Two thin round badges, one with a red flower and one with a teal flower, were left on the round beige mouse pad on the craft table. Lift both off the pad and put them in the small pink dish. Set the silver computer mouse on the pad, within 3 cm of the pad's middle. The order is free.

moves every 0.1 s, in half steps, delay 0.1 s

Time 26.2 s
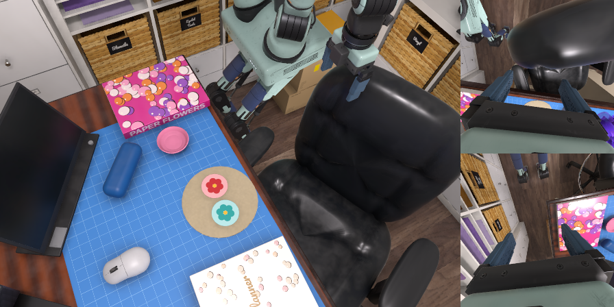C561 R449650472500600500546500411094e477617536 L565657384500600500546500411094e556611458

hold
R500494500 L500494500
R498480499e497480501 L498482499e510482501
R498460499e493460502 L498462499e516464501
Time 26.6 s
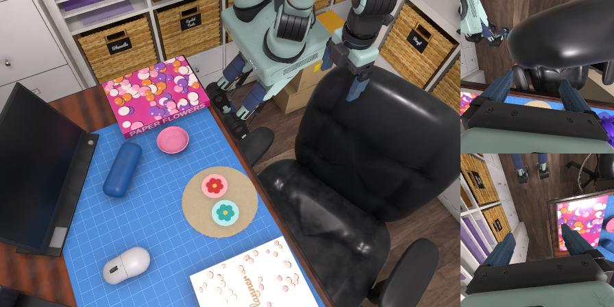C561 R449650472500600500546500411094e477617536 L565657384500600500546500411094e556611458

R496440499e490440503 L496442499e519448500
R494432498499500502500e490434503 L494434498e515442499
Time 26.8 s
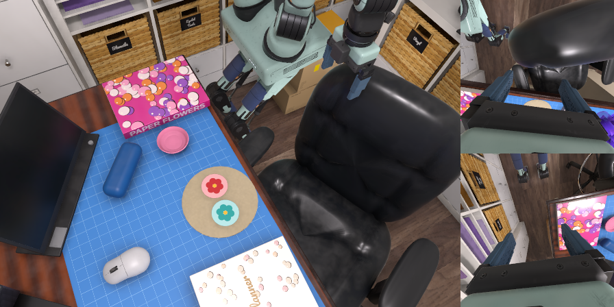C561 R449647472500600500546500411094e477615536 L565654384500600500546500411094e557609458

R496432499e490432505 L496434499499500502500e511442499
R498438499e489430509 L499440497e508442501
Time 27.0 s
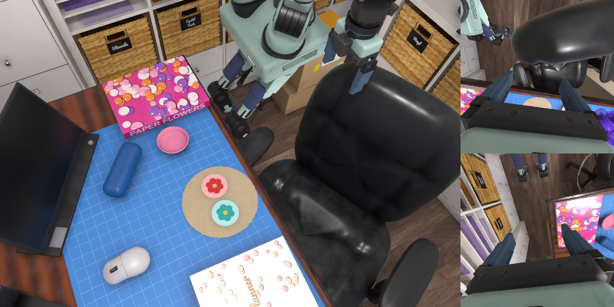C561 R448641472500600500546500411094e476610536 L564649384500600500546500411094e559604458

R500446500e487428512 L503446499e506442502
R502460501501500498500e485426518 L502458501501500498500e506442502
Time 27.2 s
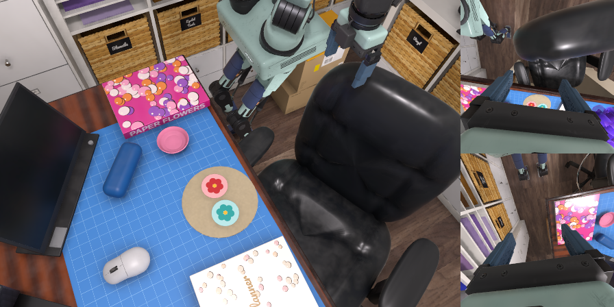C561 R448636472499600500546500411094e475604536 L564644384499600500546500411094e560600458

R504480501e488444517 Le507458505
L503490503
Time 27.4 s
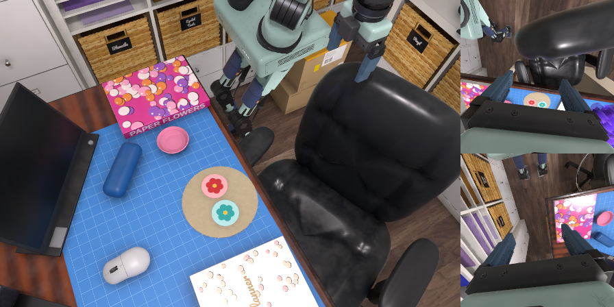C561 R448632472499600500546500411094e474598537 L564640384499600500546500411094e560595458

hold
hold
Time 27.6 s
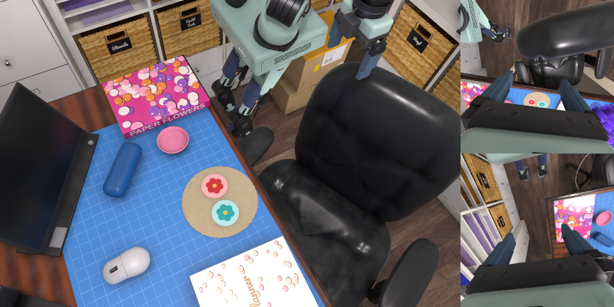C561 R448631471500600500547500411094e473594539 L564638384500600500546500411094e561592458

hold
L499498497
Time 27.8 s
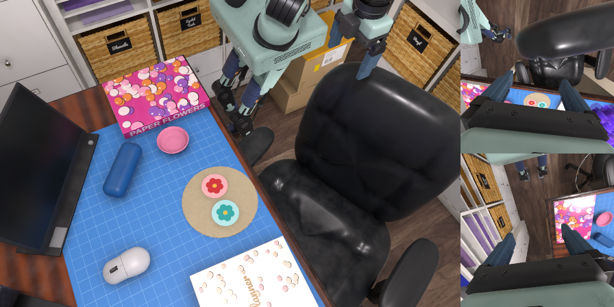C561 R449631472500600500546500411094e473594539 L565639385500600500546500411094e561592458

hold
L494504494500498500482
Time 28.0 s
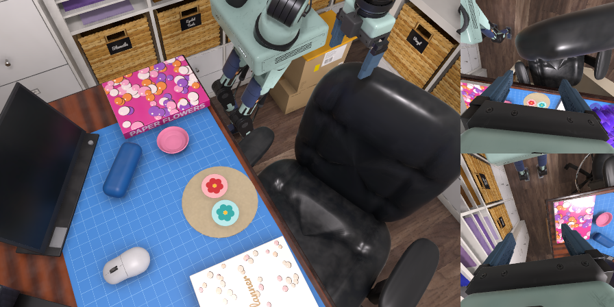C561 R449631472500600500546500411094e473594539 L565638385500600500546500411094e561592458

L488512487497496503500
L472526476494492504500
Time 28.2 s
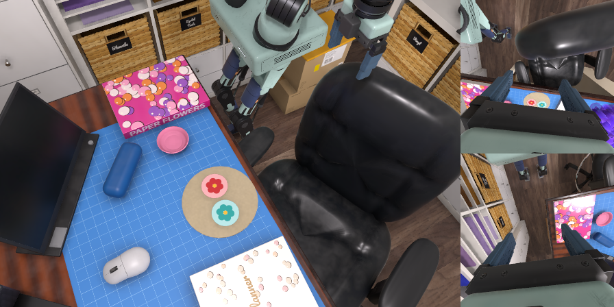C561 R449631472500600500546500411094e473594539 L565638384500600500546500411090e561592458

L453542458491488507500
L436556442488482511500
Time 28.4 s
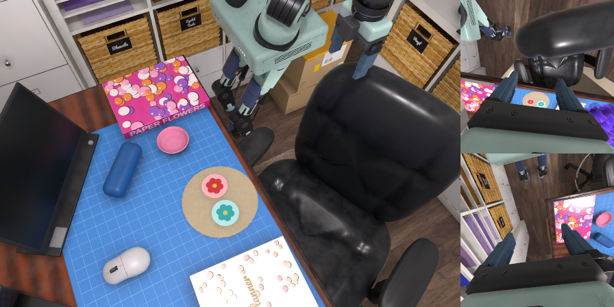C561 R449631472500600500546500411094e473594539 L563640383499600499548499412076e560592457

L421568428485478514500
R500500500 L416576420484476516500
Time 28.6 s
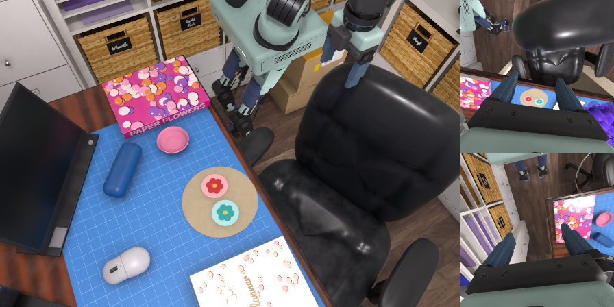C561 R449631472500600500546500411094e473594539 L559644378497600496552498415076e559592456

L411580416483474518500
L409580415481474517500
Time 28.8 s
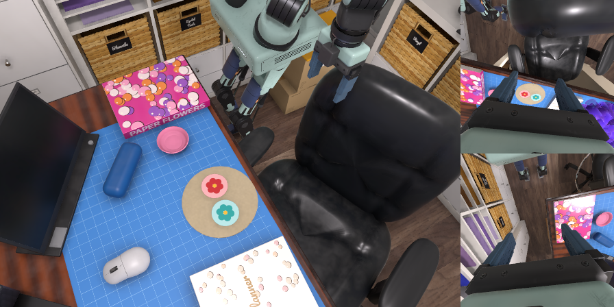C561 R449631472500600500546500411094e473594539 L552650372493599491558497418076e558593452

L409580415481474517500
L409580415481474517500
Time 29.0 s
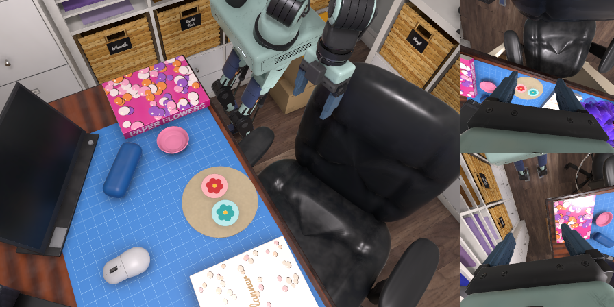C561 R449631472500600500546500411094e473594539 L545657365489598486564496423076e555593448

L411580414481474517500
L411580414481474517500
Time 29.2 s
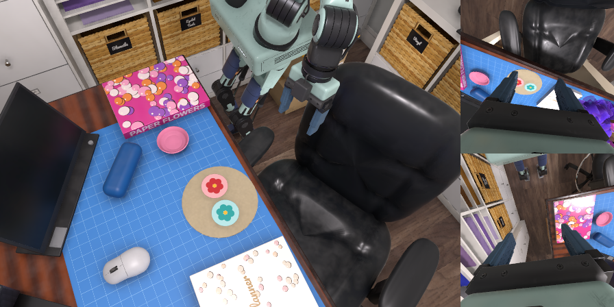C561 R449631472500600500546500411094e473594539 L537664358486597480569495428076e552595443

L411580414482474515500
L409580414482474515500
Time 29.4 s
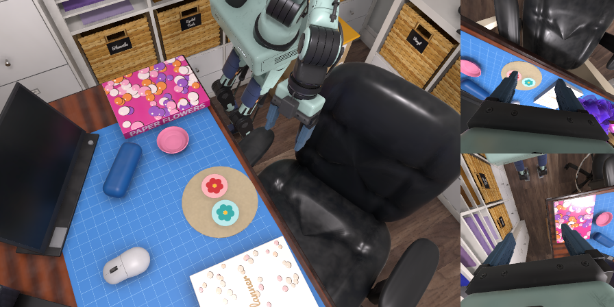C561 R449631472500600500546500411094e473594539 L530670351483595474575495434076e549596438

L409578414481474517500
L409578414480474516500
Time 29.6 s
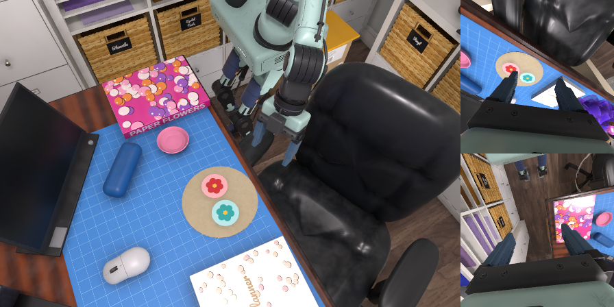C561 R449631472500600500546500411094e473594539 L523677344482593469580495440076e545599433

L411578414480472516500
L414576417482474515500
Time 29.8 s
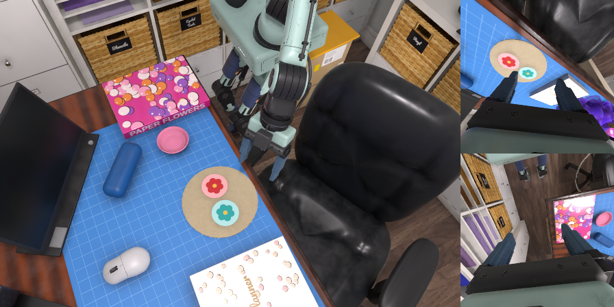C561 R449631472500600500546500411094e473594539 L515684337480591463584496446076e540602427

L422568424482476515500
L435558437485482512500
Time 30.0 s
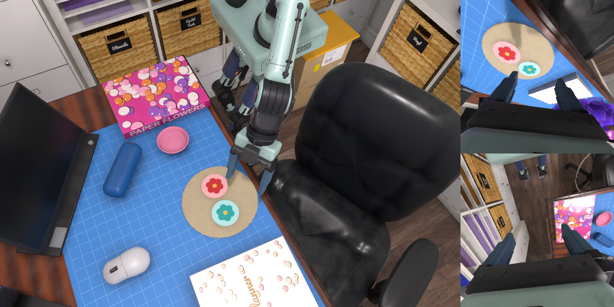C561 R449631472500600500546500411094e473594539 L508690330479588456588497453076e535606422

L451542453489486509500
L467528467492490506500
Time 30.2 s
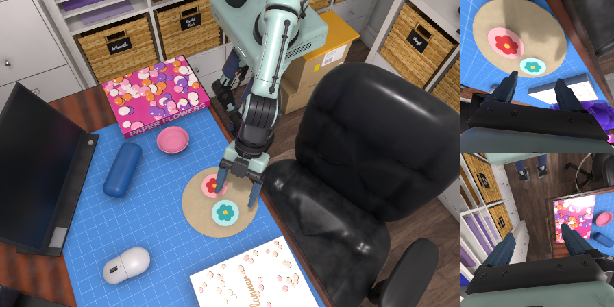C561 R449631472500600500546500411094e473594539 L502695324479585451591499459076e531611417

hold
hold
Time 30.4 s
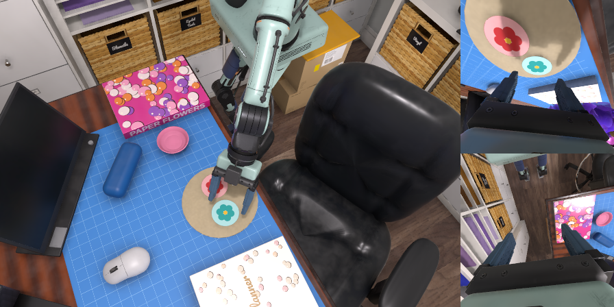C561 R449631472500600500546500411094e473594539 L499698321479583449592499462076e528614415

hold
hold
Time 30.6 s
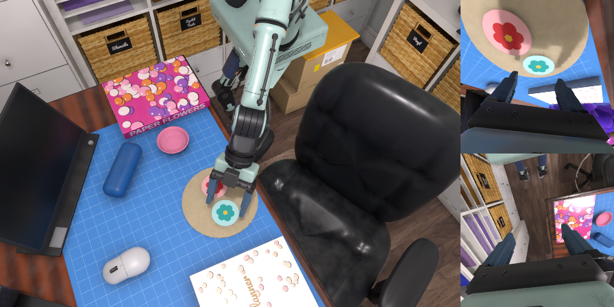C561 R449631472500600500546500411094e473594539 L498699320479583448593500463076e527614415

L499510497
L499520497
L498534495
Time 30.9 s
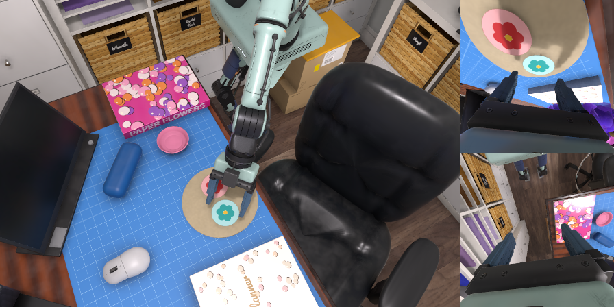C561 R449631472500600500546500411094e473594539 L498699320479582447593500463076e527615415

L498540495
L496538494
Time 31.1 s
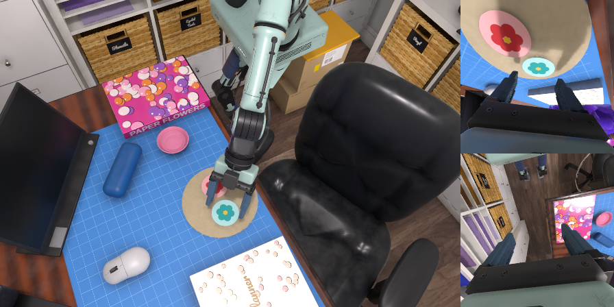C561 R449631472500600500546500411094e473594539 L498702320479582447593500463076e527616414

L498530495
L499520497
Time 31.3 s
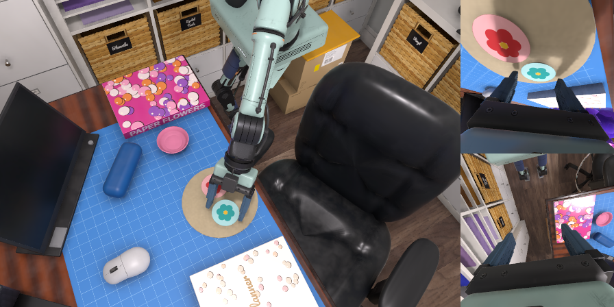C561 R449631472500600500546500411094e473594539 L497705319479583448593500463076e526617412

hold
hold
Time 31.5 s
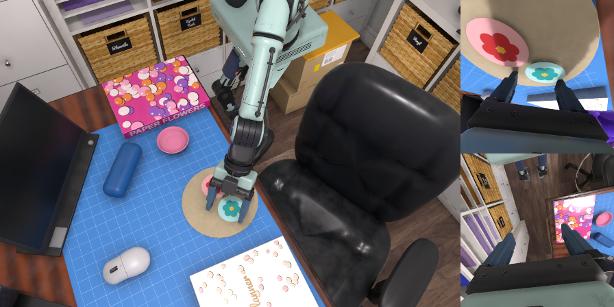C561 R449631472500600500546500411094e473594539 L498707319479583448593500463076e526619411

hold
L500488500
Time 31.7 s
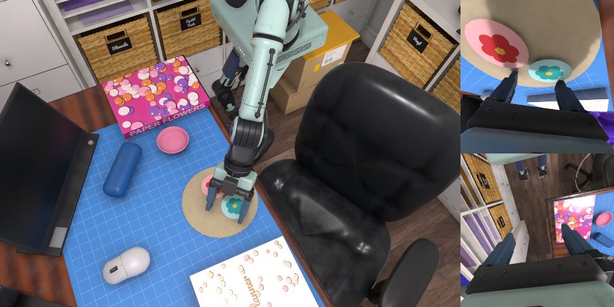C561 R449631472500600500546500411094e473594539 L497707319479582447593500463076e526619411

L502476501
L516464510500494500500
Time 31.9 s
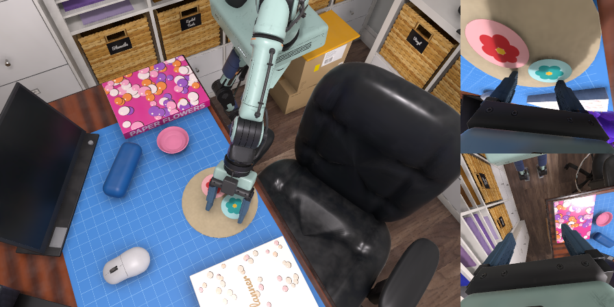C561 R449631472500600500546500411094e473594539 L497707319479583448593500463076e526619411

L528466522500490500500
L535488527500486500500
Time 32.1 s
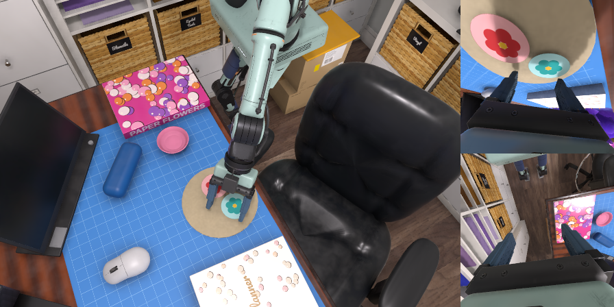C561 R449631472500600500546500411094e473594539 L498704320480582447593500464076e526617412

L531512526500488500500
L520530515
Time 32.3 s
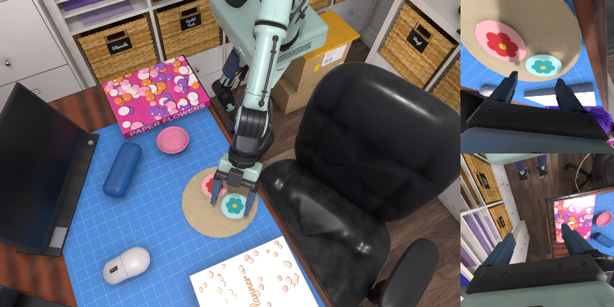C561 R449631472500600500546500411094e473594539 L501702322482582446595500468076e527614415

L511532506
L504524501
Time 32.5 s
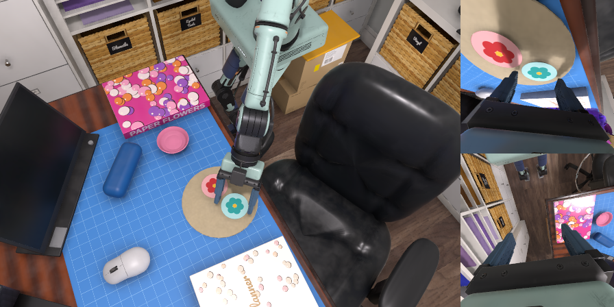C561 R449631472500600500546500411094e473594539 L503705324483582446595500470076e527614415

hold
hold
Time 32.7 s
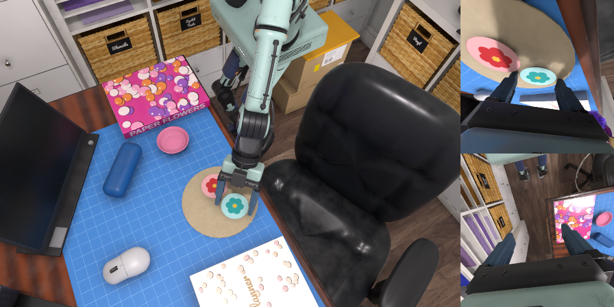C561 R449631472500600500546500411094e473594539 L503707324483582446595500470076e527615415

hold
L500500500500500500476
hold
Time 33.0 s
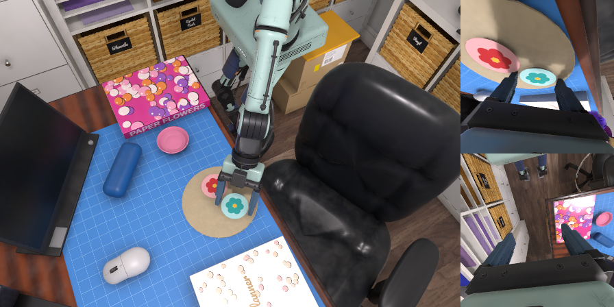C561 R449631472500600500546500411094e473594539 L503707324483582446595500470076e527615414

L500500500
hold
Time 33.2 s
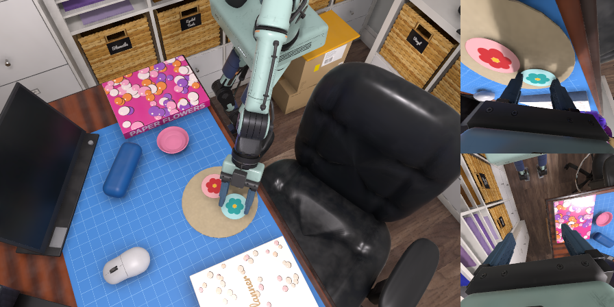C561 R449631472500600500546500411094e473594539 L503707324483582446595500470055e527615414

L500498500502500501500
L499486502506500500500
L499468504511500498500
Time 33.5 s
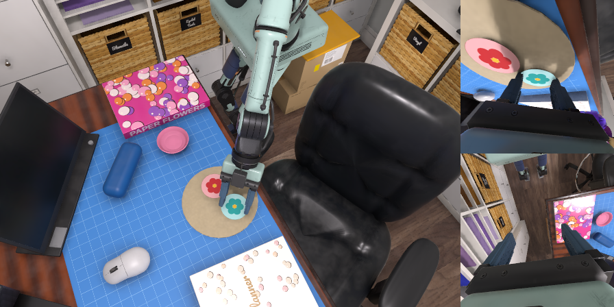C561 R449631472500600500546500411094e473594539 L503707324483583446595500470056e527615414

L492444512522500493500
L482430528529500489500
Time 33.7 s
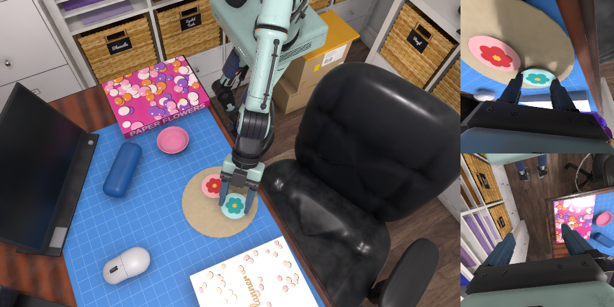C561 R449631472500600500546500411094e473594539 L503706324483584448595500470056e527614415

L457436551534500488500
L436454575531500490500
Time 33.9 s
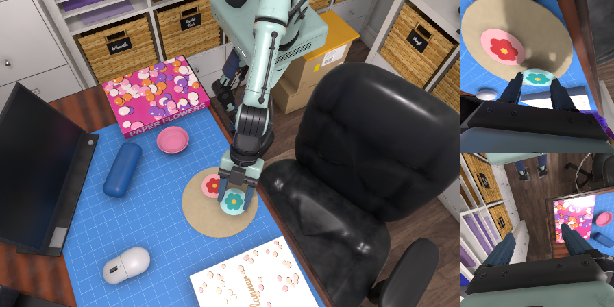C561 R449631472500600500546500411094e473594539 L502700325485588455595500470056e526613416

L414480595529500491500
L404496604526500492500
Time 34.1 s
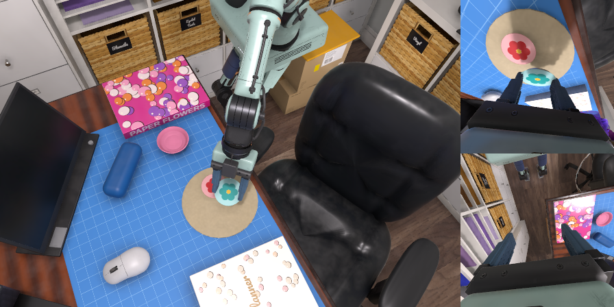C561 R449631472500600500546500411094e473594539 L498696331488592463595500470056e523612419

L401506609526500492500
L398510611526500492500
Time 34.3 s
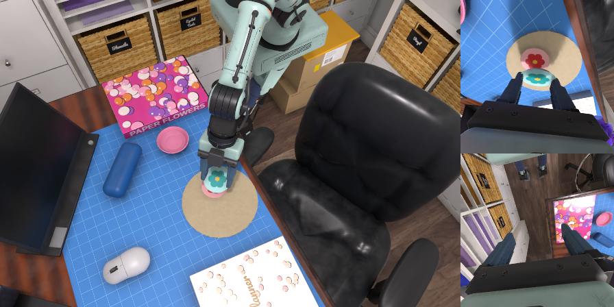C561 R449631472500600500546500411094e473594539 L490695339490595470595500470056e520610421

L398510611524500491500
L399508609524500491500
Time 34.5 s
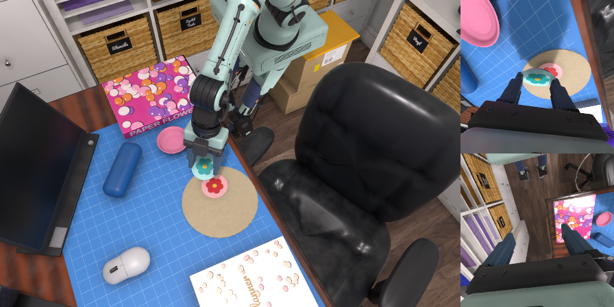C561 R449631472500600500546500411094e473594539 L482695348492597477595500470056e517610424

L408508601524500491500
L418506590522500493500
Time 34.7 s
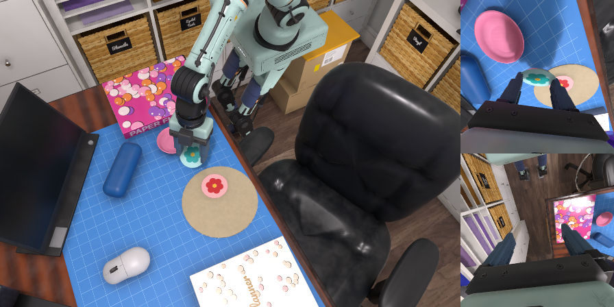C561 R449631472500600500546500411094e473594539 L473696357495598483595500470056e513610426

L435506571517500495500
L453504549511500498500
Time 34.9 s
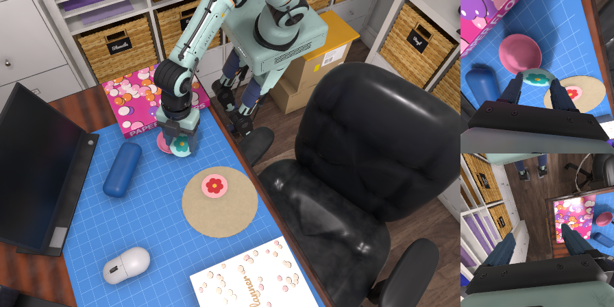C561 R449631472500600500546500411094e473594539 L466697365497599490595500470056e509611427

L473502529
hold
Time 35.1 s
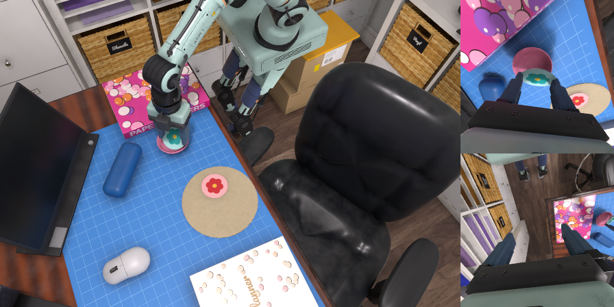C561 R449631472500600500546500411094e473594539 L462697370498600494595500470056e507612428

hold
hold
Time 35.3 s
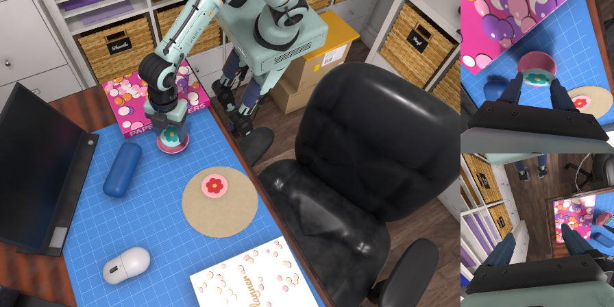C561 R449631472500600500546500411094e473594539 L460697371498600495595500470056e506612428

hold
L499508497
L499516497
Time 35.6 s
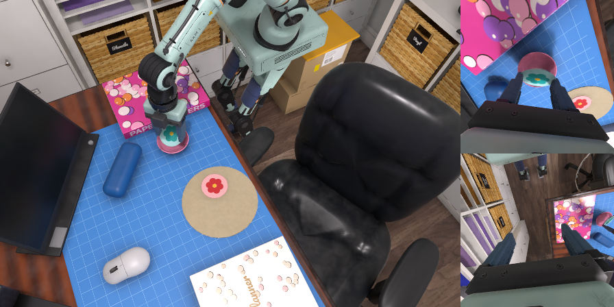C561 R449631472500600500546500411094e473594539 L460697372498600495595500470056e506612428

L498526495
L498528495
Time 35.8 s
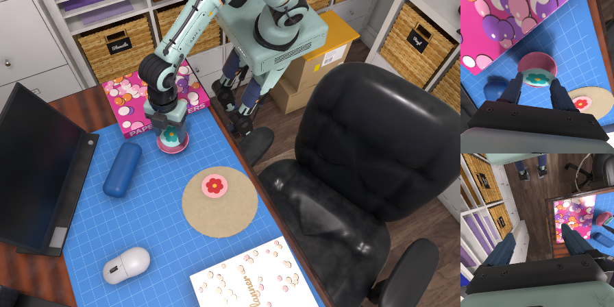C561 R449631472500600500546500411094e473594539 L460698371498600495595500470056e506612428

L498528495
L498522495500500500510
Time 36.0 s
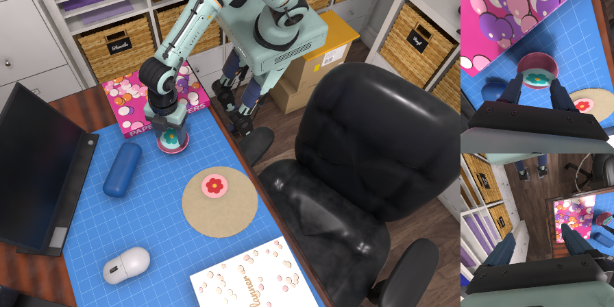C561 R449631472500600500546500411094e473594539 L460701371498600495595500470056e505613427

L499516497500500500508
hold
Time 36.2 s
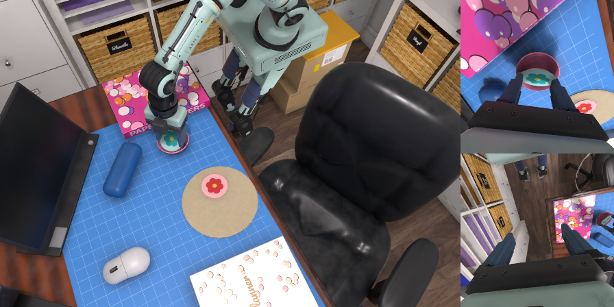C561 R449631472500600500546500411094e473594539 L459703371498600495595500470065e504614427

L498502499500500500500
hold
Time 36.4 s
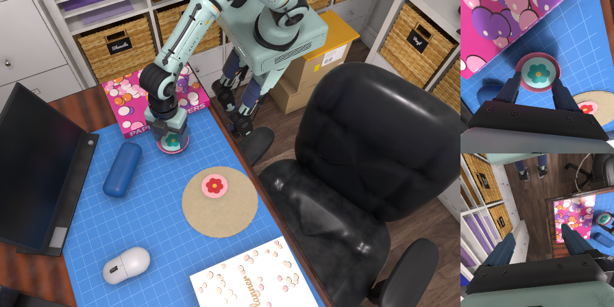C561 R449631472500600500546500411094e473594539 L459704370498600495595500470064e504615426

hold
L500500500
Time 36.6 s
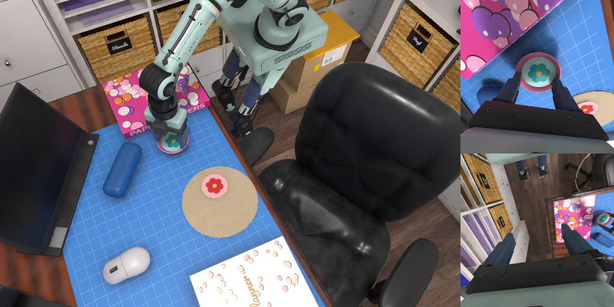C561 R449631472500600500546500411094e473594539 L459704370498600495595500470064e504615426

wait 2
L500486500
L501472498
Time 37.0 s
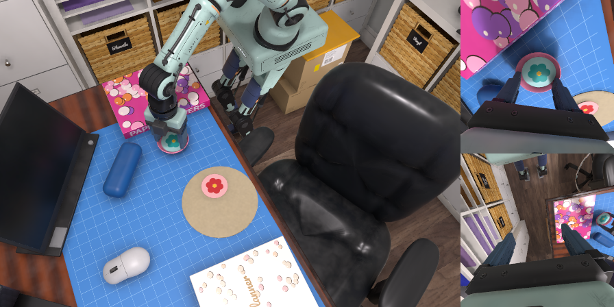C561 R449631472500600500546500411094e473594539 L459704370498600495595500470064e504615426

L507450492498500499500
L519442481496502501512
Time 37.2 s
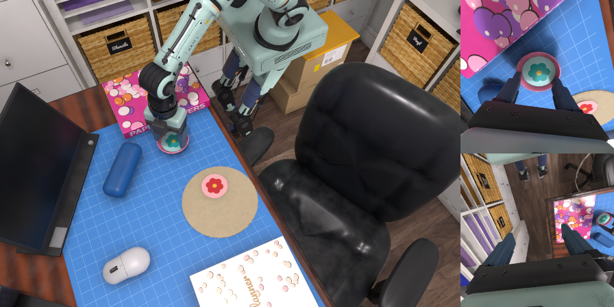C561 R449631472500600500546500411094e473594539 L459702370498600495595500470064e504614427

L542454458485506506500
L565478434478510509500
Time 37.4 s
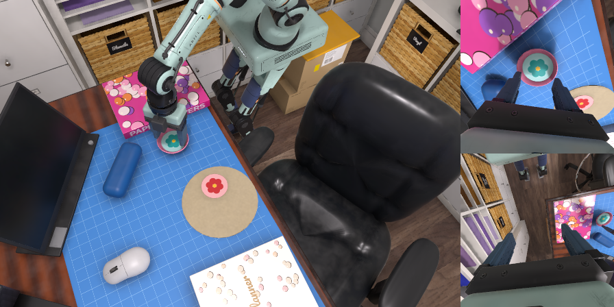C561 R449631472500600500546500411094e473594539 L460697369498600494595500470065e506613427

L582502416473512512500
L588514410470514513500
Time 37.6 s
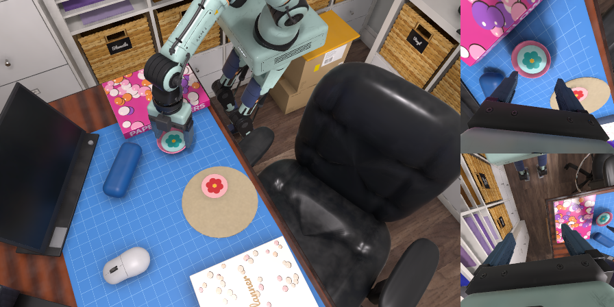C561 R449631472500600500546500411094e473594539 L465694365496599489595500467076e510610427

L591518409468514512500
L588518410468514512500
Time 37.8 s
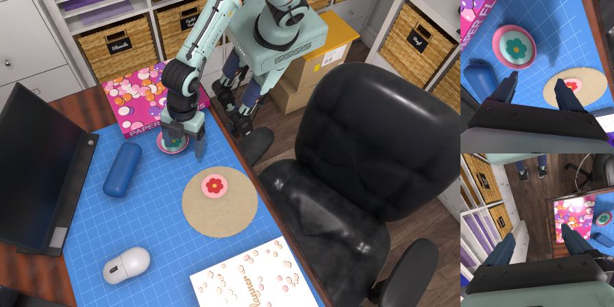C561 R449631472500600500546500411094e473594539 L472695357492598481593501464076e514609426

L581514418471512511500
L569512429475510510500
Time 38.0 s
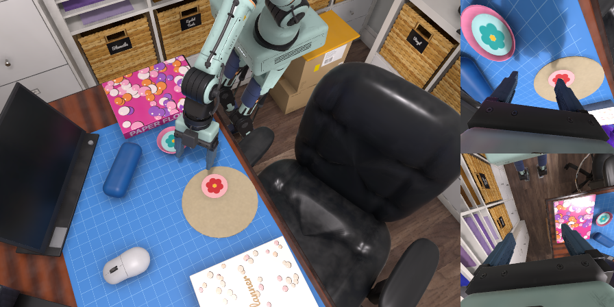C561 R449631472500600500546500411094e473594539 L479697350487595473592501460076e519608425

L553510446482506509500
L539506461487504506500
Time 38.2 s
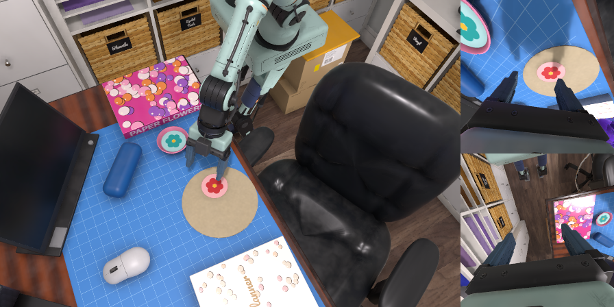C561 R449631472500600500546500411094e473594539 L485698344483593466590500457076e523608423

L522504478
L510502491496502501500
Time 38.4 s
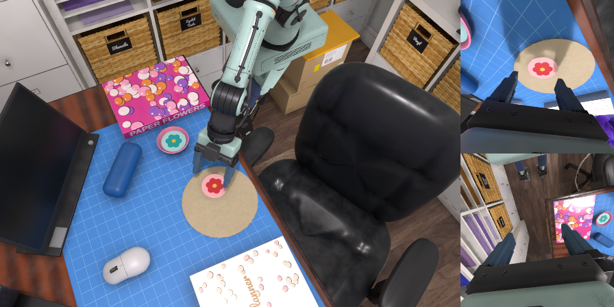C561 R449631472500600500546500411094e473594539 L489699340481591463590501456076e525608422

hold
hold
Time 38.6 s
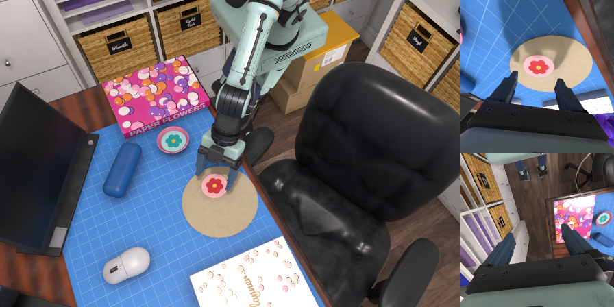C561 R449631472500600500546500411094e473594539 L490699339480590461589500455076e526608422

hold
L497510497
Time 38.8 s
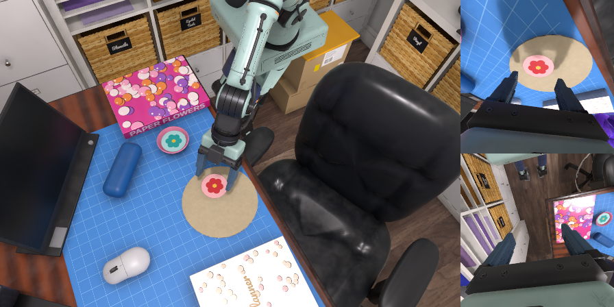C561 R449631472500600500546500411094e473594539 L490699339480590461589500455076e526608422

L496520492
L494534492
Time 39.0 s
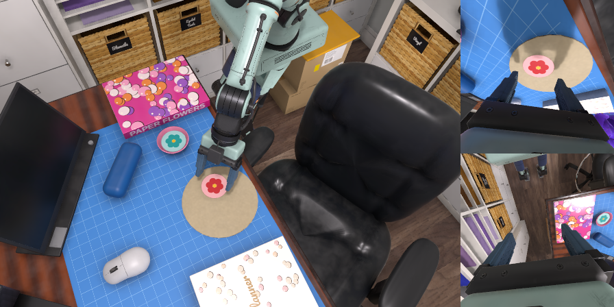C561 R449631472500600500546500411094e473594539 L490700338480590461589500455076e526608422

L494540492
L497542497
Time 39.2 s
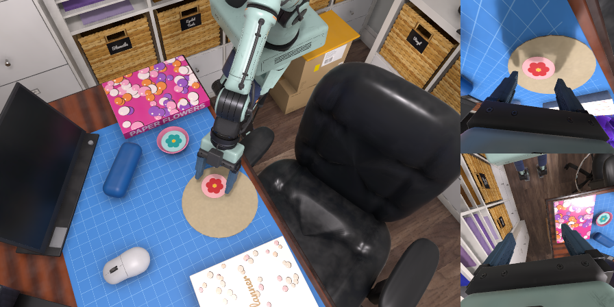C561 R449631472500600500546500411094e473594539 L490702338480590461589500455076e525610420

L499534497
L500522500
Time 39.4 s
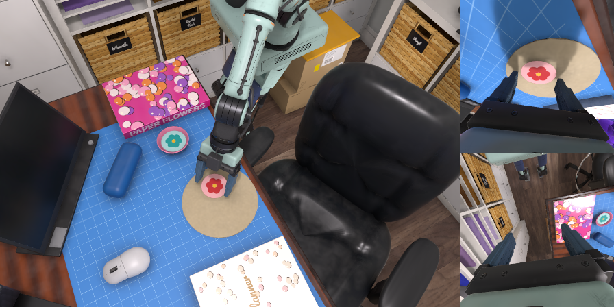C561 R449631472500600500546500411094e473594539 L489706337480590461589500455076e524611419

hold
hold
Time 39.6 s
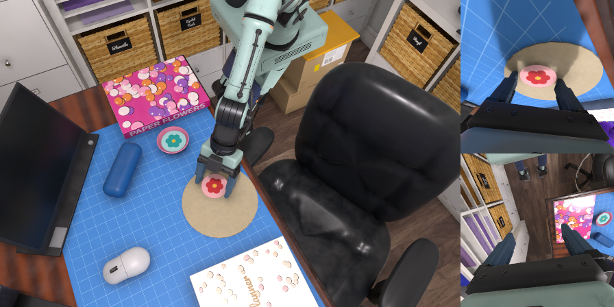C561 R449631472500600500546500411094e473594539 L489708337480590461589500455076e523612418

hold
L500500500500500500476
hold
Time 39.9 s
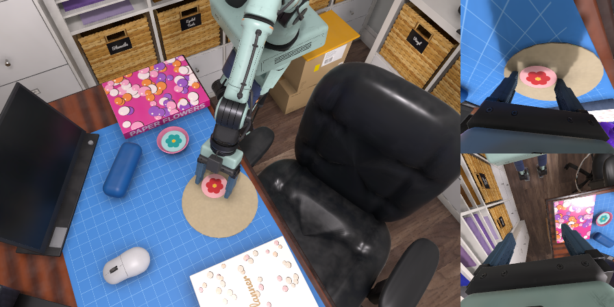C561 R449631472500600500546500411094e473594539 L489708337480590461589500455076e523613418

hold
hold
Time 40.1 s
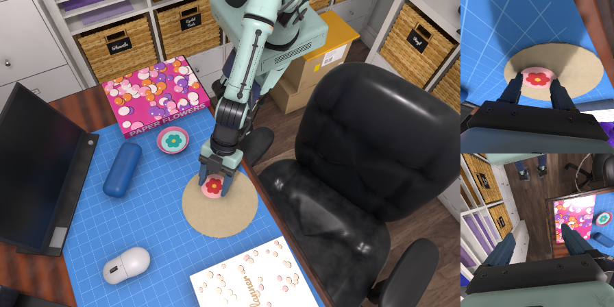C561 R449631472500600500546500411094e473594539 L489708337480590461589500455055e523613418

L500498500
L500486500503500499500
L499470502505500498500
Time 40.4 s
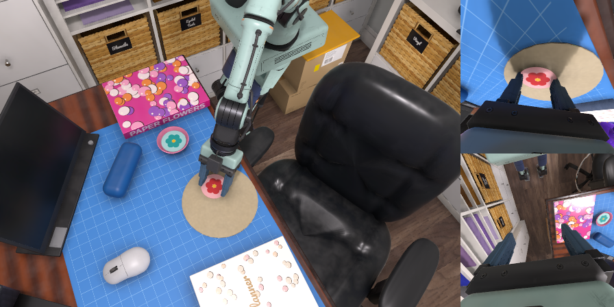C561 R449631472500600500546500411094e473594539 L489708337480590461589500455056e523613418

L495446509510500497500
L486432521513500494500
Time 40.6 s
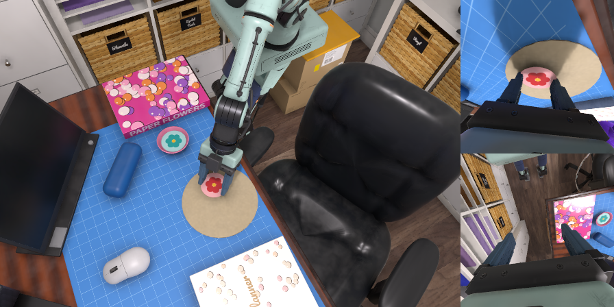C561 R449631472500600500546500411094e473594539 L489705337481591463589500455056e523612418

L463436544515500493500
L440450568516500491500
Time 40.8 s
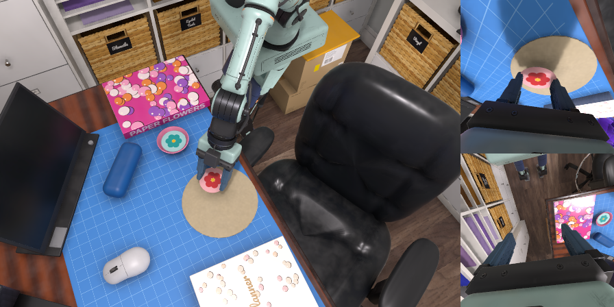C561 R449631472500600500546500411094e473594539 L488700339482592466589500455056e524611420

L423476588516500491500
L414494595516500491500
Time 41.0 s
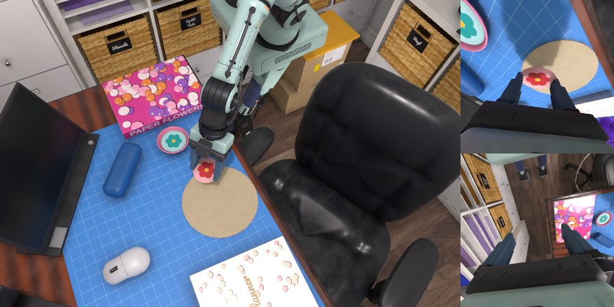C561 R449631472500600500546500411094e473594539 L483695345484594470589500455056e522609422

L411506598515500493500
L412510596515500493500
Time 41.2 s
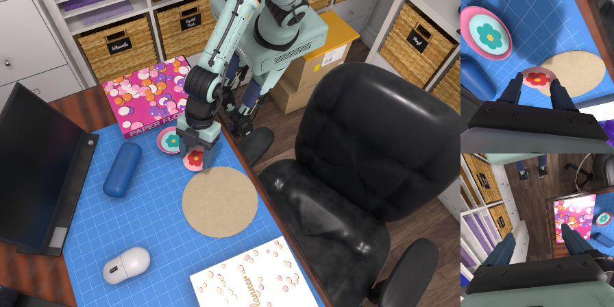C561 R449631472500600500546500411094e473594539 L476695353487596474589500455056e520607425

L420508589513500494500e457500527
L431506578510500495500
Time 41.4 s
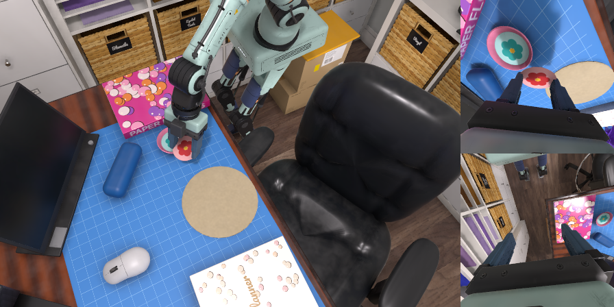C561 R449631472500600500546500411094e473594539 L469696361489597478589500455056e517607427

L447504560508500496500
L462504542505500498500
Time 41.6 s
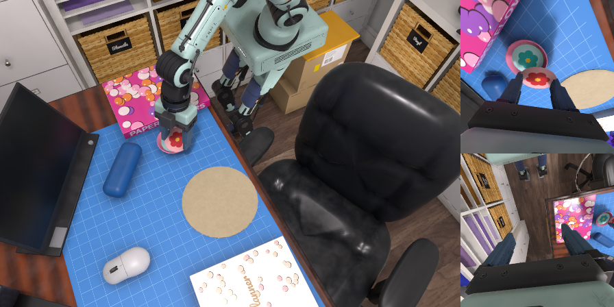C561 R449631472500600500546500411094e473594539 L463696367490598481589500455056e513607430

L479502524
L490502511503502499500
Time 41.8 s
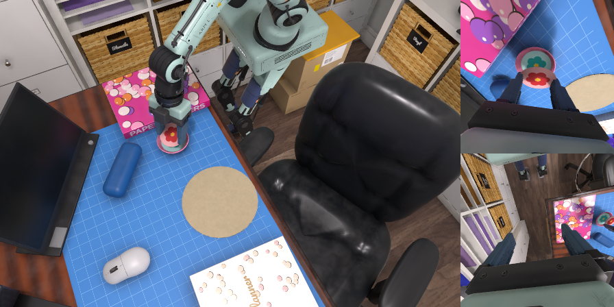C561 R449631472500600500546500411094e473595539 L460697370491598482589500455056e511607431

hold
hold
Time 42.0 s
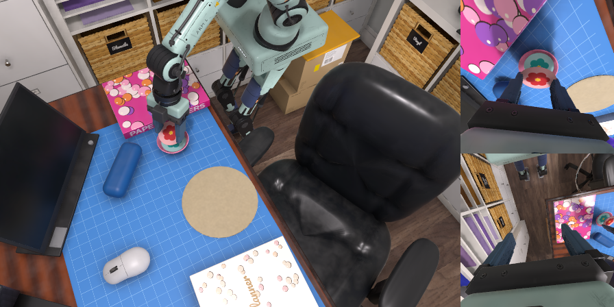C561 R449631472500600500546500411094e473594539 L459697371491598483589500455056e510607431

hold
L500508500
L500516500
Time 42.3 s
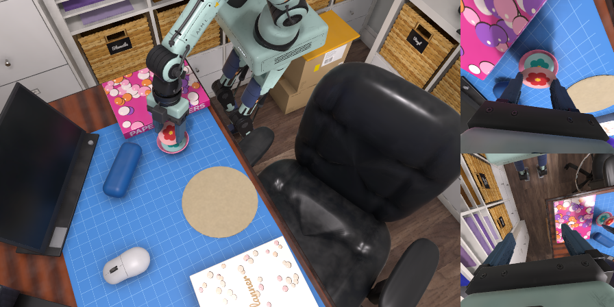C561 R449631472500600500546500411094e473594539 L459697371491598483589500454056e510607431

L500526500
L501530498
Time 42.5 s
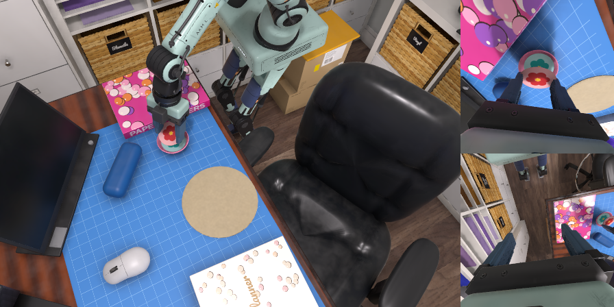C561 R449631472500600500546500411094e473594539 L459698371491598483589500454056e510608431

L500530500
L500524500500498500510
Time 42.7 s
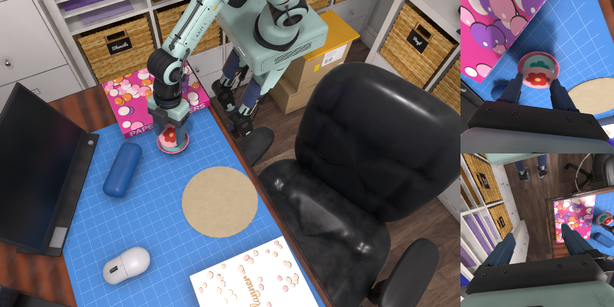C561 R449631472500600500546500411094e473594539 L459700371491598483589500454056e509608430

L500516500500498500508
hold
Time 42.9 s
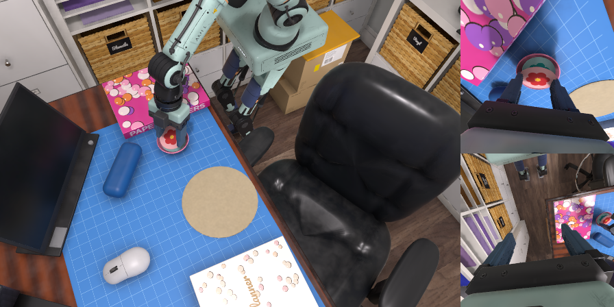C561 R449631472500600500546500411094e473594539 L459703371491598483589500454056e508609430

hold
hold
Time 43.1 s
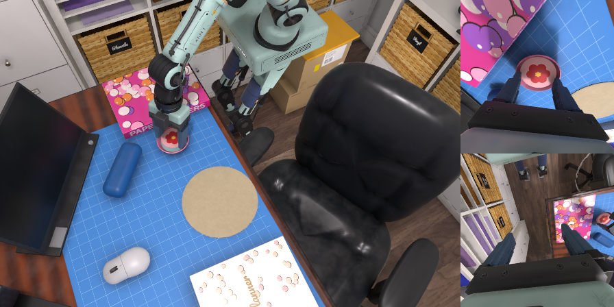C561 R449631472500600500546500411094e473594539 L459703371492598483589500455064e508610430

hold
L500488500498510499500
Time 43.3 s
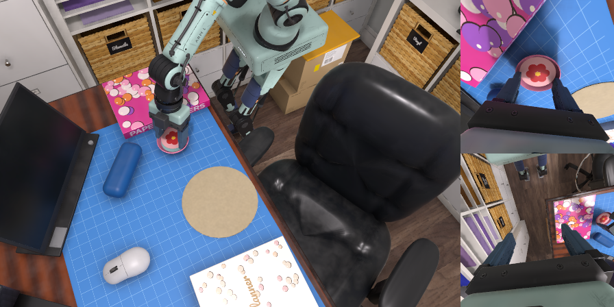C561 R449631472500600500546500411094e473594539 L459703371492598483589500455064e508610430

L500472500499522497500
L499452496496538494500
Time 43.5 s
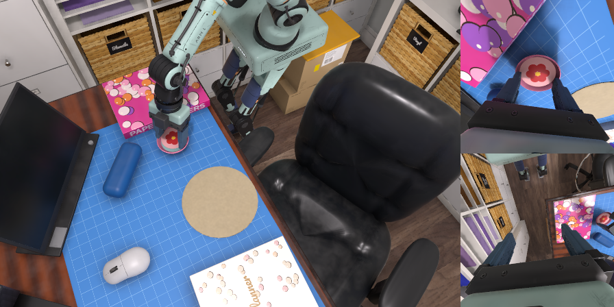C561 R449631472500600500546500411094e473595539 L459703371492598483589500454064e508609430

L499438485494554492500
L500432458481570487500
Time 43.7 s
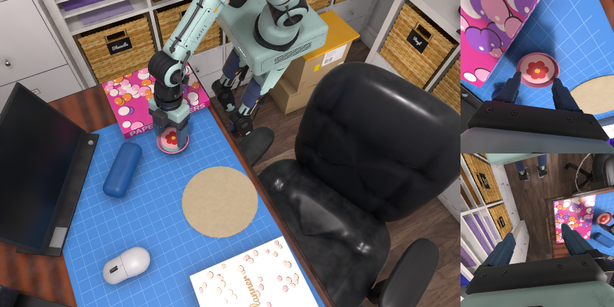C561 R449631472500600500546500411094e473594539 L459700371491598483584499447064e510608430

L501434424469582485531
L502448384453592484500
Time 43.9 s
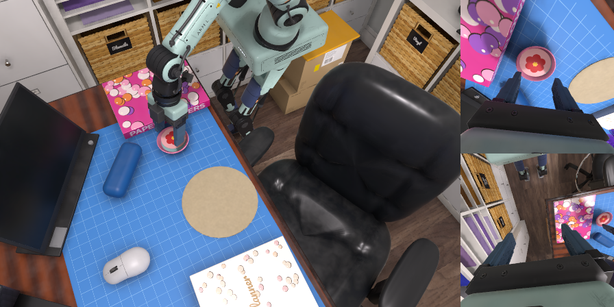C561 R449631472500600500546500411094e473594539 L459694369491598482573494432064e512608430

L500462358440598483500
L502476359429600473500
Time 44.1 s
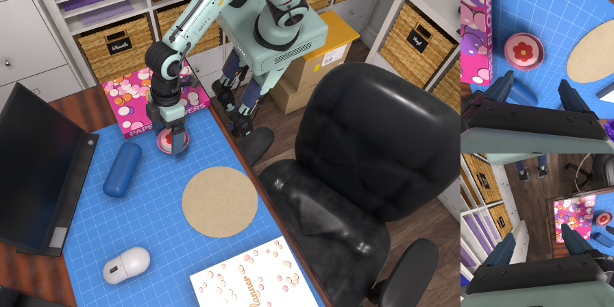C561 R449631472500600500546500411094e473594539 L459689361489596473554483417094e513608429

L502486374419600464500
L498498385413596457500
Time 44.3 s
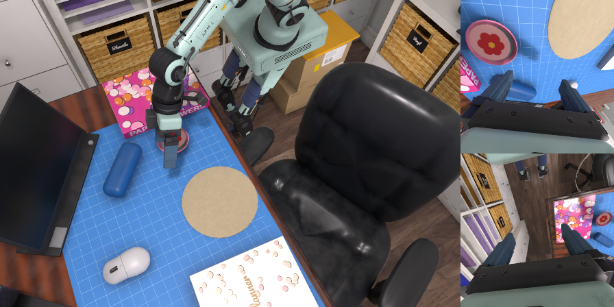C561 R449631472500600500546500411094e473594539 L460687348485590459528464411094e514609426

L493510387412594455500
L488520394418590448500
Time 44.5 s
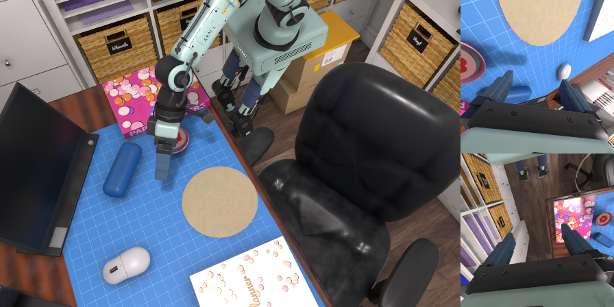C561 R449631472500600500546500411094e473594539 L460686339482580443498442419094e513609426

L486526406425586440500
L485526416427584430500e352596529
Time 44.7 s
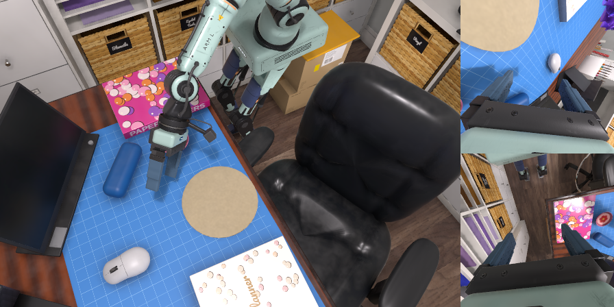C561 R449631472500600500546500411094e473594539 L459687329475568431470426439094e509612426

L480522423425584423500
L476516422424584421500
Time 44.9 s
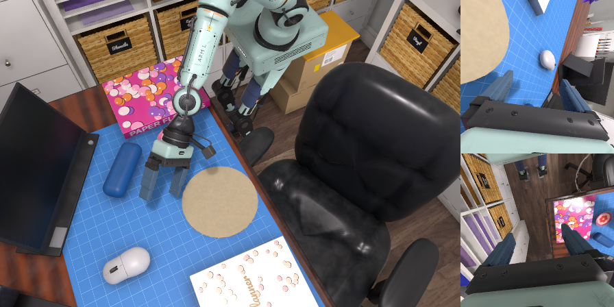C561 R449631472500600500546500411094e473594539 L459691322470558425445425464094e498618427

L473518421424582421500
L476524422428576426500
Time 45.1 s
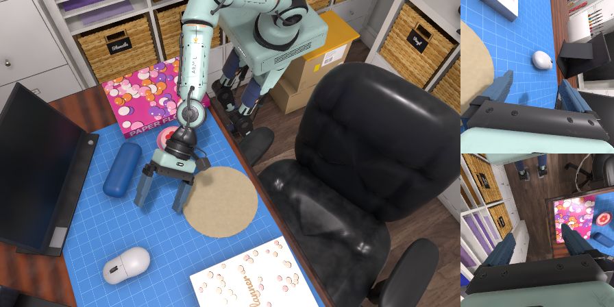C561 R449631472500600500546500411094e473594539 L457692316464549421424436495094e486630429

L479528427436570435500
L481526438447558446500
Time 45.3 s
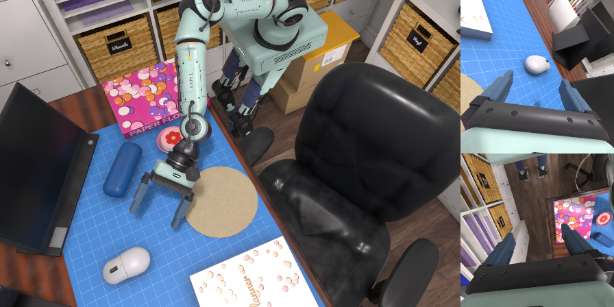C561 R449631472500600500546500411094e473594539 L455694309456542421414456525094e481643426

L484524450456548455500
L487520464467534467500
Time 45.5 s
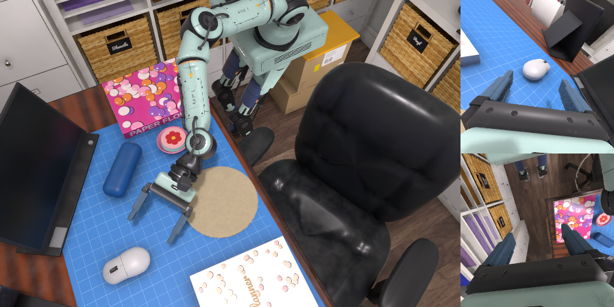C561 R449631472500600500546500411094e473594539 L454696303448538423414477546094e482654420

L492514474476524477500
L496508486
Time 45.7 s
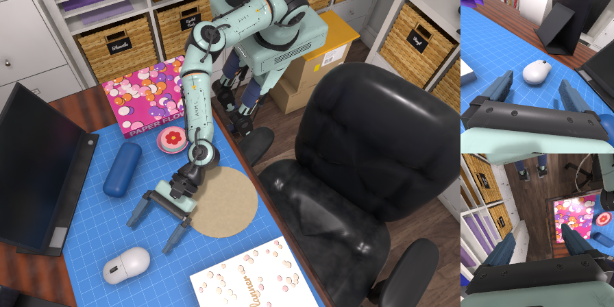C561 R449631472500600500546500411094e473594539 L452698299444536425419492557094e484660416

hold
L501500498498502499500
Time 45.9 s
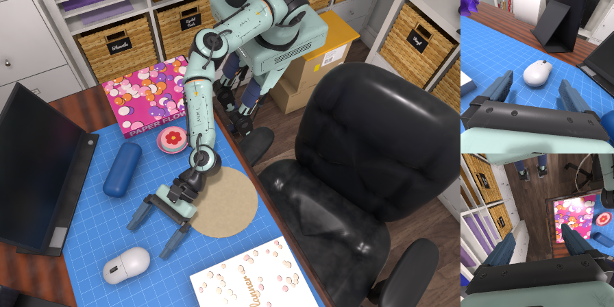C561 R449631472500600500546500411094e473594539 L452699298442535426421499562094e485663414

hold
hold
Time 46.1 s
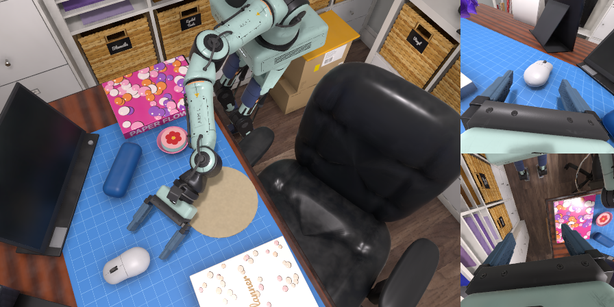C561 R449631472500600500546500411094e473594539 L452699298441534427422500562094e486663414

L494506494
L488514485
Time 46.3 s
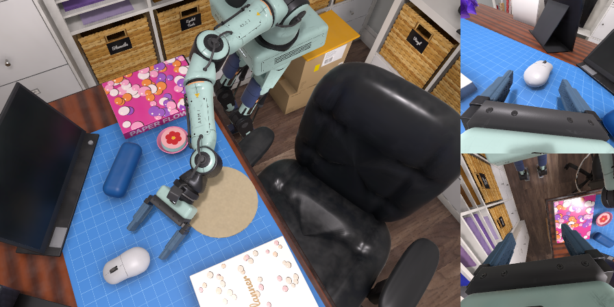C561 R449631472500600500546500411094e473594539 L452699298441534427422500563094e486663414

L478526473
L474532466
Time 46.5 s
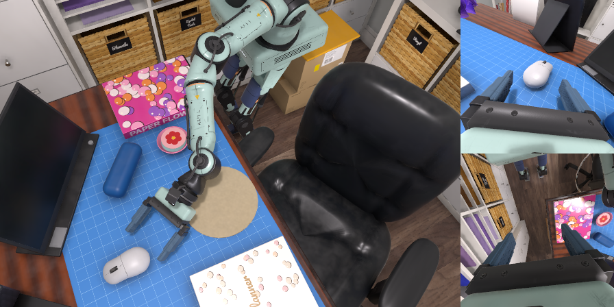C561 R449631472500600500546500411094e473594539 L451700296441534427422500563094e487664413

L471532462
L472526465
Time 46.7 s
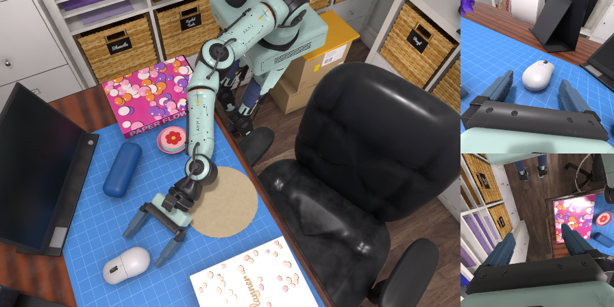C561 R449631472500600500546500411094e473594539 L448703293441534427422500563094e489667410

L475518468500500500500
L479512476
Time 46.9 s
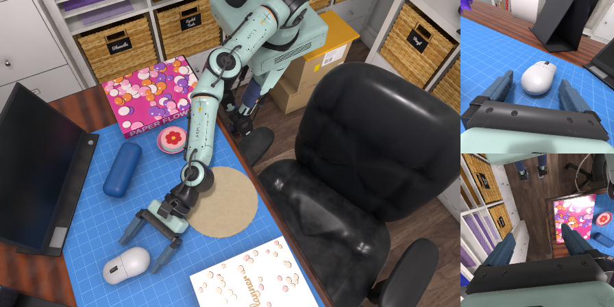C561 R449631472500600500546500411094e473594539 L446705290441534427422500563094e494671407

hold
hold
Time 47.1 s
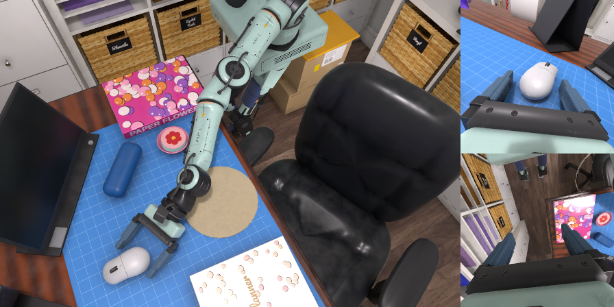C561 R449631472500600500546500411094e473594539 L444706288441535427422500563094e500674403

hold
hold
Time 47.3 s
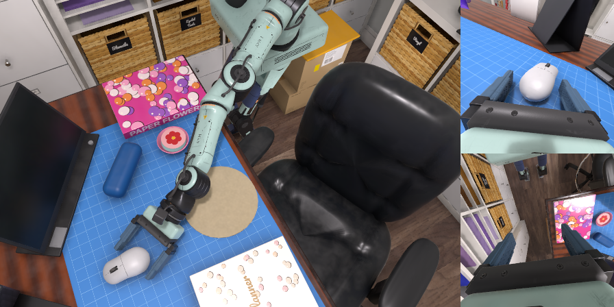C561 R449631472500600500546500411094e473594539 L444706288441535427422500563094e503676401

hold
hold
L500500500500500500460
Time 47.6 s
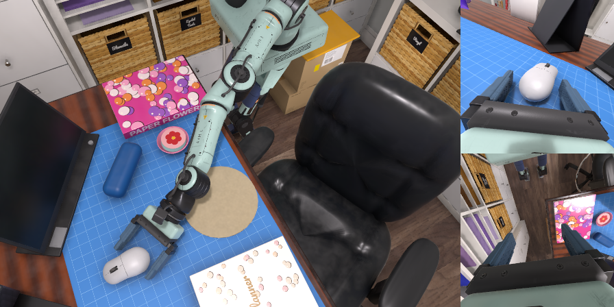C561 R449631472500600500546500411094e473594539 L444706288441534427422500563094e504676401

L500500500500500500460
L500500500500500500460
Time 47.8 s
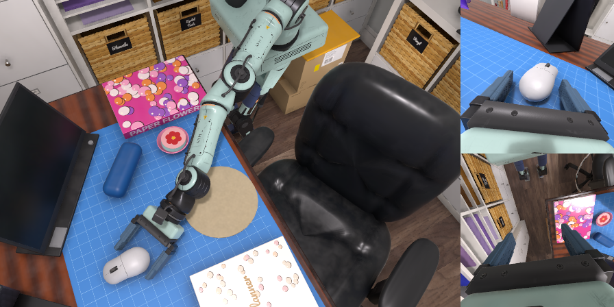C561 R449631472500600500546500411094e473594539 L444706288441534427422500563081e504676401

L500500500500500500478
hold
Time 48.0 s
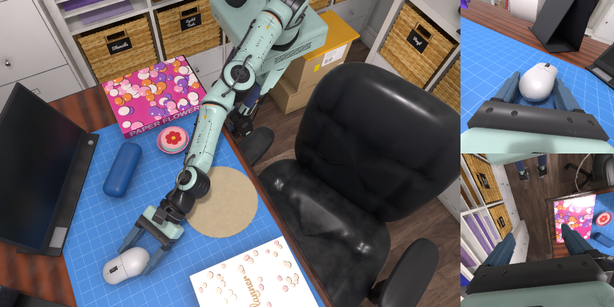C561 R449631472500600500546500411094e473594539 L444706288441534427422500563067e504676401

hold
L502490501
L505478504
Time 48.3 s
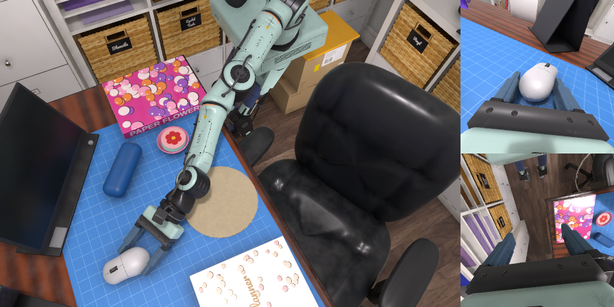C561 R449631472500600500546500411094e473594539 L444706288441534427422500563067e504676401

L514462513
L527456526500498500500
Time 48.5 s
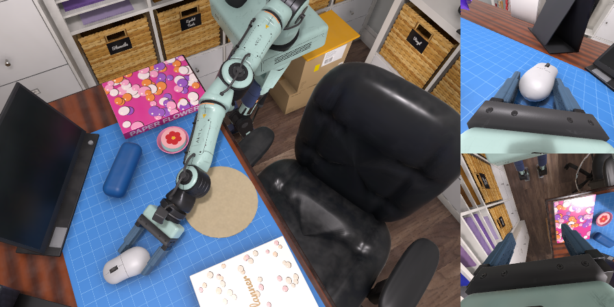C561 R449631472500600500546500411094e473594539 L444704288441535427422500563067e502675402

L539454539500494500500
L560468553500490500500
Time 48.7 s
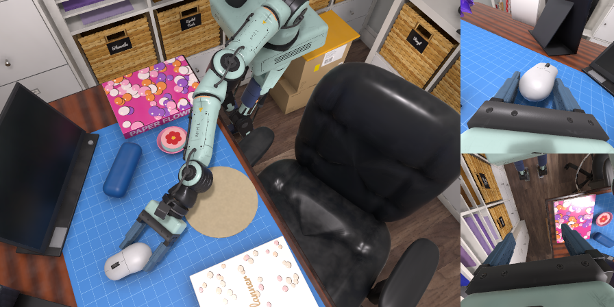C561 R449631472500600500546500411094e473594539 L447700290442534427422500562067e497670405

L578482567500486500500
L596496578500484500500
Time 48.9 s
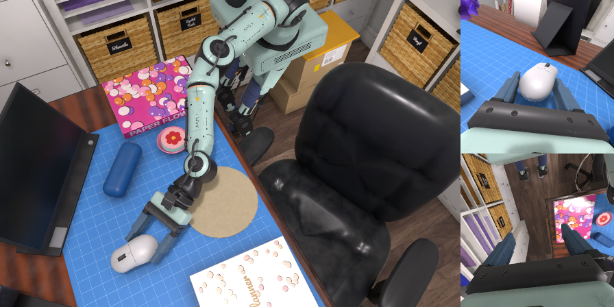C561 R449631472500600500546500411094e473594539 L451698295444534425420500560067e489664411

L603502587500482500500
L611504589500482500500
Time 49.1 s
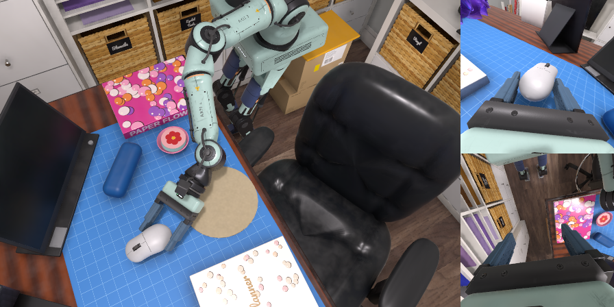C561 R449631472500600500546500411094e473594539 L459698301447534422417500556067e483659417

L613504590500482500500
L615506591500480500500
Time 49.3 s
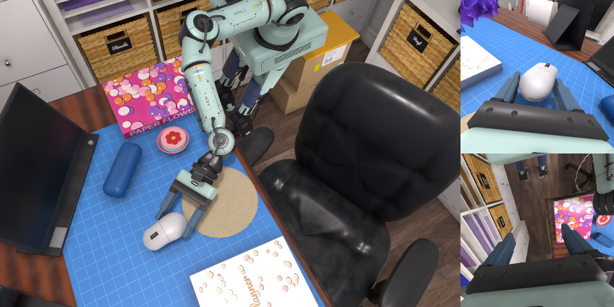C561 R449631472500600500546500411094e473594539 L468698309451534420414500552067e479655423

L615506591500480500500
L610504587500482500500
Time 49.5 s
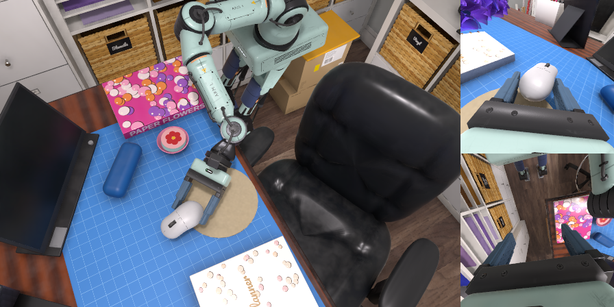C561 R449631472500600500546500411094e473594539 L478698316456534417412500547067e476653428

L600504579501484498500
L580502564501486498500
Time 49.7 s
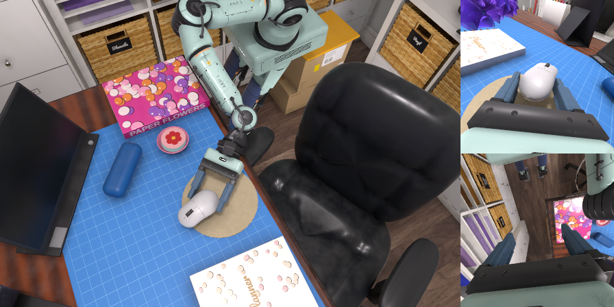C561 R449631472500600500546500411094e473594539 L487699324460534415409500542067e474651432

L560502546500490500500
L536502530500494500500
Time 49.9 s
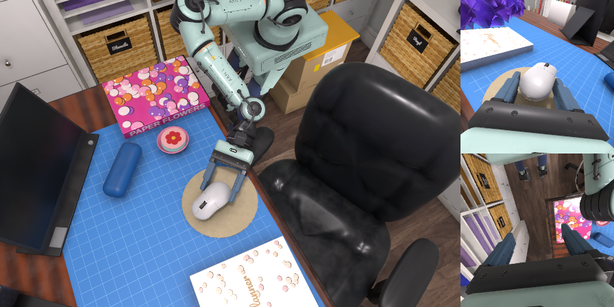C561 R449631472500600500546500411094e473594539 L493699329464535414408500539066e473650434

L521502514
hold
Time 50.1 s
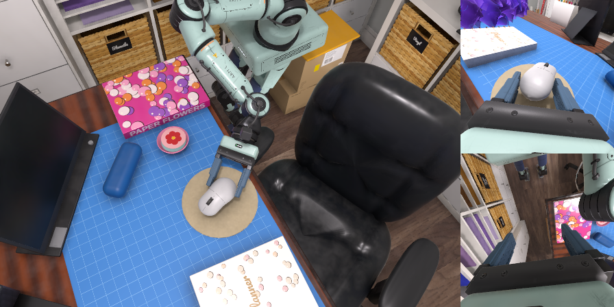C561 R449631472500600500546500411094e473594539 L496699331465534413407500537066e473649435

L502500501
hold
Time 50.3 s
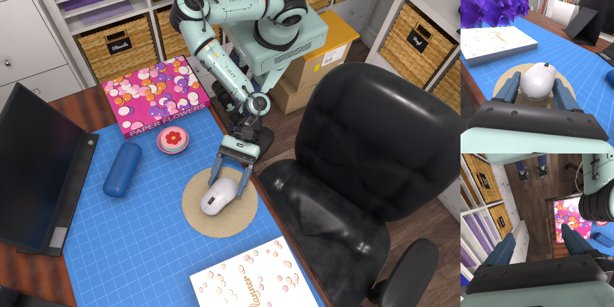C561 R449631472500600500546500411094e473594539 L497699332465535413407500537066e473649435

hold
L500512500
L500524500
L500534500
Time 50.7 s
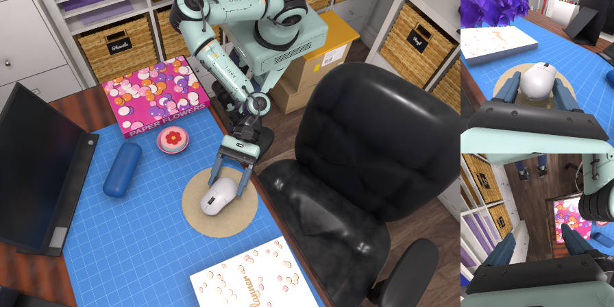C561 R449631472500600500546500411094e473594539 L497700332465535413407500537066e473649435

L500534500
L500524500
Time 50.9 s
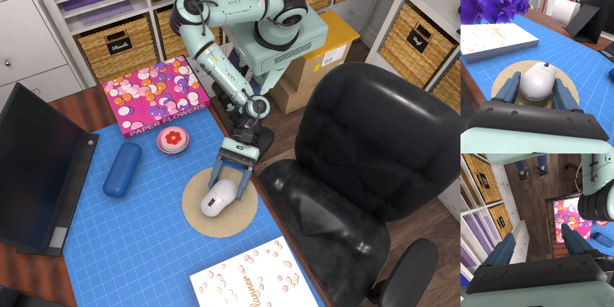C561 R449631472500600500546500411094e473594539 L497703332465535413407500537066e472651435

hold
hold
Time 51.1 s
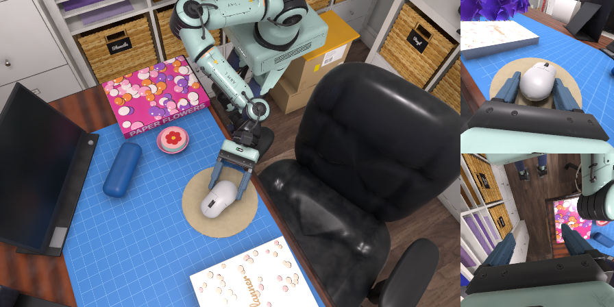C561 R449631472500600500546500411094e473594539 L497705332465534413407500537066e472653434

hold
L502502501500498500522
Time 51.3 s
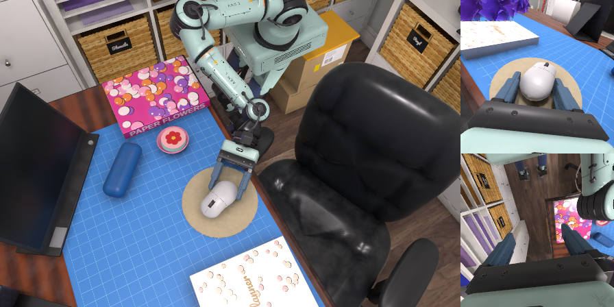C561 R449631472500600500546500411094e473594539 L497705332465534413407500537066e472654434

hold
hold
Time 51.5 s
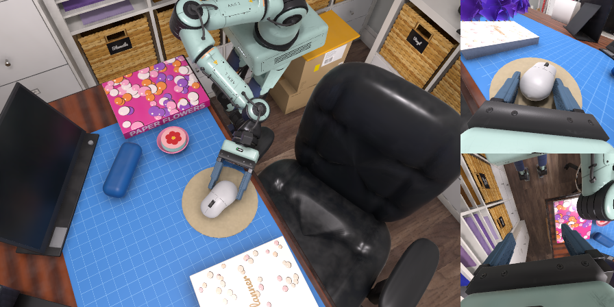C561 R449631472500600500546500411094e473594539 L497705332465534413407500537082e472654434

hold
L498496499
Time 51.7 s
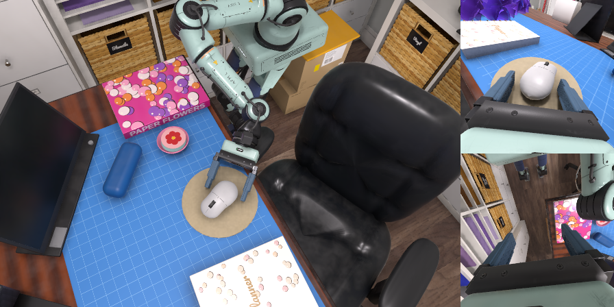C561 R449631472500600500546500411094e473594539 L497705332466534412407500536088e472654434

L498484499
L500466500
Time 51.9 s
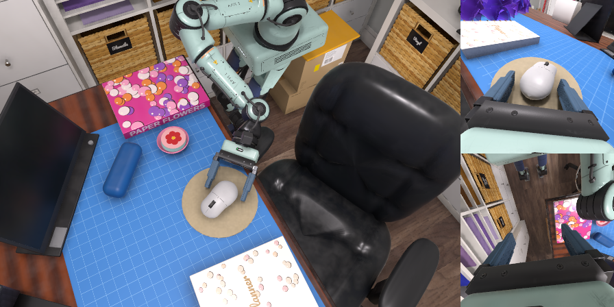C561 R449631472500600500546500411094e473594539 L497705332466534412407500536088e472654434

L501440503
L502418505
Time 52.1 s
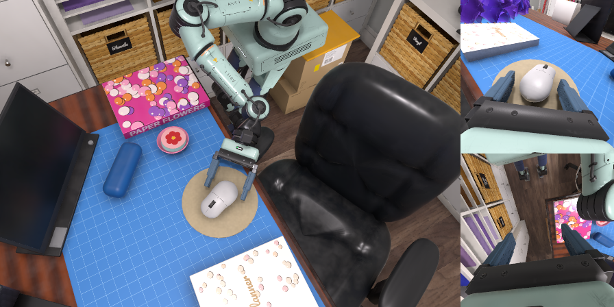C561 R449631472500600500546500411094e473594539 L497702332466534412407500536088e472652435

L502404505
L502404505
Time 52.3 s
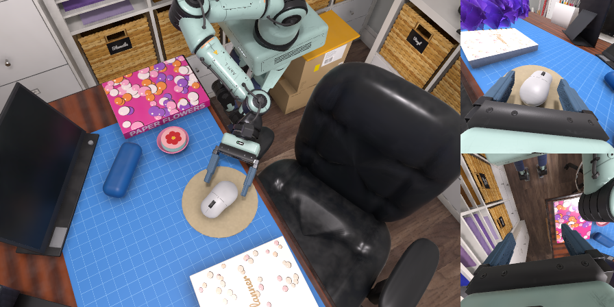C561 R449631472500600500546500411094e473594539 L497695332466534412407500537088e473648436

L503420503
L501440503
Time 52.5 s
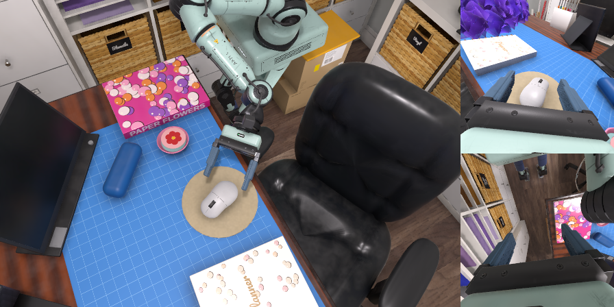C561 R449631472500600500546500411094e473594539 L497687333466534412407500536088e474642438

L500466500
hold
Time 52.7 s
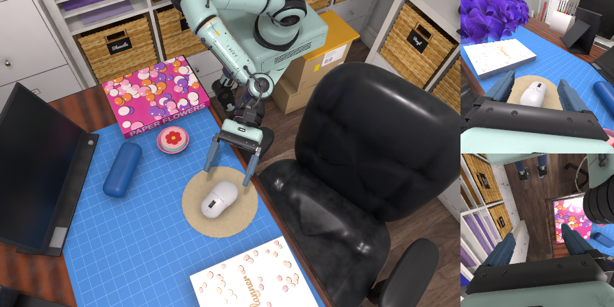C561 R449631472500600500546500411094e473594539 L497683333466534412407500536088e475637440

hold
L500500500
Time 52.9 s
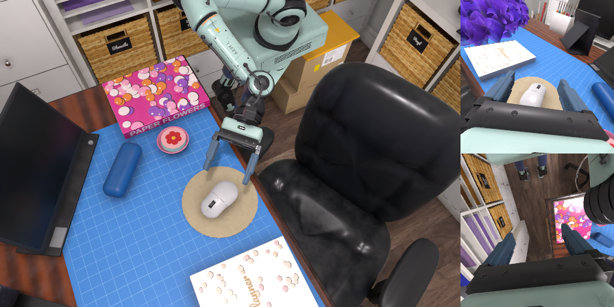C561 R449631472500600500546500411094e473594539 L497681333466534412407500536088e475636441

hold
hold
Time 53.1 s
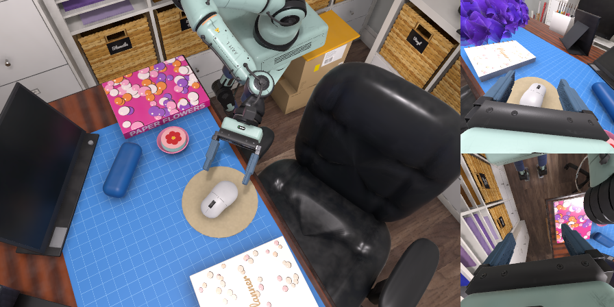C561 R449631472500600500546500411094e473594539 L497681333466534412407500536088e475636441

hold
hold
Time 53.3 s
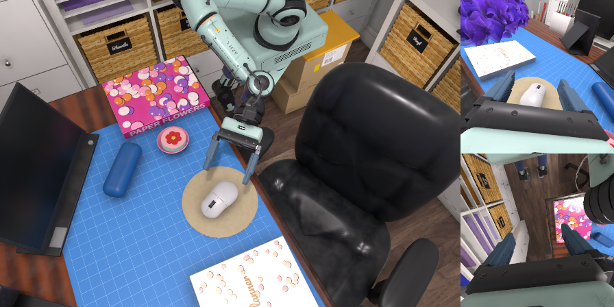C561 R449631472500600500546500411094e473594539 L497681333466534412407500536088e475636441

hold
hold
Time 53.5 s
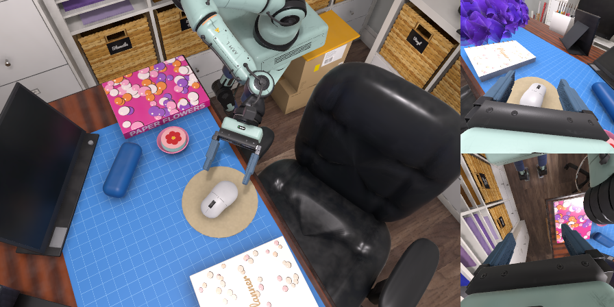C561 R449631472500600500546500411094e473594539 L497681333466534412407500536088e475636441

done
